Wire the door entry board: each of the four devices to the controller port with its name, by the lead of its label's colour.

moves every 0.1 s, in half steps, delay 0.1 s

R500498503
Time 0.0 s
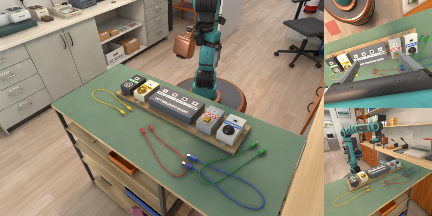C542 R533609438500600500575500433110

E501510
E504535
E507569
E510599
E511615
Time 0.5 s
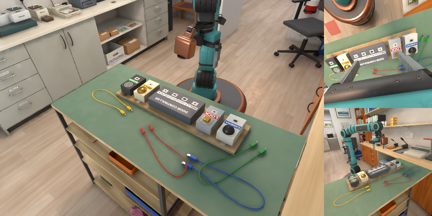C542 R533609439500600500575500433110

E511611
E509588
E506554
hold
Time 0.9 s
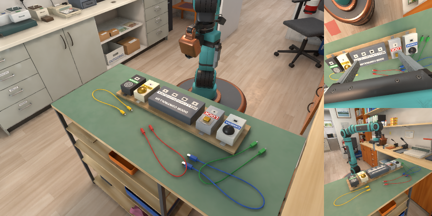C542 R533609439500600500575500433110

hold
hold
hold
hold
hold
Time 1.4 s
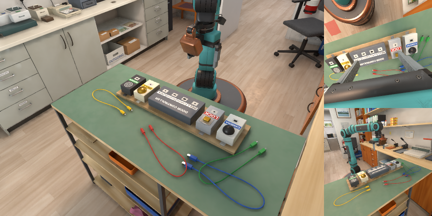C542 R533609439500600500575500433110

R476498482499504501460
R448496460496512504460
R421498439491526508460
R408498430488540514460
R404498429486550520466
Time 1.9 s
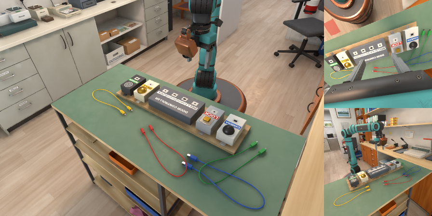C542 R527609433498600498571500429066

R404498430484556524500
R407500434485560526500
R410502437485562526500
R413506442489562528500
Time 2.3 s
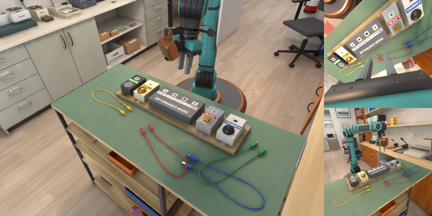C542 R512609422486599493548501412032

R417512445491562531500
R420518448494564532500
R425526451494564532500
R428532457498564530500
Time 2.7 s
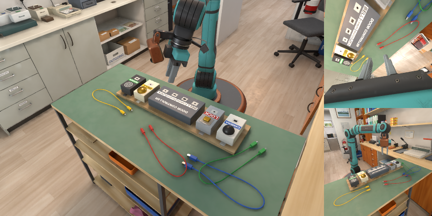C542 R498611413469595496515501401032

R432540462502562530500
R437546466505562530500
R442554469508562529500
R448562474510562529500
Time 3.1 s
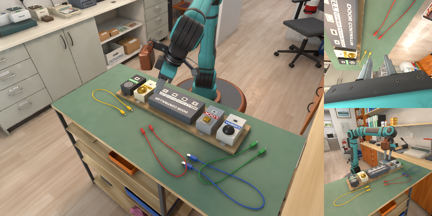C542 R487617406455589510479500402032

R454566478513562528500
R458574482515562526500
R461578486517562525500
R465584489519562523500
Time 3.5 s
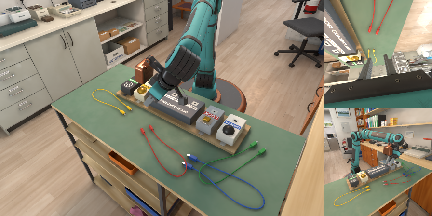C542 R479628401449580532447500415032

R468590494521560522500
R472598498522558518500
R477604503520556516500
R482596506517544511500
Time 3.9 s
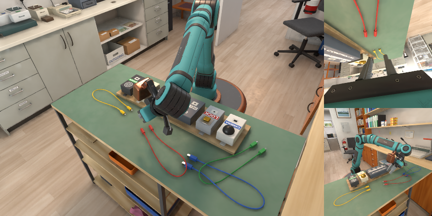C542 R474642399455569556422500437032

R489582509512530508500
R494554510
R496530507504506502500
R497512505
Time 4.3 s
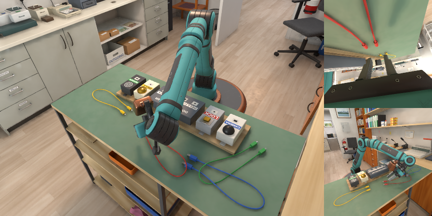C542 R471657400464562569411500454032

hold
hold
hold
hold
hold
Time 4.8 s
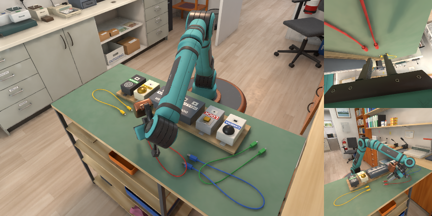C542 R471659400465562570411500455032

hold
R500494504
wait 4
R495518511498500499500
R490540520
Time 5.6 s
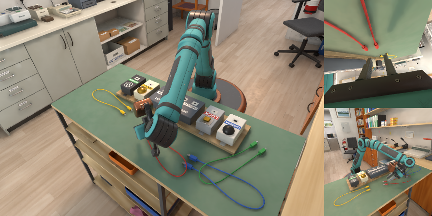C542 R471658401464562570411500455032

R486556522
R489558521498502499500
R493544514
R497528510
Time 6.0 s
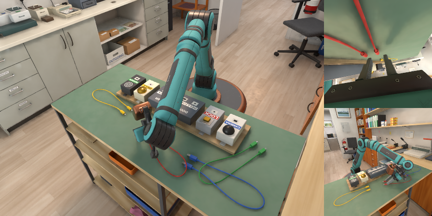C542 R469666403465562570411500455032

hold
R501504503
hold
R499500502
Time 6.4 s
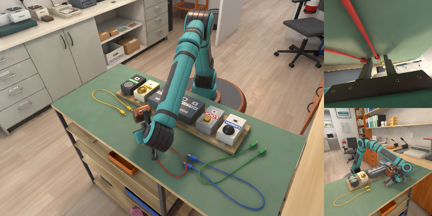C542 R469669404465563570410500456032

hold
hold
hold
R501496503500500500468
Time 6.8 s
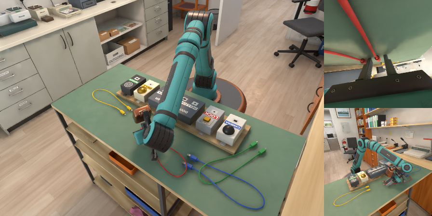C542 R469670404465563570410500456032

hold
hold
hold
R501492503
R503466504496500498500
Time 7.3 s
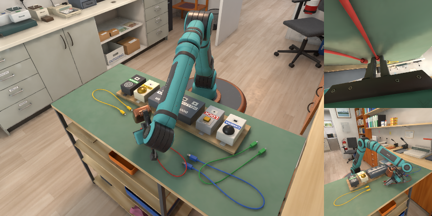C542 R469670404465563570410500456011

R507432504493500496500
R521402506480500490500
R537386507468502484500
R557388511456502480500
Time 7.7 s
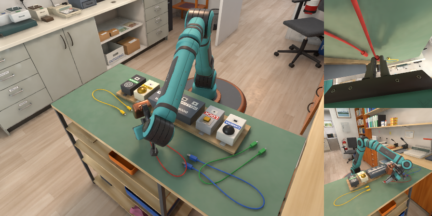C542 R470662404467566568410500456011

R573398514451502478500
R588414516448502475500
R599430517444504473500
R607446518442504472500
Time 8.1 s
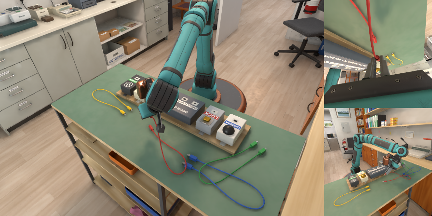C542 R480646406476584549410500456011

R611458518440504471500
R615468519440504472500
R617476519440504472500
R617482519440504472500
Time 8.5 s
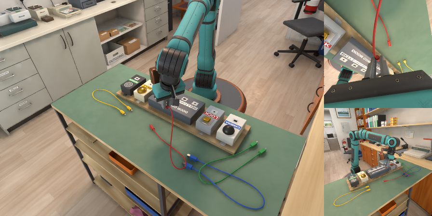C542 R498639408490597521409500458011

R618486520440504473500
R620488521440504473500
R621490523440502473500
R625494523441502475500
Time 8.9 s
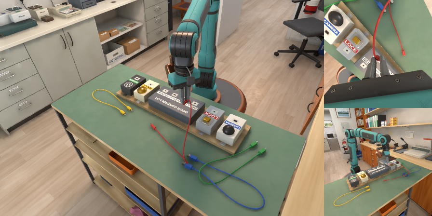C542 R517636411505599488408500460011

R624500525443502476500
R620522525447504477500
R608544522450504479500
R577562517461502484500
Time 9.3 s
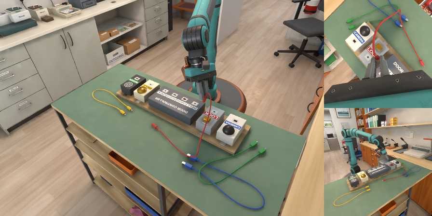C542 R536637414517589458408499462011

R545568512474502489500
R519554506
R507532503494500498500
R503514503
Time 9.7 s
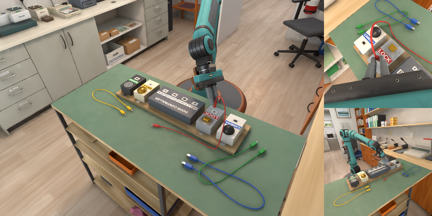C542 R546645416522579444407500463011

hold
R501500503
hold
hold
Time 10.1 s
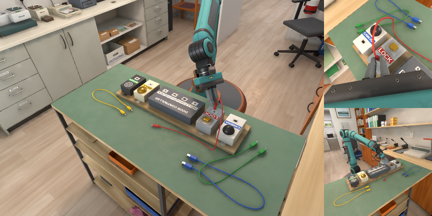C542 R547648416523579442407500463011

hold
hold
hold
hold
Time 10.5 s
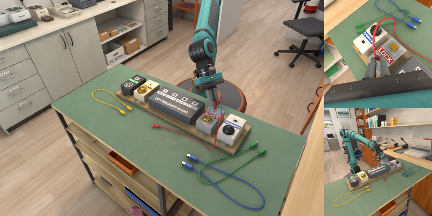C542 R547648416523579443407500463011

hold
R501506503498500499500
R499512504497500497500
R499516504
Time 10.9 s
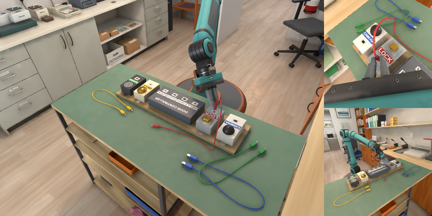C542 R547649416523579442407500463011

R499516504
R501518503
R501520503
R501526503
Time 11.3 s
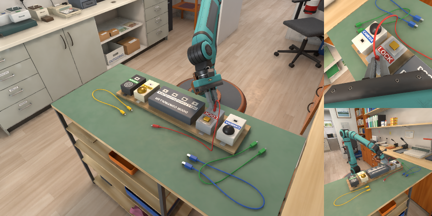C542 R547651416524577441407500463011

R501530503
R502530501
R502524501
R501510503
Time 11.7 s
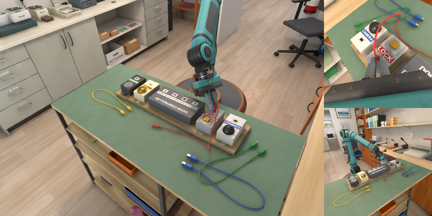C542 R547653416524576440407500463012

R501502503
R501498503
R501496503
hold
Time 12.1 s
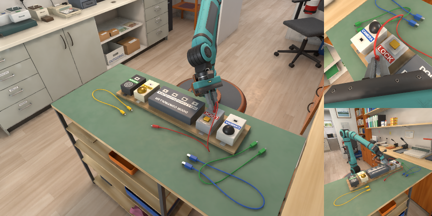C542 R547653416524577441407500463011

R501494503
hold
hold
hold
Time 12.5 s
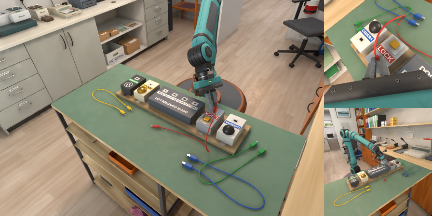C542 R547653416524578442407500463011

hold
hold
hold
R501494503500500500520
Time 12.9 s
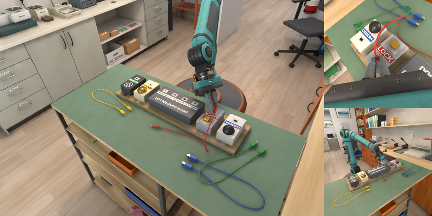C542 R547653416524578442407500463011

hold
hold
hold
R498492506
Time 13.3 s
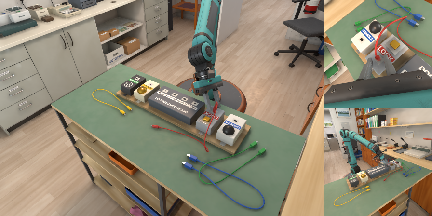C542 R547653417524578442407500463031

R489466522
R476436538501498503500
R457414548511492511500
R441414541523484522500
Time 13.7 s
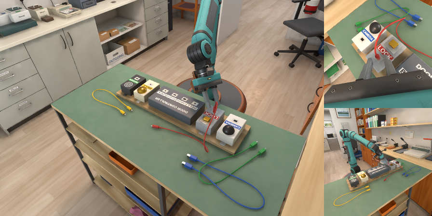C542 R545649419524578442407500463031

R425436519534476533500
R413462499543472541500
R411484481547468545500
R413496475550468546500
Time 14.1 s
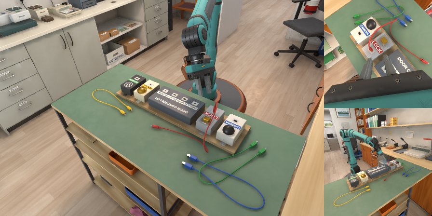C542 R535638423517588456412493452031

R416502472549468546500
R417504472549468546500
R418506472549466548500
R419506472549466548500
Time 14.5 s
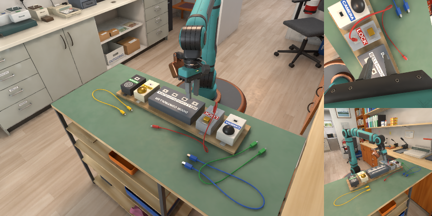C542 R521637419499599483425488435031

R420508473550466549500
R421510472549466548500
R420514472549466548500
R421522473550466548500
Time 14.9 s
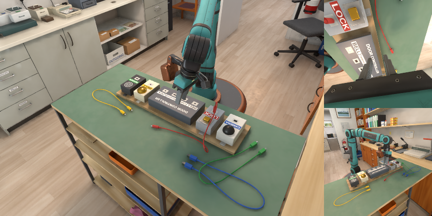C542 R508639414475596507442491419031

R423532473549466547500
R426546476548466548500
R435562482549468547500
R444572488544470544500
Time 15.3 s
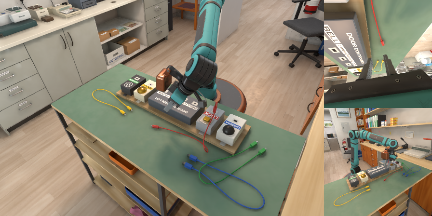C542 R496643410449583524459501409031

R457576496535476533500
R470566500523484522500
R482544502513490513500
R490524503
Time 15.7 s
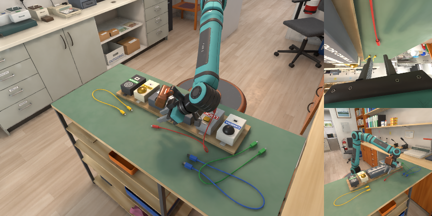C542 R488655408430564531470514405031

hold
hold
R501500502
R501500502
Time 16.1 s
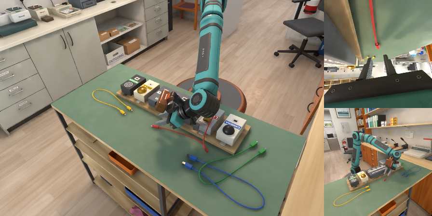C542 R487658408428562531472515405031

hold
hold
hold
R495506506494502493500
R490514507485502486500
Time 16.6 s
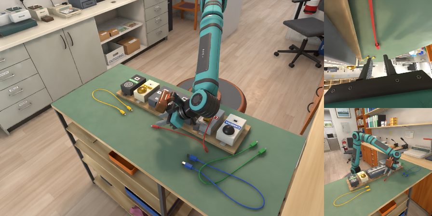C542 R487659408428562531472515405031

R486522510479504477500
R486526510473504473500
R488530508471506471500
R489534505471506471500
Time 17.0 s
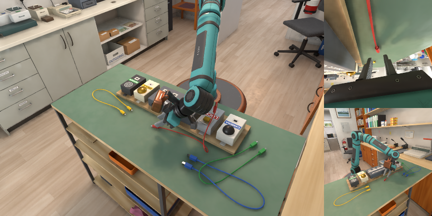C542 R485662409435571526471509405031

R491536505479504477500
R493536504486502483500
R495528506493500492500
R495518506
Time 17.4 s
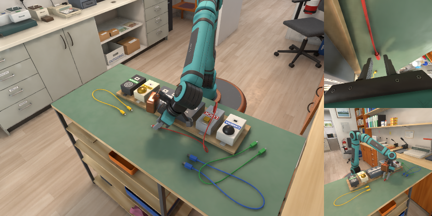C542 R484668410446582518470501405031

R497508503
R499502503
hold
hold
R499500503500500500469
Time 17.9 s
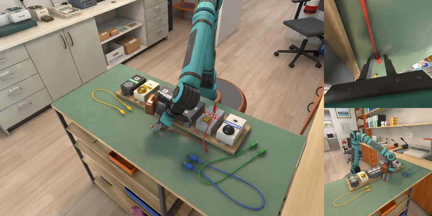C542 R483671410447583517470500405031

hold
hold
hold
R499484503499502498500
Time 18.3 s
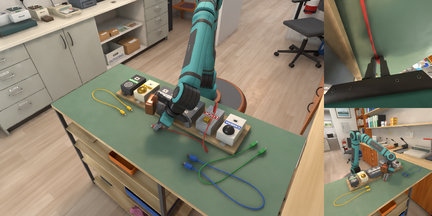C542 R483671410447583517470500405011

R500454506499504496500
R504422511494510487500
R510400518489520474500
R513398525483528463500
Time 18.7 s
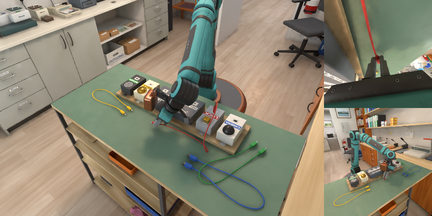C542 R484664411451585517467500406011

R515404531480536456500
R517412536476538454500
R518420542472540451500
R520430548470540453500
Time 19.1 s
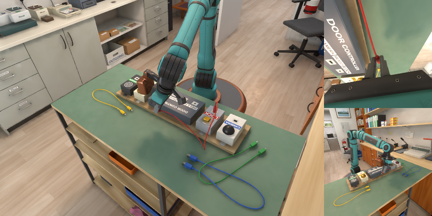C542 R486649416475596514449499414011

R521436553467540455500
R520446557464538457500
R520454561462540459500
R519462563460540461500
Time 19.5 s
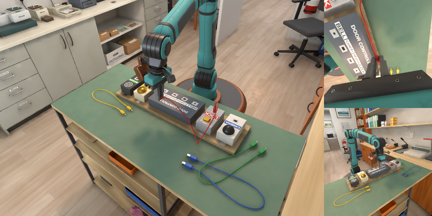C542 R489640424501600498432500427011

R518468567458540463500
R516474566456540466500
R515480568454540468500
R514484569453540473500
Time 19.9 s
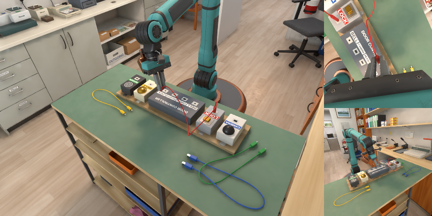C542 R492635433517596476419500442011

R513486572451540476500
R513488576450540479500
R511492579450540480500
R509508577449540483500
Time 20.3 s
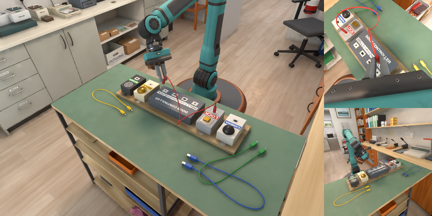C542 R494633445522580444407500464011

R507532570450538486500
R504552556457534491500
R502564535468526494500
R501556518480516496500
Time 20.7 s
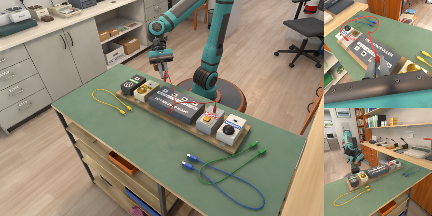C542 R495637455515563423402500481011

R499538508
R499520504
hold
hold
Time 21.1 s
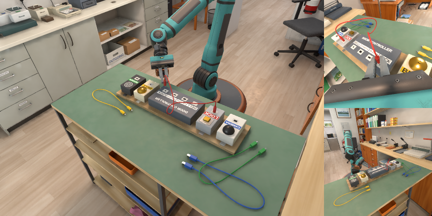C542 R495645457510555417401501488011

hold
hold
R502498500
hold
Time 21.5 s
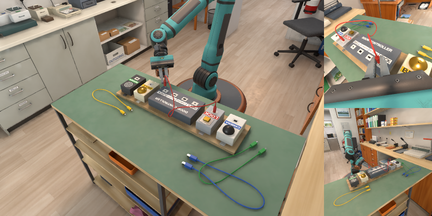C542 R495645457510556417401501488011

hold
hold
hold
R502498500
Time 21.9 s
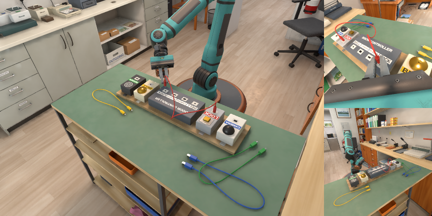C542 R495645457510556418401501488011

hold
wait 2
R502502502
R502516500
R502528500500500502500
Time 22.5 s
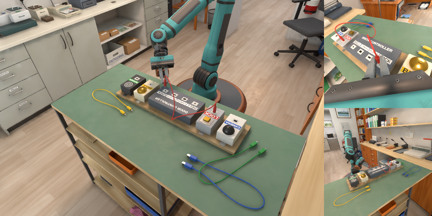C542 R495645457510556418401501488011

R502530498
R502522500
R502514500
R502512502
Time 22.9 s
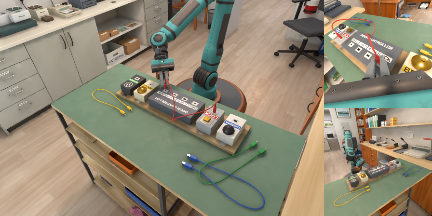C542 R495649456510556417401500488011

R502516502
R502520502
R502526500
R502530500
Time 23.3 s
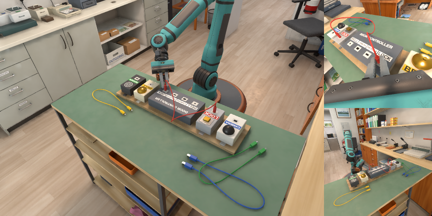C542 R495651456510555417401499488011

R502530500
R502520500
R502512500
R502502500
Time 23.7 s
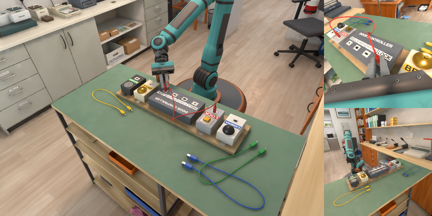C542 R495653457510553416401499488012

R502498500
R502496500
hold
hold
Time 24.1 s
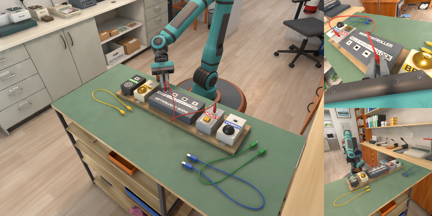C542 R495653456510555417401500488011

hold
R504496500500500500520
hold
hold
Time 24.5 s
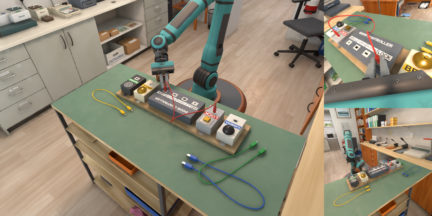C542 R495653456510556418401500488012

R502496502
R500484514
R502462534
R517434542502496504500
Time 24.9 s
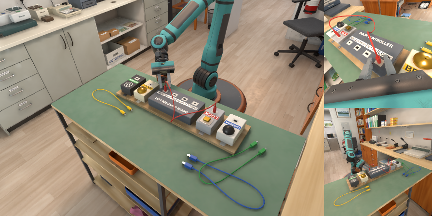C542 R495652456510556418401500488031

R541412529505488511500
R569412498508478519500
R588428462513470526500
R598450436515462531500
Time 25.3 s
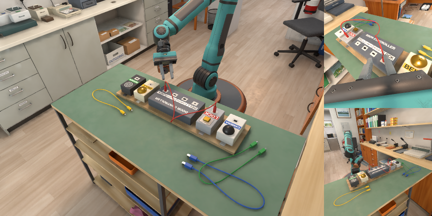C542 R500641461511558419402495483031

R599466419517458534500
R596478415517454536500
R595486415518452538500
R593492415518452540500
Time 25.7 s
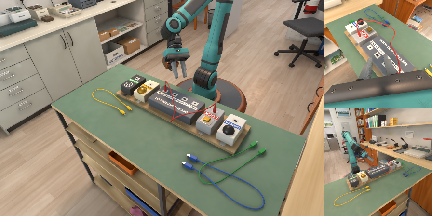C542 R513635452516566427408483464031

R590494418517450541500
R588496420519450541500
R586498422520450540500
R584500422519450541500
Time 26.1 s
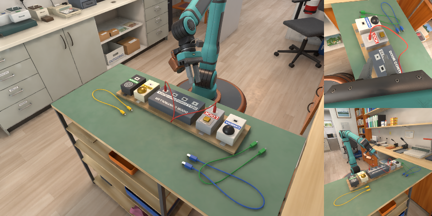C542 R529633436518578441429468437031

R583502422518450540500
R581502422519450541500
R580504424518450540500
R580506423520450539500
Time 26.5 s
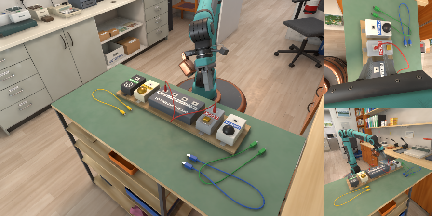C542 R543634424513588455458464417031

R580506424520450539500
R580508423520450540500
R581510421518452539500
R581514420518452540500
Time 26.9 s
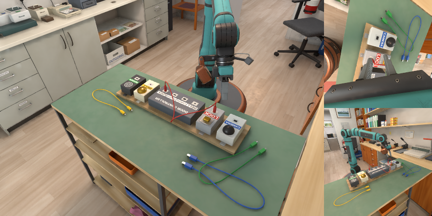C542 R555635411503595468491468406031

R581518417518452540500
R582524416517452537500
R582534414519454537500
R577550417516456535500
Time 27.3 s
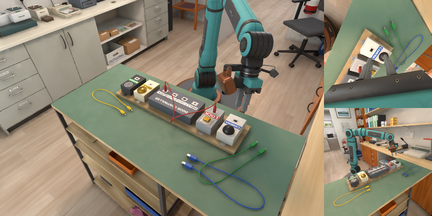C542 R568638398489597477523480405031

R568574423516458534500
R552586437513466528500
R533586458510474522500
R516568479
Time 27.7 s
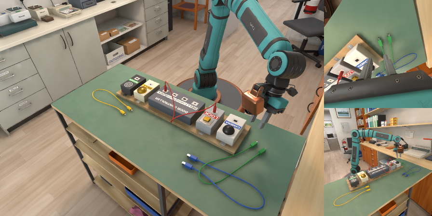C542 R579649385475595482547495412031

R507542492
hold
R500506500
hold
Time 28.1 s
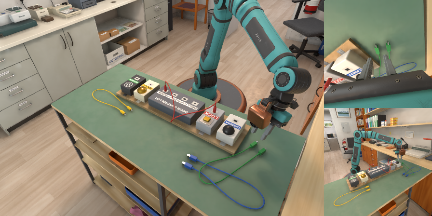C542 R581658382471594483552500415031

hold
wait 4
R498496503
hold
hold
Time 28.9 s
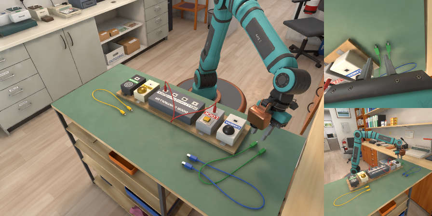C542 R581658381471594482552500415031

hold
hold
R496512502500498500500
R494530501
R491548499
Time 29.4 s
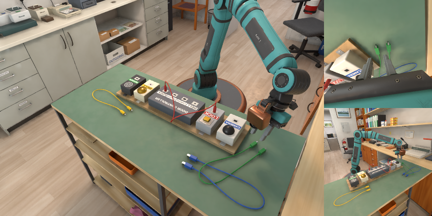C542 R581659382471594482553500415031

R492558497501498498500
R494552499
R497540501
R499524502
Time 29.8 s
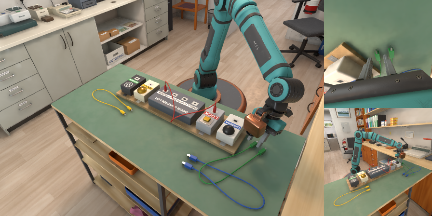C542 R580667381472594483553500415031

R499516502
hold
hold
R501500503
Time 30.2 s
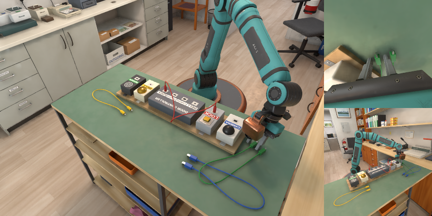C542 R580671381472595483553500415031

R501498503
hold
hold
R501498503500500500468
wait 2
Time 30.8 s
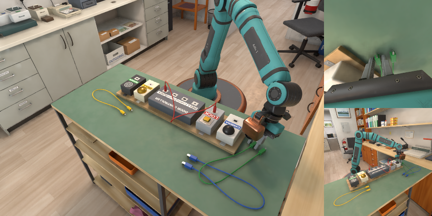C542 R580671381472594483553500416021

hold
R496480500
R490450494
R475416487500494500500
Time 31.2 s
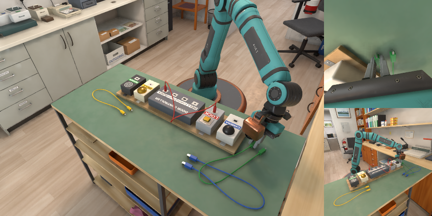C542 R579670381472594483554500416012

R457392478500486500500
R437388469499474502500
R418394464499462502500
R405410463499454502500
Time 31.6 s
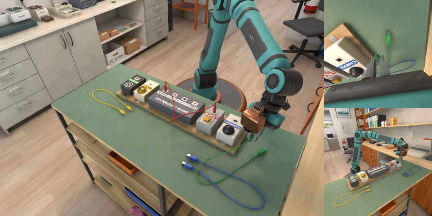C542 R572655377474595480561500421012

R394426465499448502500
R390442469497444500500
R386456475497442500500
R385468481497440500500
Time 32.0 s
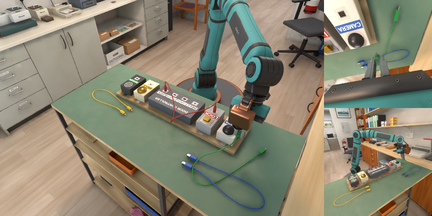C542 R556643371481594474581500441012

R385478486498440501500
R385486490498438501500
R386492494498438501500
R387500499498436501500
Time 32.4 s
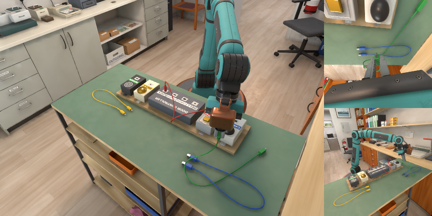C542 R538640368491594468596500471012

R389506503498436500500
R390510506500438502500
R390514508500438502500
R390518510500438500500
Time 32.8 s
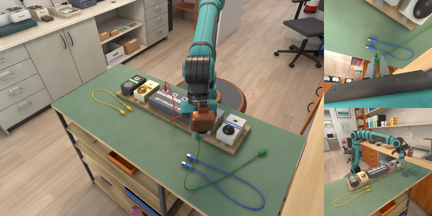C542 R520642368502594467600500506012

R388524511500438500500
R387530515498438500500
R387536516498438499500
R389544518498440499500
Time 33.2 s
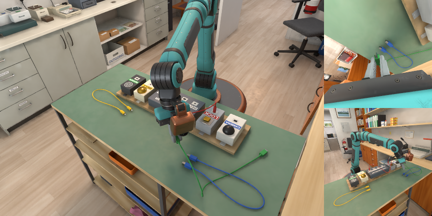C542 R502646369513594469592500539012

R391554519500442500500
R397570521500444500500
R405586521500448500500
R423592522500456500500
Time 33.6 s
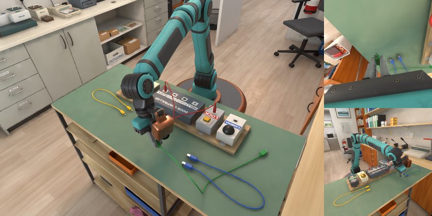C542 R487654372522594474577500563012

R447584518500468500500
R467564514
R484540509
R492522506
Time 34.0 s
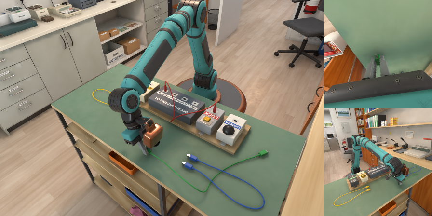C542 R476669374527594479563500578012

R497508502500498500500
hold
R500498503
hold
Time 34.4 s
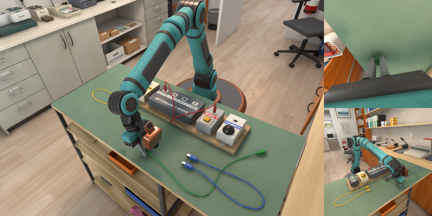C542 R476671375527594479562500579012

hold
R500496503500500500520
hold
hold
hold
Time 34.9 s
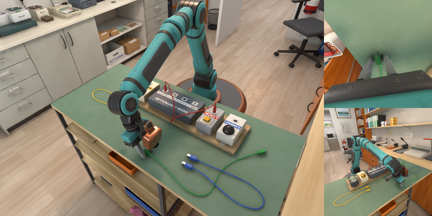C542 R476671375527594479562500579032

R503480500501500502500
R507450499505500506500
R519418495510498515500
R534398489518496526500
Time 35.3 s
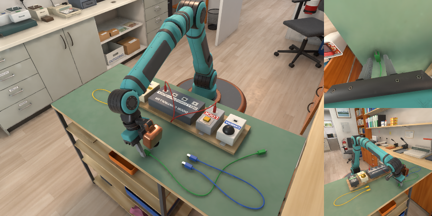C542 R476669375526594480562499579032

R554396481525496536500
R571406474532496541500
R582424469534496545500
R588442464536496548500
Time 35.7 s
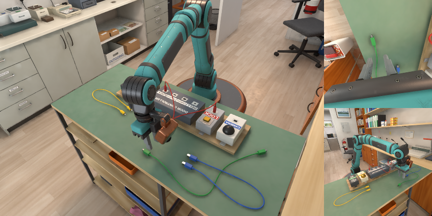C542 R485652371508600494560500580032

R593458461534494549500
R598472461535494551500
R601480459533494550500
R603486459535494549500
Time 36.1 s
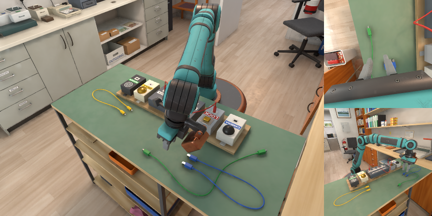C542 R499646365480597514557500582032

R598506459533496548500
R587536465530496545500
R565560475524496539500
R536572488518498527500
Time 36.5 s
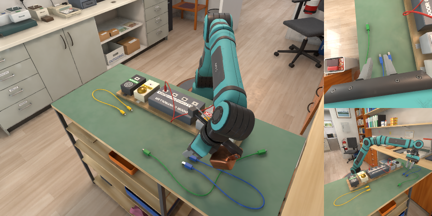C542 R513647359459587528555500583032

R513560498510498515500
R501540504
hold
hold
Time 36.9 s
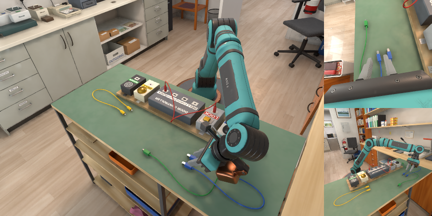C542 R517657357448578534554500584032

hold
R501500502
hold
hold
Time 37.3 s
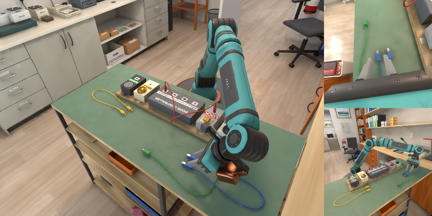C542 R518658357448578534554500584032

hold
hold
R493520507
R485542510
R482560512
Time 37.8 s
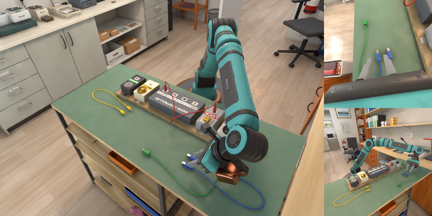C542 R517660358448579534554500584032

R485560510498498501500
R491546508
R494528506
R496512505499500498500
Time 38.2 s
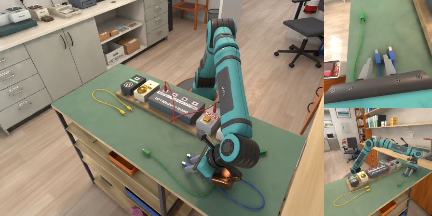C542 R515669359447578533553500584032

hold
R499500503
hold
hold
R501498502500500500468
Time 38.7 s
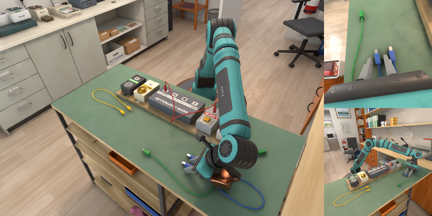C542 R515670359448579533554500584032

hold
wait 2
R499498503
hold
R500480504499500498500
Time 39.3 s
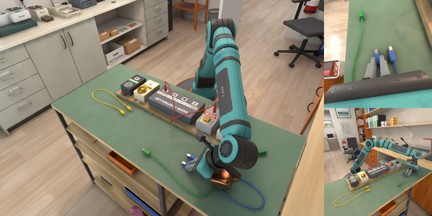C542 R515670359448579533554500584012

R503448505497500495500
R511412510490500485500
R523386518480502472500
R535380530472504459500
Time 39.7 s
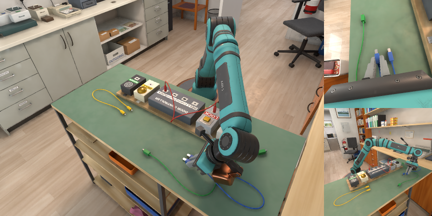C542 R516663359451582531553500584012

R549386540466504450500
R562402548464504445500
R573418557463504443500
R578436564461504442500
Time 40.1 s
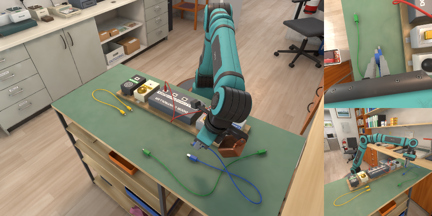C542 R523646365475596516555500583012

R583448570460504440500
R587462571460504440500
R587470574458506439500
R590478577458506439500
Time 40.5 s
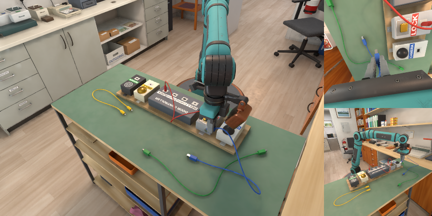C542 R536638376507600495557500582012

R590482579459506441500
R590486581457504443500
R593488583457504445500
R590504583459504444500
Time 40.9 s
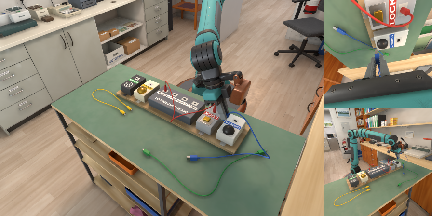C542 R551635388537589472559500581012

R585528581461504447500
R569552566467504455500
R544566545476504468500
R521560524485502481500
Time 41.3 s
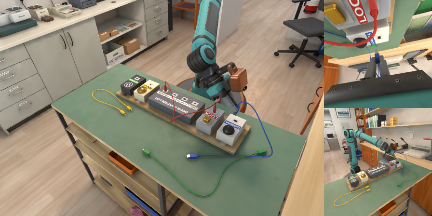C542 R564640399558568455561500579012

R509542511
R505522506
R504508505499500498500
hold
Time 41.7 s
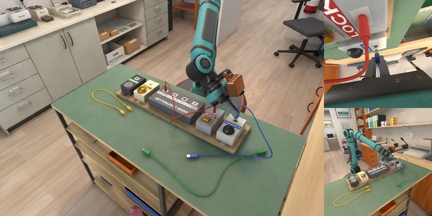C542 R566647401562562452561500579012

R500498503
hold
hold
R500504503
R500512503
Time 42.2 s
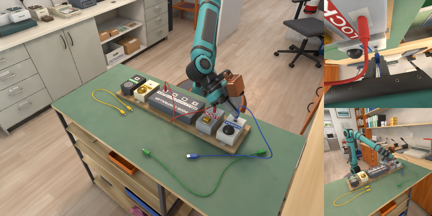C542 R566647401562562452562500579012

R500516503
R500516503
R500516503499500498500
R500516503
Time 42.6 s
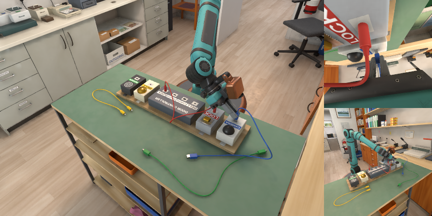C542 R566650401562562451562500579012

R500518503
R500520503
R500522503
R500526503
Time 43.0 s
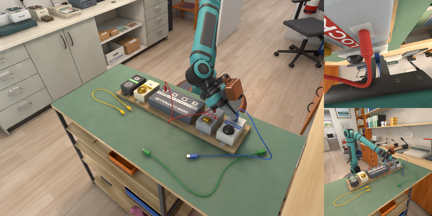C542 R566652401563560451561500579012

R500524503
R500518503
R500510503
R500502503
R500500503
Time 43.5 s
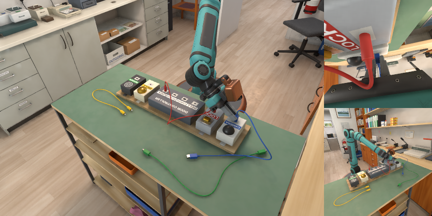C542 R566653401563560451561500579012

R500498503
R500496503501502502500
hold
hold
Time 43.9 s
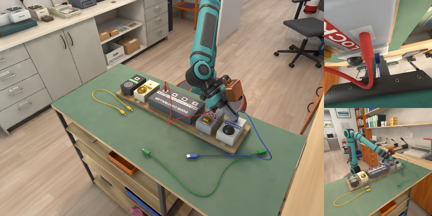C542 R566653401563561451561500579012

hold
R500496503500500500520
hold
hold
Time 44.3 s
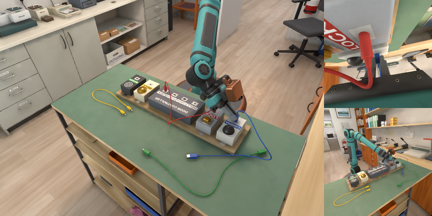C542 R566653401562561451562500579022

hold
R498492504
R490468510
R481436515498500501500
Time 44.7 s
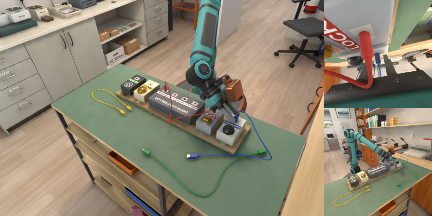C542 R566652401562562452562500579032

R474406518497496510500
R470392513495490519500
R462402497497482532500
R455424476501474544500
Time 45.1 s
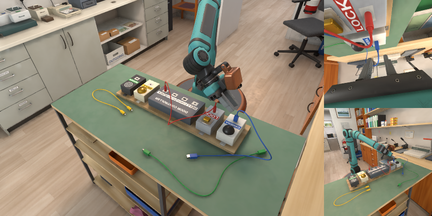C542 R562639403560564452559504581032

R447454457505470553500
R444476446508470557500
R442492443512470558500
R442498444515472560500
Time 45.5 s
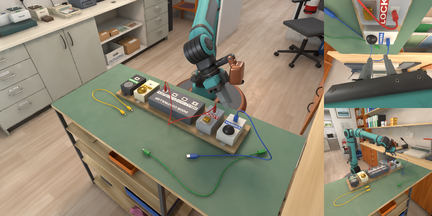C542 R553631396546581463542516589032

R441502445518474560500
R439504446519476561500
R439504446519476561500
R438506446520478561500
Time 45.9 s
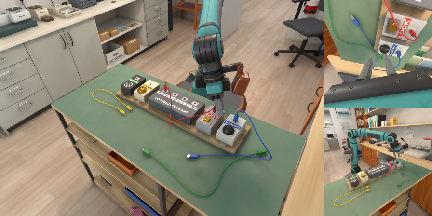C542 R544632387521595477523518596032

R437510444521480561500
R436516441522484561500
R435526441523486562500
R435534443525488558500
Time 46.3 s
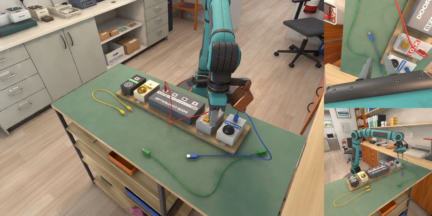C542 R534634378491599489507511599032

R445542451520492545500
R459546463515494530500
R476536480508498516500
R488520492
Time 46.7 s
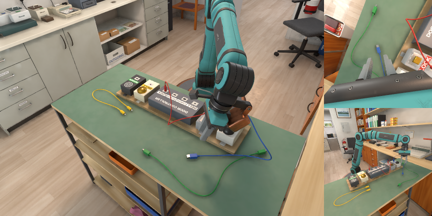C542 R525642370468595499500501600032

R494508498
R498502500
hold
hold
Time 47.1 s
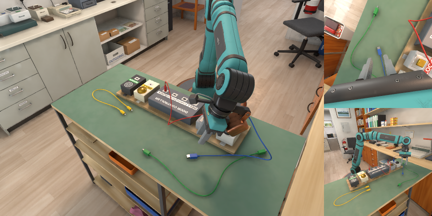C542 R524644369466594500500500600032

hold
R496520504500498500500
R490544506500496500500
R486572506500494500500
R484590506500494500500
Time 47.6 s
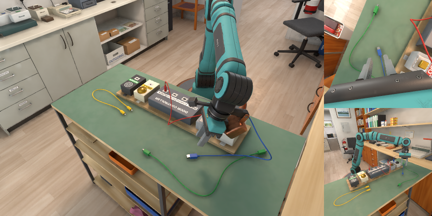C542 R523648369466594500499500600032

R486598506500494500500
R488598506
R490584504
R494564504
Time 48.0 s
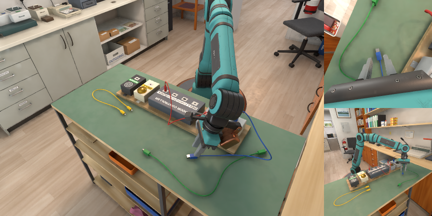C542 R521662370466594499496500600032

R496540504
R498522502
R498510502
R500504502500498498500
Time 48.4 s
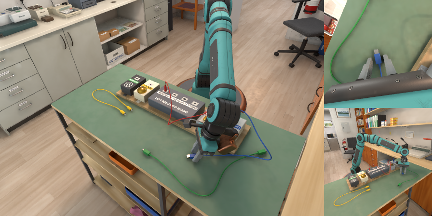C542 R521671370466594499496500600032

hold
hold
R500500502500500500500
hold
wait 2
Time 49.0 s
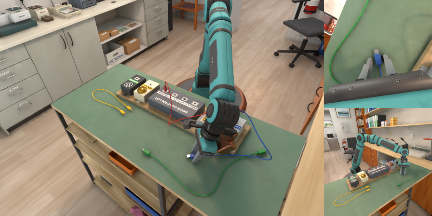C542 R521671370466594499496500600032

R500500502500500500468
hold
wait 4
R502482506498502500500
R506450508496504498500
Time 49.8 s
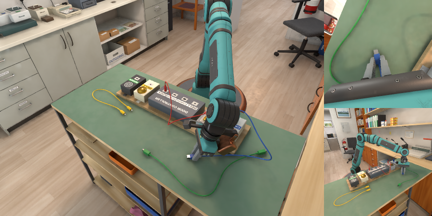C542 R521671369466594499496500600015

R515416513488510494500
R525392519478522489500
R535386527468534483500
R544392532460540480500
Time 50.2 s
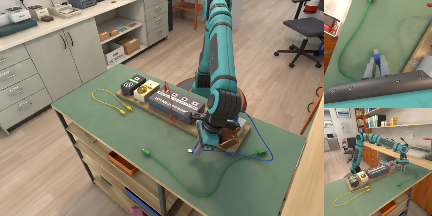C542 R522661371469595496501505600015

R548400539457544477500
R550408544455544477500
R550418549455546476500
R547426551454546477500
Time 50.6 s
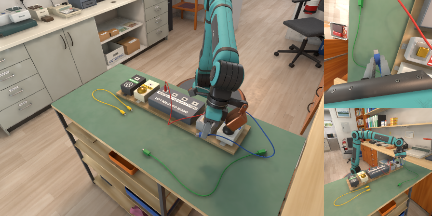C542 R530645376477595480525525593015

R544434557453546476500
R539438561453546475500
R536444567454546475500
R530450572454546476500
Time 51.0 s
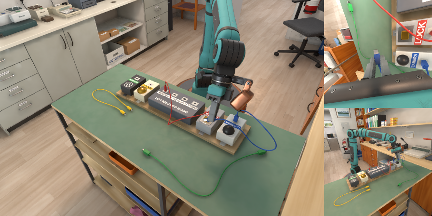C542 R537635384481591462552542575015

R523458577454546476500
R516466582453546477500
R507472585453548476500
R498478586454548476500
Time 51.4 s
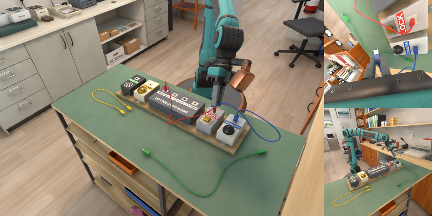C542 R541628396480581445574549546015

R491484587454548475500
R484490588453546477500
R476494589452546476500
R468500588453546477500
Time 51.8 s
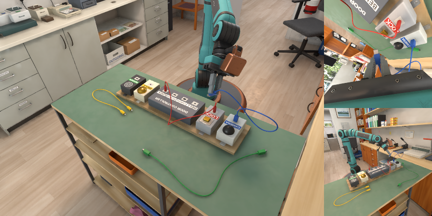C542 R540625409474568432588546512015

R457504586455546476500
R449510585455548476500
R439518581456548476500
R432526577456546477500
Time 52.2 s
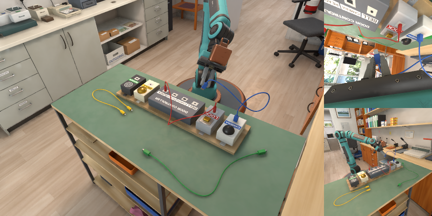C542 R534626423463554424592533479015

R432536568457544478500
R433552559459540480500
R440562551464536482500
R456568536472528486500
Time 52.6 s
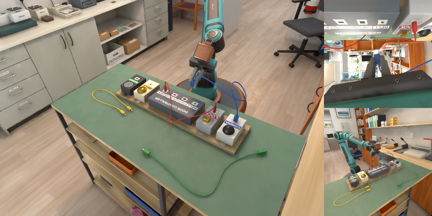C542 R523631434450541423586513451015

R472566523480520491500
R486550512489512495500
R495530506
R498512504
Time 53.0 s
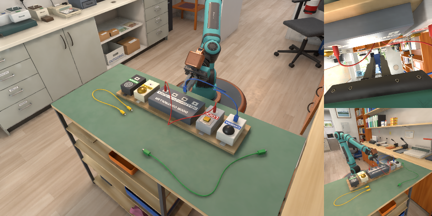C542 R517642439443534426580501439015

hold
hold
hold
hold
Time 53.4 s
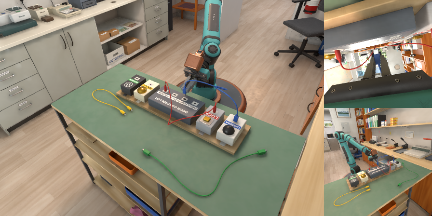C542 R516644439442534426579500439015

hold
hold
R503498500
hold
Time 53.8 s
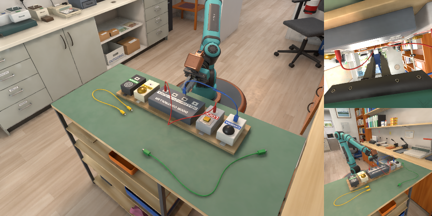C542 R516644439442534426579500439015

hold
hold
R503514500497502500500
R502528499496502498500
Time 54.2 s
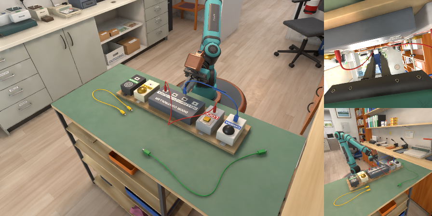C542 R516644439442534426579500439015

R502532499496502498500
R502522499
R501514502
R502512503
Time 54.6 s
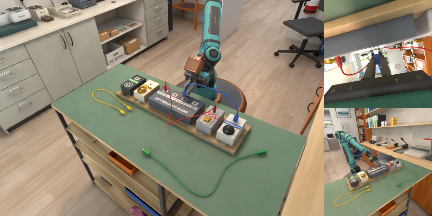C542 R517648438442533426578499438015

R501514502
R501518502
R502522499
R503524500
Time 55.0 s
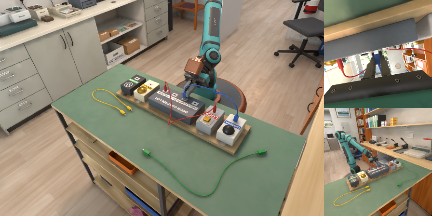C542 R516650439441533426578499437015

R503524500
R503528500
R502528499
hold
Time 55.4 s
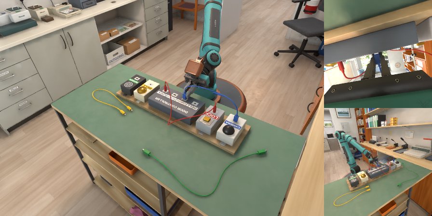C542 R517651439441530425578499438015

R502512499
R502504499
R502500499
R502498499
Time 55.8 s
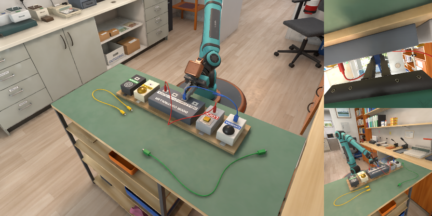C542 R516653439441532426578499438015

hold
hold
hold
R503498500500500500517
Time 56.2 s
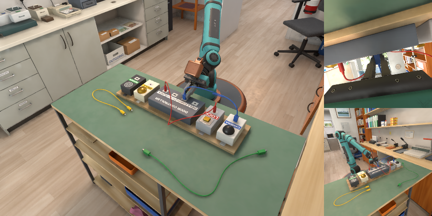C542 R516653439441533426578499437015

hold
hold
R501496502
R502492503
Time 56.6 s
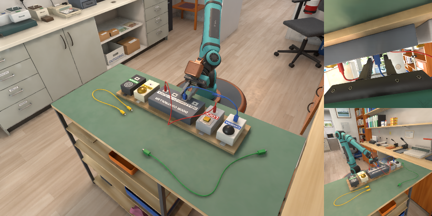C542 R517653439441533426578499437032

R507466509
R514434517
R519396521
R521370519499500498500
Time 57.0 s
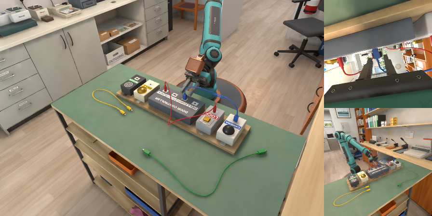C542 R518647440441533426578499437032

R524358504493502495500
R528358487487506487500
R540374457488512479500
R552396434492514471500
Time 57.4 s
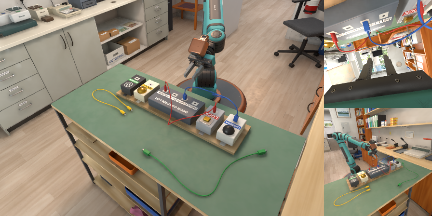C542 R521625440441533426577493436032

R565430410499516464500
R572458398505516458500
R578482393511518454500
R580496394517518452500
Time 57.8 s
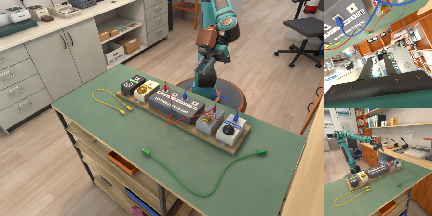C542 R531614426442544431568478429032

R579506399522520450500
R578510401524518450500
R577512405526516447500
R578514408527514446500
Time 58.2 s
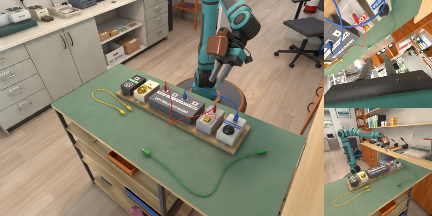C542 R543615410451566444552471420032

R576518411529512445500
R575524414531510444500
R575532417530508444500
R572540421531506444500
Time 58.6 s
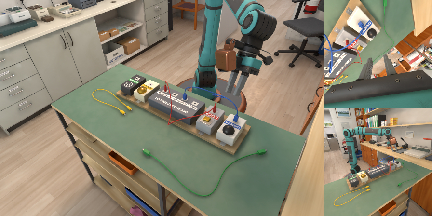C542 R554618397467584457539471413032

R571548425533502444500
R568558429533500444500
R563566436535498444500
R560574441533498445500
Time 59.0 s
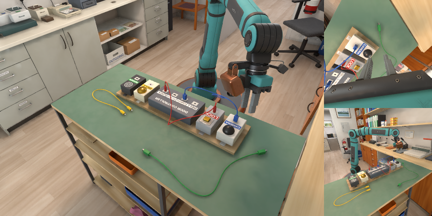C542 R567627382498597477527478406032

R556582449534498445500
R553590456535496445500
R548598467536496447500
R544604474535496451500
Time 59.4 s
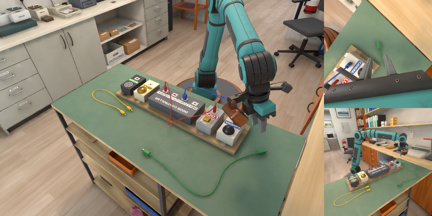C542 R576640374528596496524489404032

R532596485528498462500
R524582496521498474500
R514552501
R506528501506500493500
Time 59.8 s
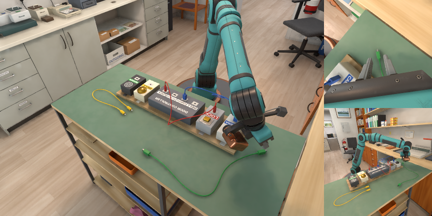C542 R582656371546588511524499403032

R501510502
hold
hold
R500498502
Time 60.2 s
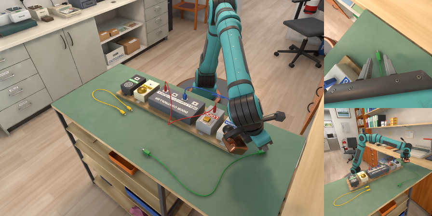C542 R582658371548587512524500403032

R500498502
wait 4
R499496504
hold
hold
R505520505500502502500
R510544509
R514562510499502504500
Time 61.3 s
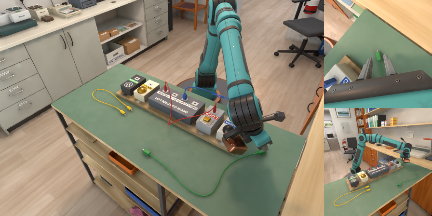C542 R582659371548587512524500403032

R512562509
R509548506498502501500
R505528503
R501514502
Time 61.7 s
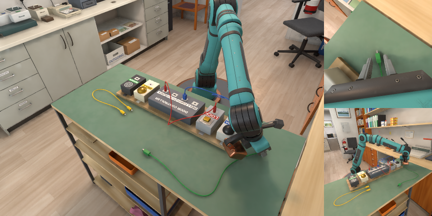C542 R584668372547588511523500403032

hold
hold
hold
R500498502500500500468
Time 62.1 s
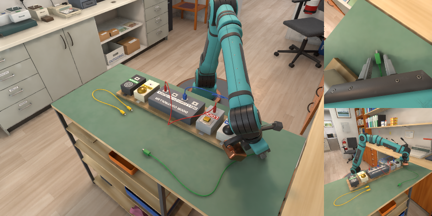C542 R584671372547588511522500403032

hold
hold
hold
R502492502
R502462502
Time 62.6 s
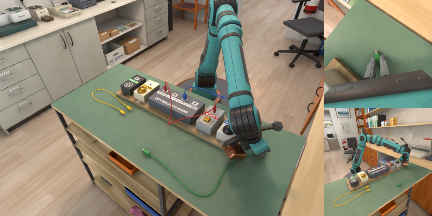C542 R584671372547588511522500403012

R499424504
R497382505
R493356511
R486344517499496504500
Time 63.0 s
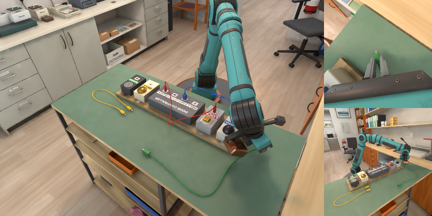C542 R584662372547588511522500403012

R475344527499492506500
R456354541497482512500
R439368557494472517500
R418394573492464523500
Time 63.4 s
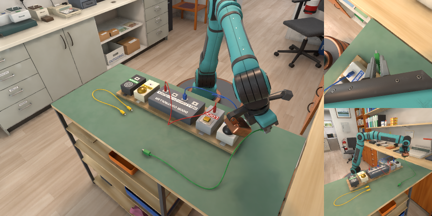C542 R582641374545589511525500403012

R404418587490458526500
R392444595487456529500
R387462599485452530500
R386476599482452531500
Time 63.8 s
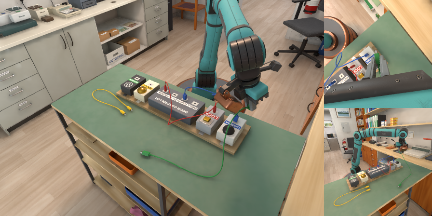C542 R567623388529595514546499411012

R386486597480450530500
R388492595478450528500
R389496591476448527500
R390498589471446525500
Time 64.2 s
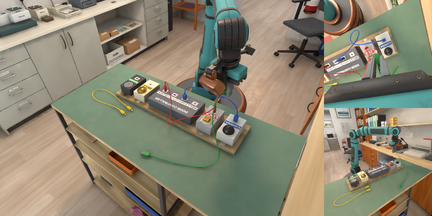C542 R549620402511599509568499426012

R394498589470446523500
R396498587468446521500
R397498586468446520500
R399500585464446519500
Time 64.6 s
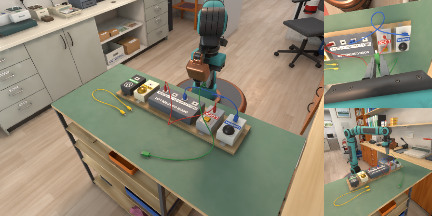C542 R534620414499600496584499446012

R401500584463446516500
R404498583462446513500
R406498582463446509500
R408500582463448506500
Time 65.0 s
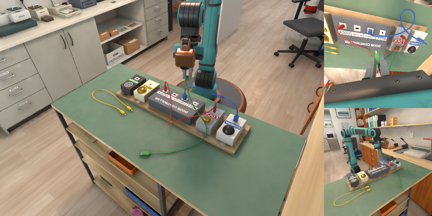C542 R516620429495596474598499478012

R407500583462448504500
R408502585462448501500
R408504584462448498500
R410506586464448495500
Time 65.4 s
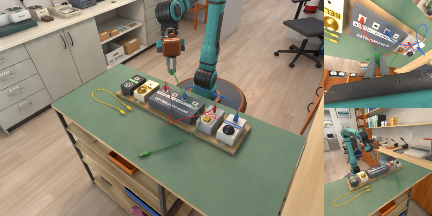C542 R501621442504589454600499507012

R410510588465448493500
R411514589465448490500
R410518592467448486500
R412524593470448484500
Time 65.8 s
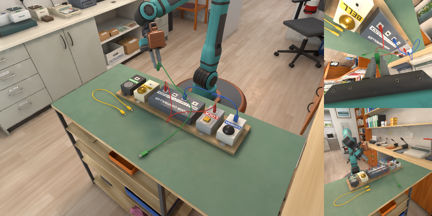C542 R486622456522577441594500535012

R410532595471450482500
R412542595474452481500
R414554594477454481500
R420574590480456480500
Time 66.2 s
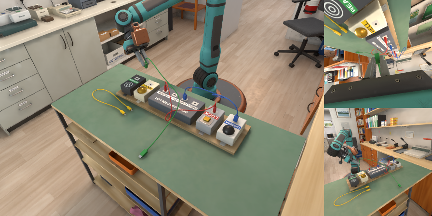C542 R472627471545564438581500559012

R428588581481458482500
R448592558487466485500
R470584538492476489500
R487560519
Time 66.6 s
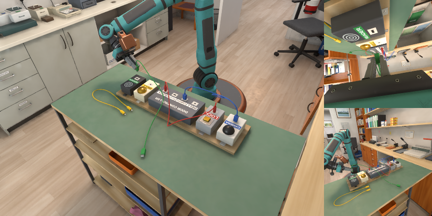C542 R459640484564551443566501575012

R496534508
hold
R503504500
hold
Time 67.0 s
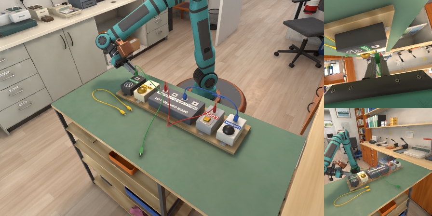C542 R457647486569549446562500579012

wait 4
R504498499
hold
hold
R504498499
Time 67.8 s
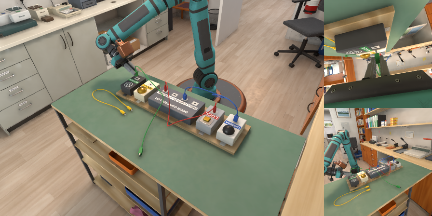C542 R458648486569549446562500579012

hold
hold
R503506498499500498500
R503512498
R503516498498498497500
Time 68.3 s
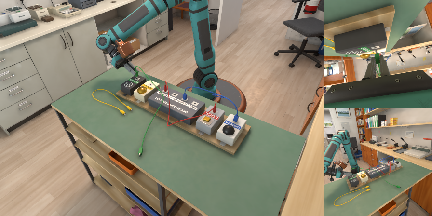C542 R458648486569548446562500579012

R503516500
R503516500
R503520500
R503524500
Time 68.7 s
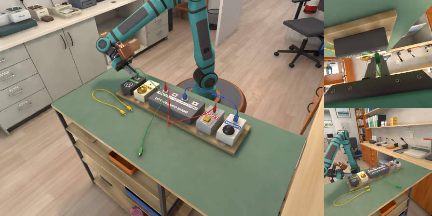C542 R458651486570547446561500579012

R503526500
R503522500
R503518498
R503510498
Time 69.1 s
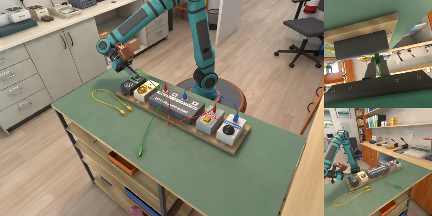C542 R458652486570545445561501579012

R503502498504500505500
R503500498
R503498500
R503496500
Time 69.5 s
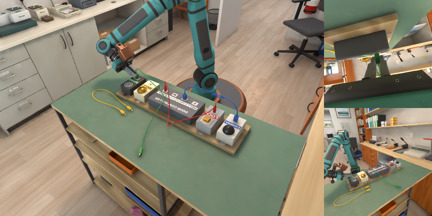C542 R458652486570546446561500579012

hold
hold
R503496500501502502520
hold
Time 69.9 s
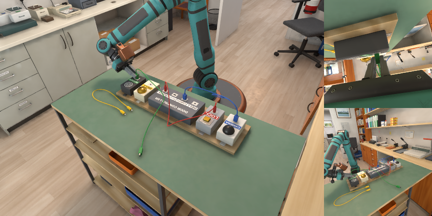C542 R458652486570547446561500579012

hold
R503498500500500500500
R489486506
R469464519
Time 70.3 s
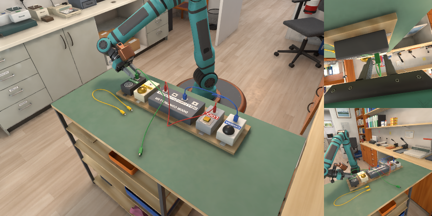C542 R458652486569548446561500579032

R455444504500504500500
R457432468501510502500
R473440417502518503500
R499458378503526503500
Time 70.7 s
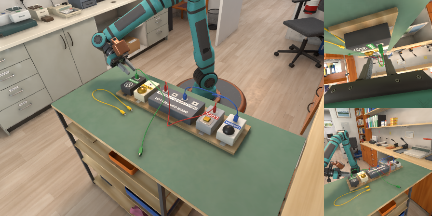C542 R451644485568548444564500577032

R521478354504532505500
R532490344504538504500
R535496342504542504500
R536498343504546504500
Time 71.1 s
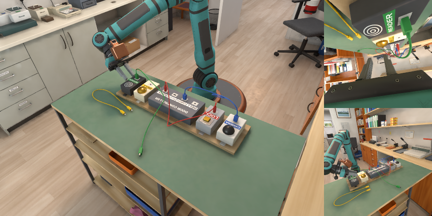C542 R453641462556551435576500565032

R534500345505548504500
R535500345504550505500
R535502347504550505500
R534502348507550504500
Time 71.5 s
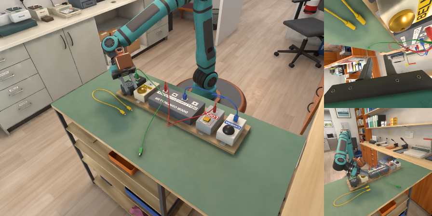C542 R458641437538554425590500544032

R534504348507548503500
R534504348506548502500
R534510349505546504500
R534516350505546503500
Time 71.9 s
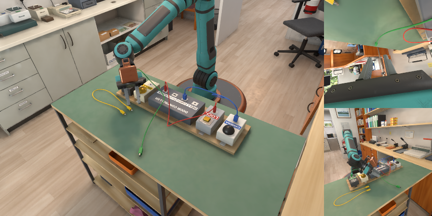C542 R463642413517558420598499520032

R533532354506542503500
R531554361504538500500
R524570385502532500500
R516578418502522500500
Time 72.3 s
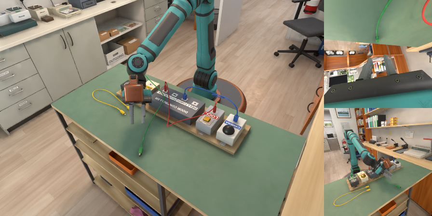C542 R468648390498561421600500498032

R508566454500514500500
R504544478
hold
R502506498
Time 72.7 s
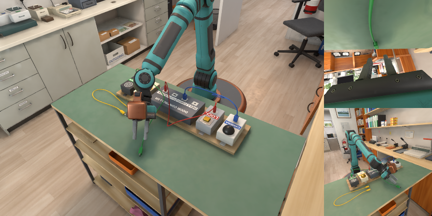C542 R469658381492562422599500490032

hold
hold
hold
R500498502
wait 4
R498496502
hold
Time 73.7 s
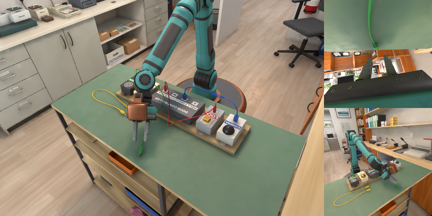C542 R469659381492561422599500489032

hold
hold
R499518492502500502500
R498540484
R498556480504500500500
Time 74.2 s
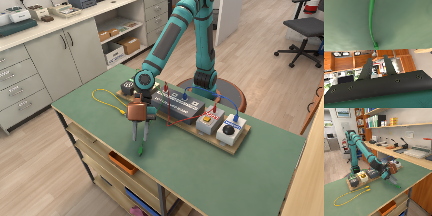C542 R469659381492562422599500489032

R498556482502500500500
R501542490
R501526494
R502512500
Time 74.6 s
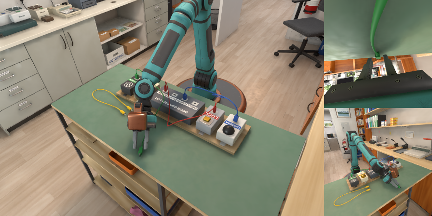C542 R469667378492563423599500489032

hold
hold
hold
hold
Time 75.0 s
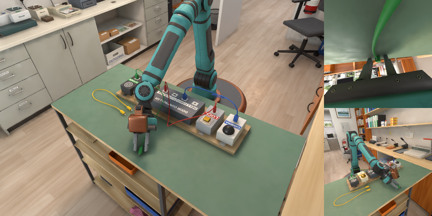C542 R469670377492563423599500490032

R500498502500500500468
hold
hold
hold
R500480502500502498500
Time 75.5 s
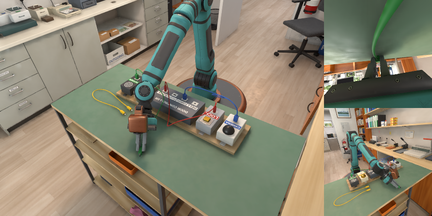C542 R469670377492563423599500490012

R501448506502504496500
R503418512505510489500
R508400519510520479500
R511396527512530470500
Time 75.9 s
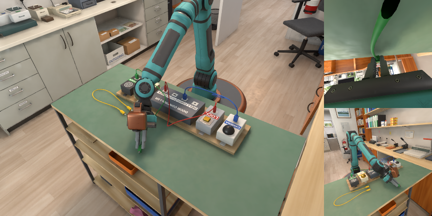C542 R469665378492564423599498488012

R516400536516538461500
R519402545518542458500
R522408554519546454500
R526416561521548453500
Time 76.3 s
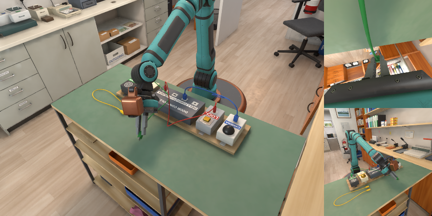C542 R471649382491571430593481470012

R529424566521550450500
R533434571522550451500
R536442574522548449500
R538452577523548450500
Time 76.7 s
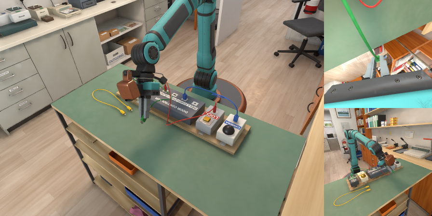C542 R476636392494580441574464444012

R540460580522548450500
R543470581521548449500
R545476585522548449500
R546482584522548450500
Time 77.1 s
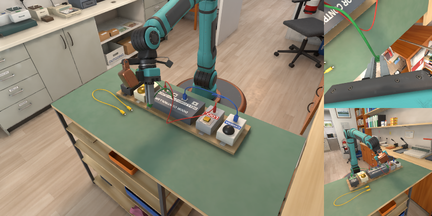C542 R482630404503587451545455423012

R547488587523548449500
R548492587520548450500
R549498588521548449500
R551504588521548450500
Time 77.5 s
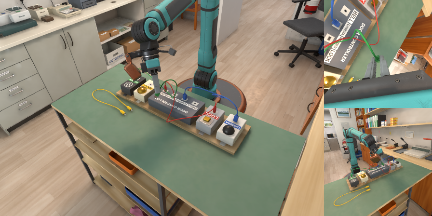C542 R488628416514590458514456411012

R552508588522546450500
R551516590521546450500
R550524590521546449500
R549538588522546450500
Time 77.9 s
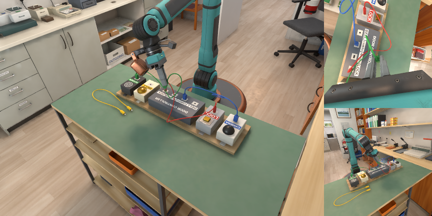C542 R497629432530588463475470408012

R544560580521544452500
R539578566519542456500
R528584546516532466500
R517576527509522477500
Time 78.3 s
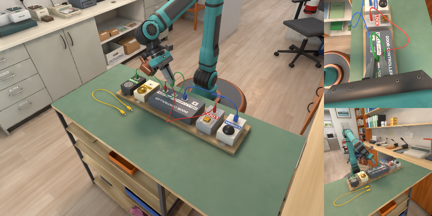C542 R504637445544582463447490416012

R508554514
hold
R501512504
hold
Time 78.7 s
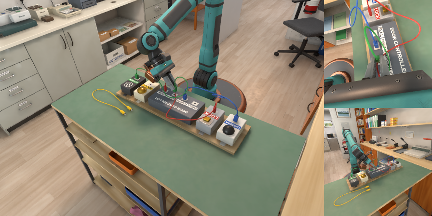C542 R506648448548579462438500421012

hold
hold
hold
R502480499
R502462499
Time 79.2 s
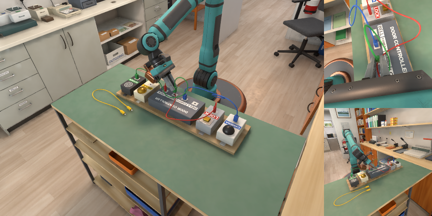C542 R506648448548579462438500421012

R502440503
R509434511
R521448527
R531474539
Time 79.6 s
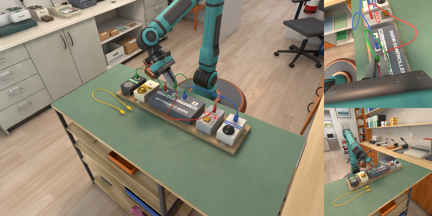C542 R506641448548579462438500421012

R532510541
R525542531
R515552519502500499500
R507548509
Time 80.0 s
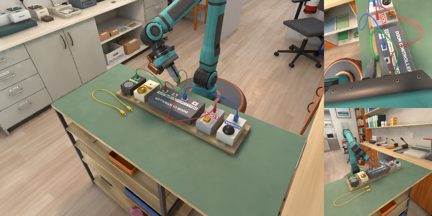C542 R511640454548579462438499421012

R502530503
R501518502
hold
hold
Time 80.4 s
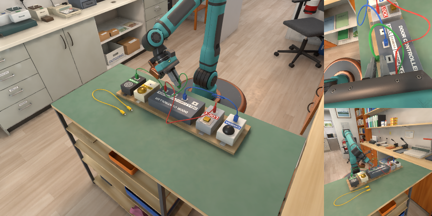C542 R511647455549579462438500421012

hold
hold
R501498502
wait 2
R496506495497500500500
R490512490
R482514481
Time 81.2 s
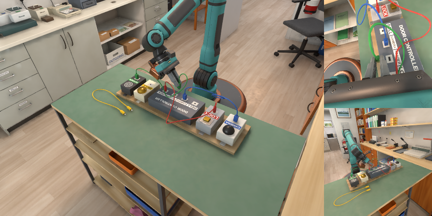C542 R511648455548579462438500421012

R478510472499500498500
R474504467
R474500467
R481498476
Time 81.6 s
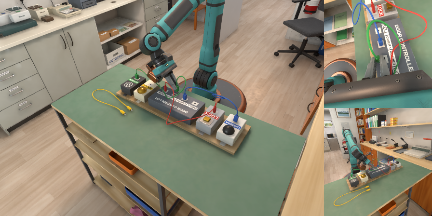C542 R508650451549578461438500421012

hold
R499498498
R502498503
R504498505
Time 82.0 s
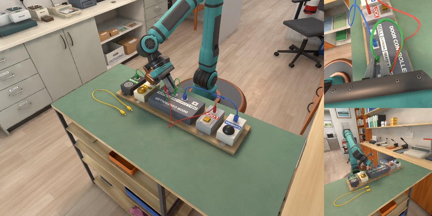C542 R505650448549578461438500421012

hold
hold
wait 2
R503500500
R503504500
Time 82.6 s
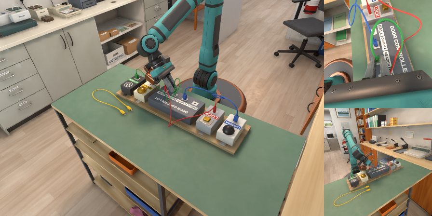C542 R506650448549578461438500421012

R501510502
R501514502
R501520502
R501526502
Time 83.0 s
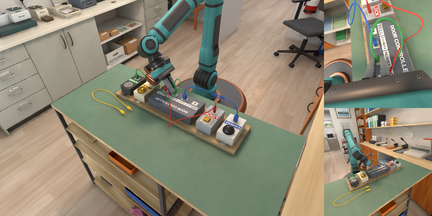C542 R506651448549578461438500421012

R501530502
R501528502
hold
R503510500
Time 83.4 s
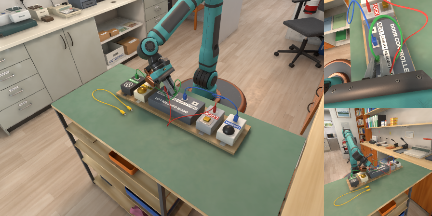C542 R506653448550577460438499421012

R503502500
R503498500
R503496500
hold
hold
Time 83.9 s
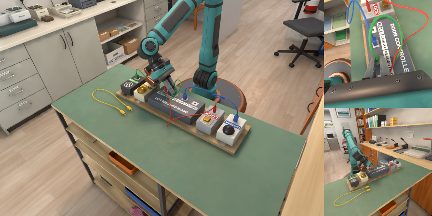C542 R506653448549578461438500421012

hold
R501496502500500500520
hold
R501496502
hold
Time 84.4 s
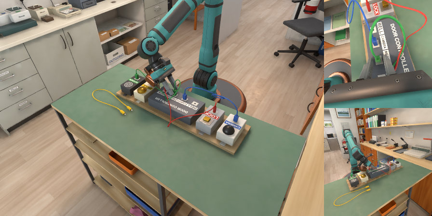C542 R506653448549578461438500421030

R497482505
R487452513
R478416517498500501500
R469386519495500507500
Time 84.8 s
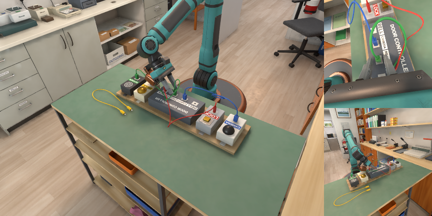C542 R505650448549578461438500421032

R450378514493504511500
R421390503494508515500
R391420495497510515500
R369452488503512513500
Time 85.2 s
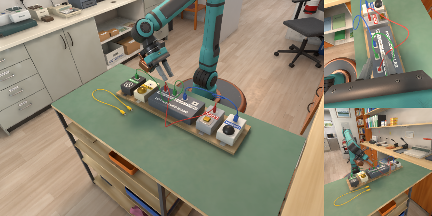C542 R498633451545579458437495423032

R353478487506514510500
R348492486509514511500
R345502486509514510500
R346510487510512510500
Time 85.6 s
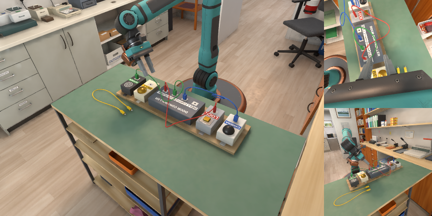C542 R476627449536583458432492427032

R362534488511512506500
R387568491513508499500
R424604492514506494500
R457630492511504494500
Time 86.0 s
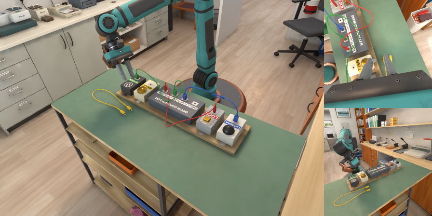C542 R453631447531587461428494431032

R486630495
R501612496
R507582496
R506548497
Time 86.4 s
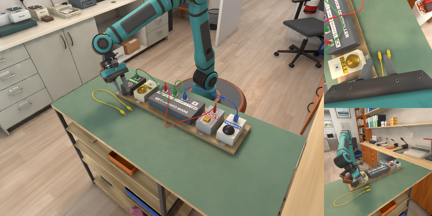C542 R448651445533587464427500432032

hold
R503506500
hold
hold
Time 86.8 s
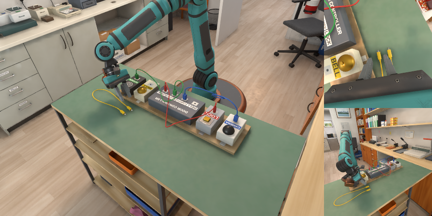C542 R448658445533587464427500432032

hold
R501498501
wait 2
R504514498
R507530493
R510550490
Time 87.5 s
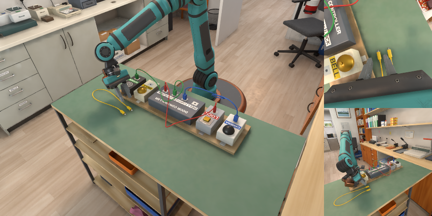C542 R448659445533588464427500432032

R510558490499498499500
R510554493
R507542496
R506526497500500500500
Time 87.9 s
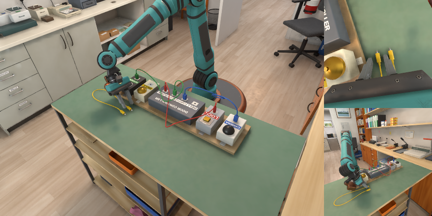C542 R449668443534587464427500431032

R503514500
R503508500
hold
hold
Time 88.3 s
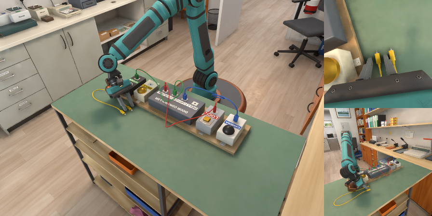C542 R450671443534587464427500431031

R503500500500500500468
hold
hold
hold
R500494500
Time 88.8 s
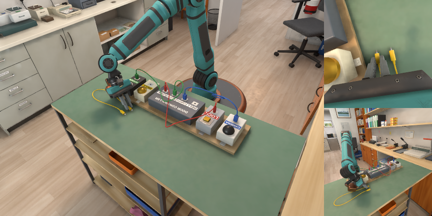C542 R450671443534587464427500431012

R501468501499498504500
R503434503497492509500
R504404507493480521500
R506392508489468534500
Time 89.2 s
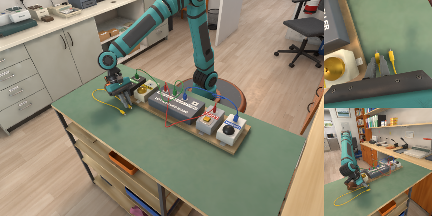C542 R450665443532588464429498430011

R506394511487458544500
R508398512484454549500
R509406515484452551500
R509410518482452553500
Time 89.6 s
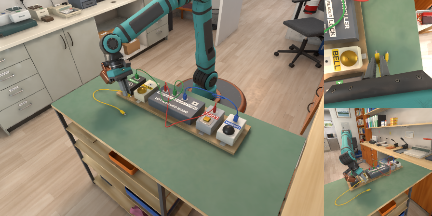C542 R451649445520591464449478417011

R512416518484452553500
R514420520483452554500
R518424521482452553500
R521426526482452552500
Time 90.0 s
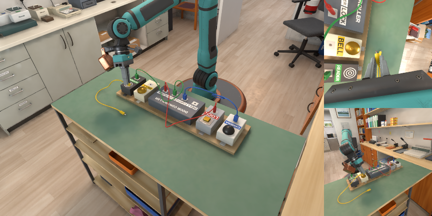C542 R452636447503591458482459410011

R524432529484452553500
R530436533484450553500
R536446538483450553500
R541456544483450552500
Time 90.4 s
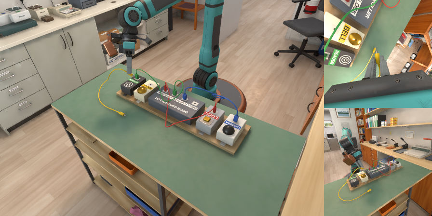C542 R456625452490586449520452415011

R544470548483452551500
R548482551483452551500
R550498550483452552500
R550514550482452553500
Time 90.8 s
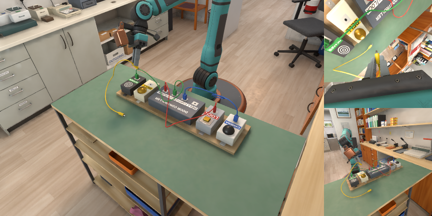C542 R463621459483576437555455430011

R547530546484452552500
R544542544484452553500
R541556539485452552500
R536566534484452553500
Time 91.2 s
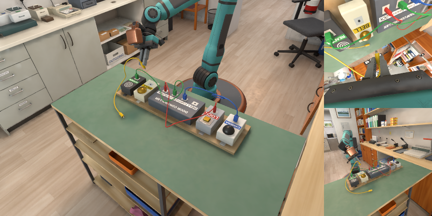C542 R470626466481564426582469452011

R530580527484452551500
R524590520485454550500
R518588515488462540500
R511578510491474529500
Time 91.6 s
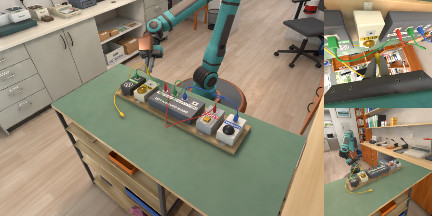C542 R475637470484553417596488474011

R507554507
R505530503
R502512502
hold
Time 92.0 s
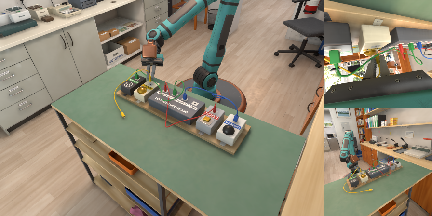C542 R476648471487548413599500486011

hold
hold
hold
R500506500
R500514500502498500500
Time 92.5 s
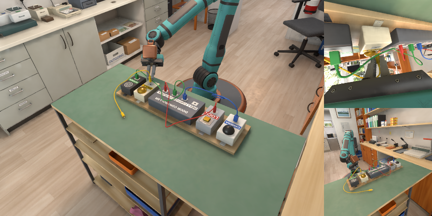C542 R476648471487548413599500486011

R500518500
R502518502
R502518502500500502500
R502520502
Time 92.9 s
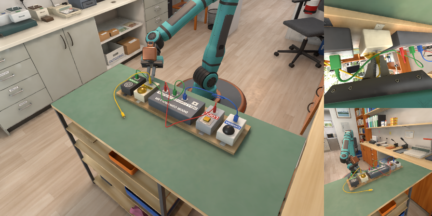C542 R476650471488549414599500486011

R500524500
R500526500
R500522500
R500520500
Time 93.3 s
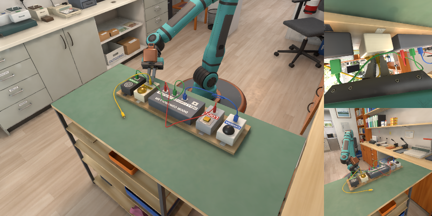C542 R476652471488548413599501486011

R500512500
R500504500
R500500500
hold
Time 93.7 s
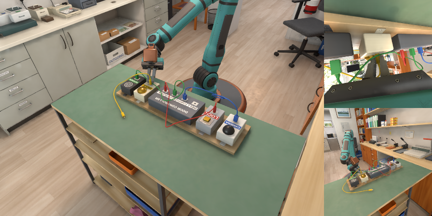C542 R476652471488547413599501486011

R500498502
hold
hold
R500498502502500500520
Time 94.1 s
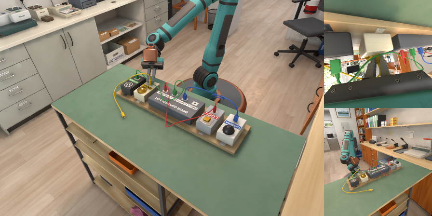C542 R476652471488549413599501486011

hold
hold
hold
R502492502
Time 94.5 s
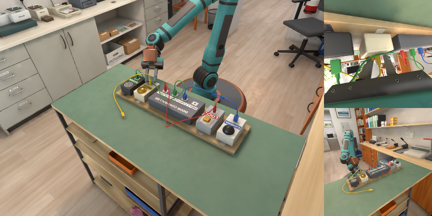C542 R476653471488549414599500486031

R504466512
R503432522
R497398521500496500500
R485382508502488500500
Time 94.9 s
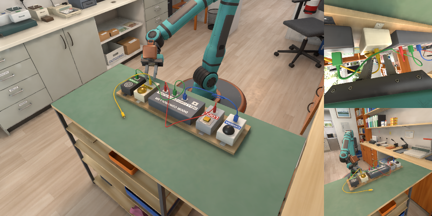C542 R476647473488549414599500486031

R458404469504480499500
R430438434508472499500
R412472407508466499500
R403492397508462500500
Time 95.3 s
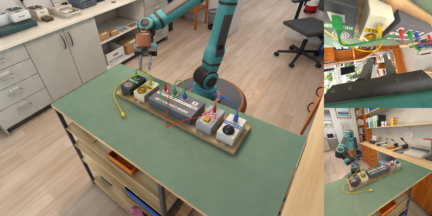C542 R469632468497552415600501497031

R402506394508458500500
R403518397510458501500
R410538401510458501500
R418562409508460501500
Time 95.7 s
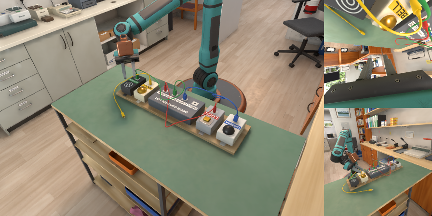C542 R455633453514556418599500517031

R434590421507464504500
R453612434505468504500
R477610452503476503500
R491594468502484501500
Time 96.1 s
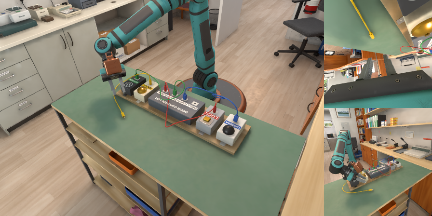C542 R443648438531561427592500539031

R501560483502492501500
R503532493
R504512497
hold
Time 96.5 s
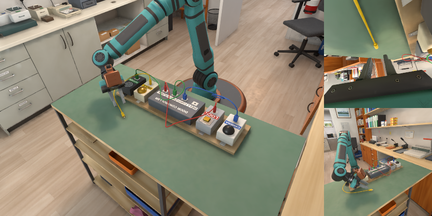C542 R442658435535561429590500544031

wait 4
R503498499
hold
hold
R508518488
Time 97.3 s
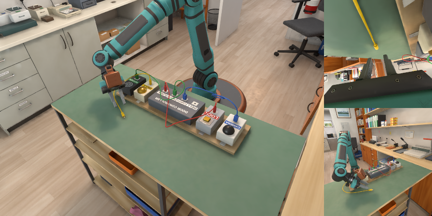C542 R442659435535561429590500544031

R512538479500502500500
R514556476
R512558479
R508542488
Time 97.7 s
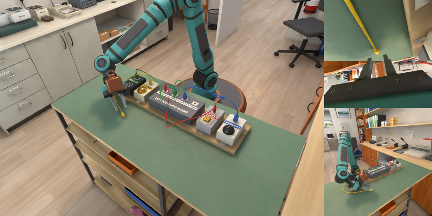C542 R443665432534561429590500543031

R505526494
R504512497
hold
hold
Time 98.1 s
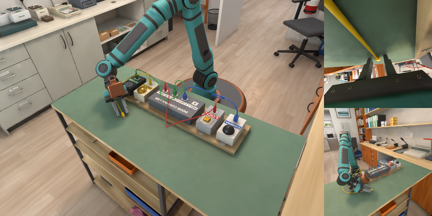C542 R444670431534561429590500543031

hold
R503500499500500500468
hold
hold
hold
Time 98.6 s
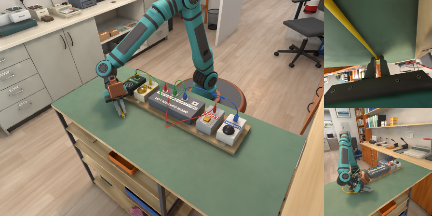C542 R444670431534561429590500543012

R505482498502498501500
R509450495504496502500
R516414490508486506500
R525392485517470511500
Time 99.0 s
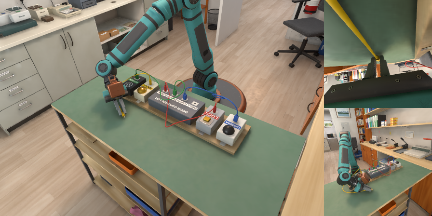C542 R444668430534562429590500544011

R534384477523458516500
R541390472528450520500
R546396470530446524500
R550404470528444526500
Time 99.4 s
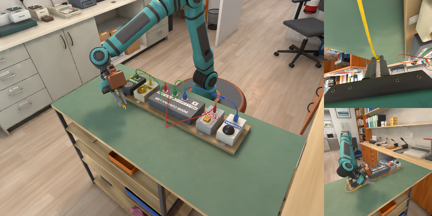C542 R449651427541572444580501560011

R552412468527442529500
R556418468525442531500
R557424468522440533500
R560430470520440535500
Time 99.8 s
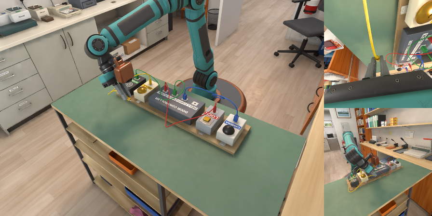C542 R455638423543584466561501580011

R563438473517440537500
R568444475513442538500
R571450478510442539500
R576456481505442540500
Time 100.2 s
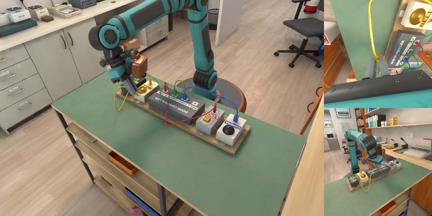C542 R465628418533594489531500595011

R579464486502440540500
R582472493499440540500
R584478499495440542500
R586484505494440542500
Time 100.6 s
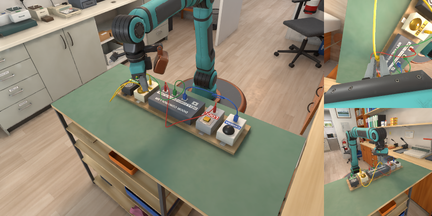C542 R478621414510599500494500600011

R587488510488440541500
R589492514485440538500
R590494520482442536500
R591494527479442535500
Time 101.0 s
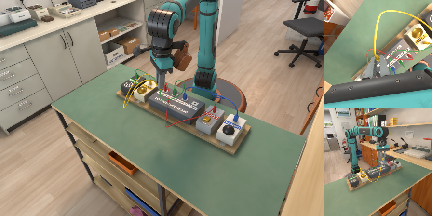C542 R490619415490599496466500594011

R593496534476442533500
R593498540474442531500
R596504545473442530500
R599510551472442526500
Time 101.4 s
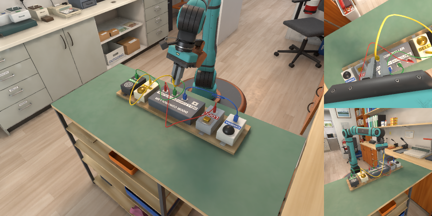C542 R507619419474594477434500576011

R596530552470444524500
R588554549469446518500
R571586541473454514500
R549618531482470509500
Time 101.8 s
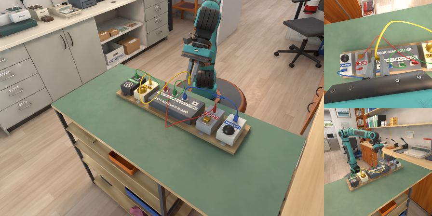C542 R522623427472584454414500552011

R528628519491484505500
R514616511
R507584506
R504550505
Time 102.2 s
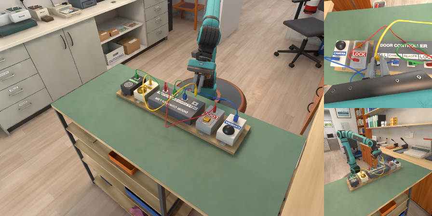C542 R528642430475579444408500540011

hold
R501508502
hold
hold
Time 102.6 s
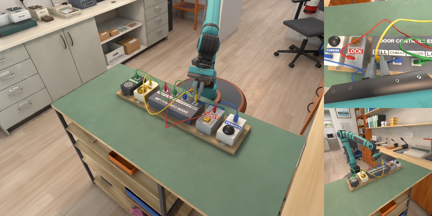C542 R529649431476579444408500539011

hold
hold
hold
hold
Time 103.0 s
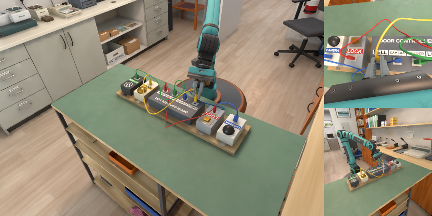C542 R528649431476579444408500539011

R499498503
hold
hold
hold
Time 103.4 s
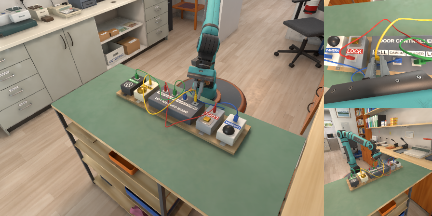C542 R528649431476579444408500539011

R500504504498500501500
R500510504496500502500
R500514504
R499516503
R499518503
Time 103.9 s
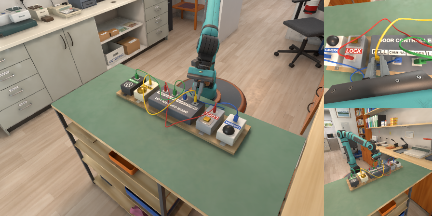C542 R528650431475578443408500539011

R500520500
R501526502
R501530502
R501530502
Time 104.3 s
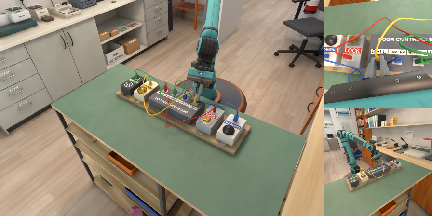C542 R528652431475577442408500539011

R500524500
R501510502
R501502502
R501498502
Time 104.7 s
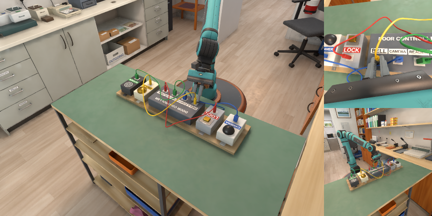C542 R528653431475577441408500539011

R501496502
hold
hold
hold
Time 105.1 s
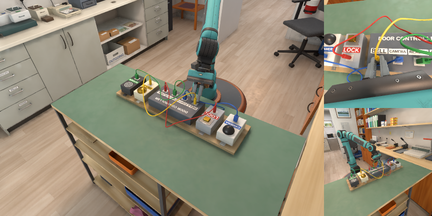C542 R528653431475578443408500539011

hold
R501496502500500500521
hold
hold
hold
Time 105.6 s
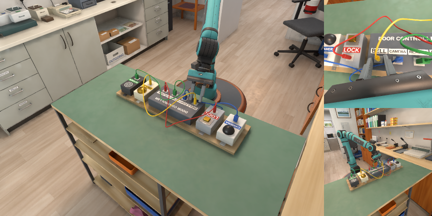C542 R528653431475578443408500539032

R502492504
R505466511
R509430520
R509390527
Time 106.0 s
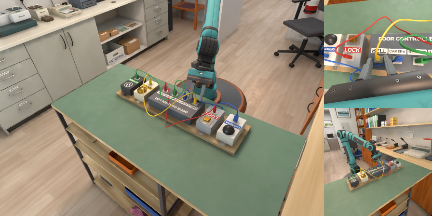C542 R528652431475578443408500539032

R511362530
R511348530
R513342529
R514342533
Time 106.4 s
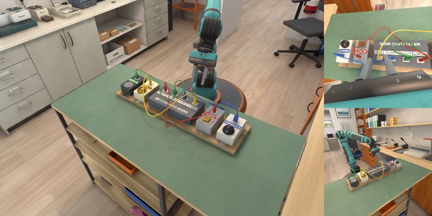C542 R530630436475578443408500539032

R516346537
R517370539
R516400537
R512438528
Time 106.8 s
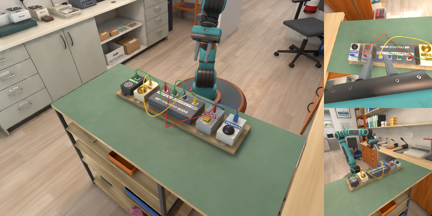C542 R532607442475578443408500539032

R507464517
hold
R504492505
hold
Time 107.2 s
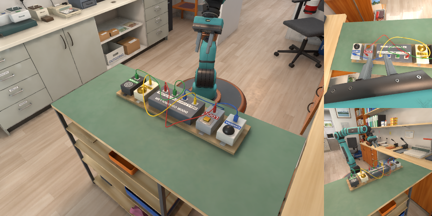C542 R533601444475578443408500539032

hold
R501496502
hold
hold
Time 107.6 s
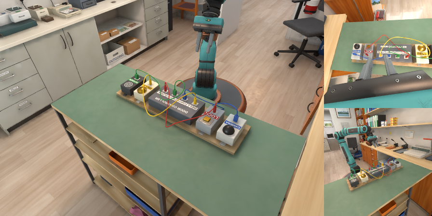C542 R533601444475578443408500539032

R501498502
hold
hold
hold
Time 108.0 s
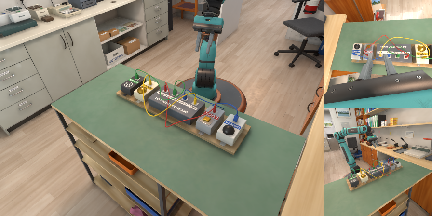C542 R533601444475578443408500539032

done
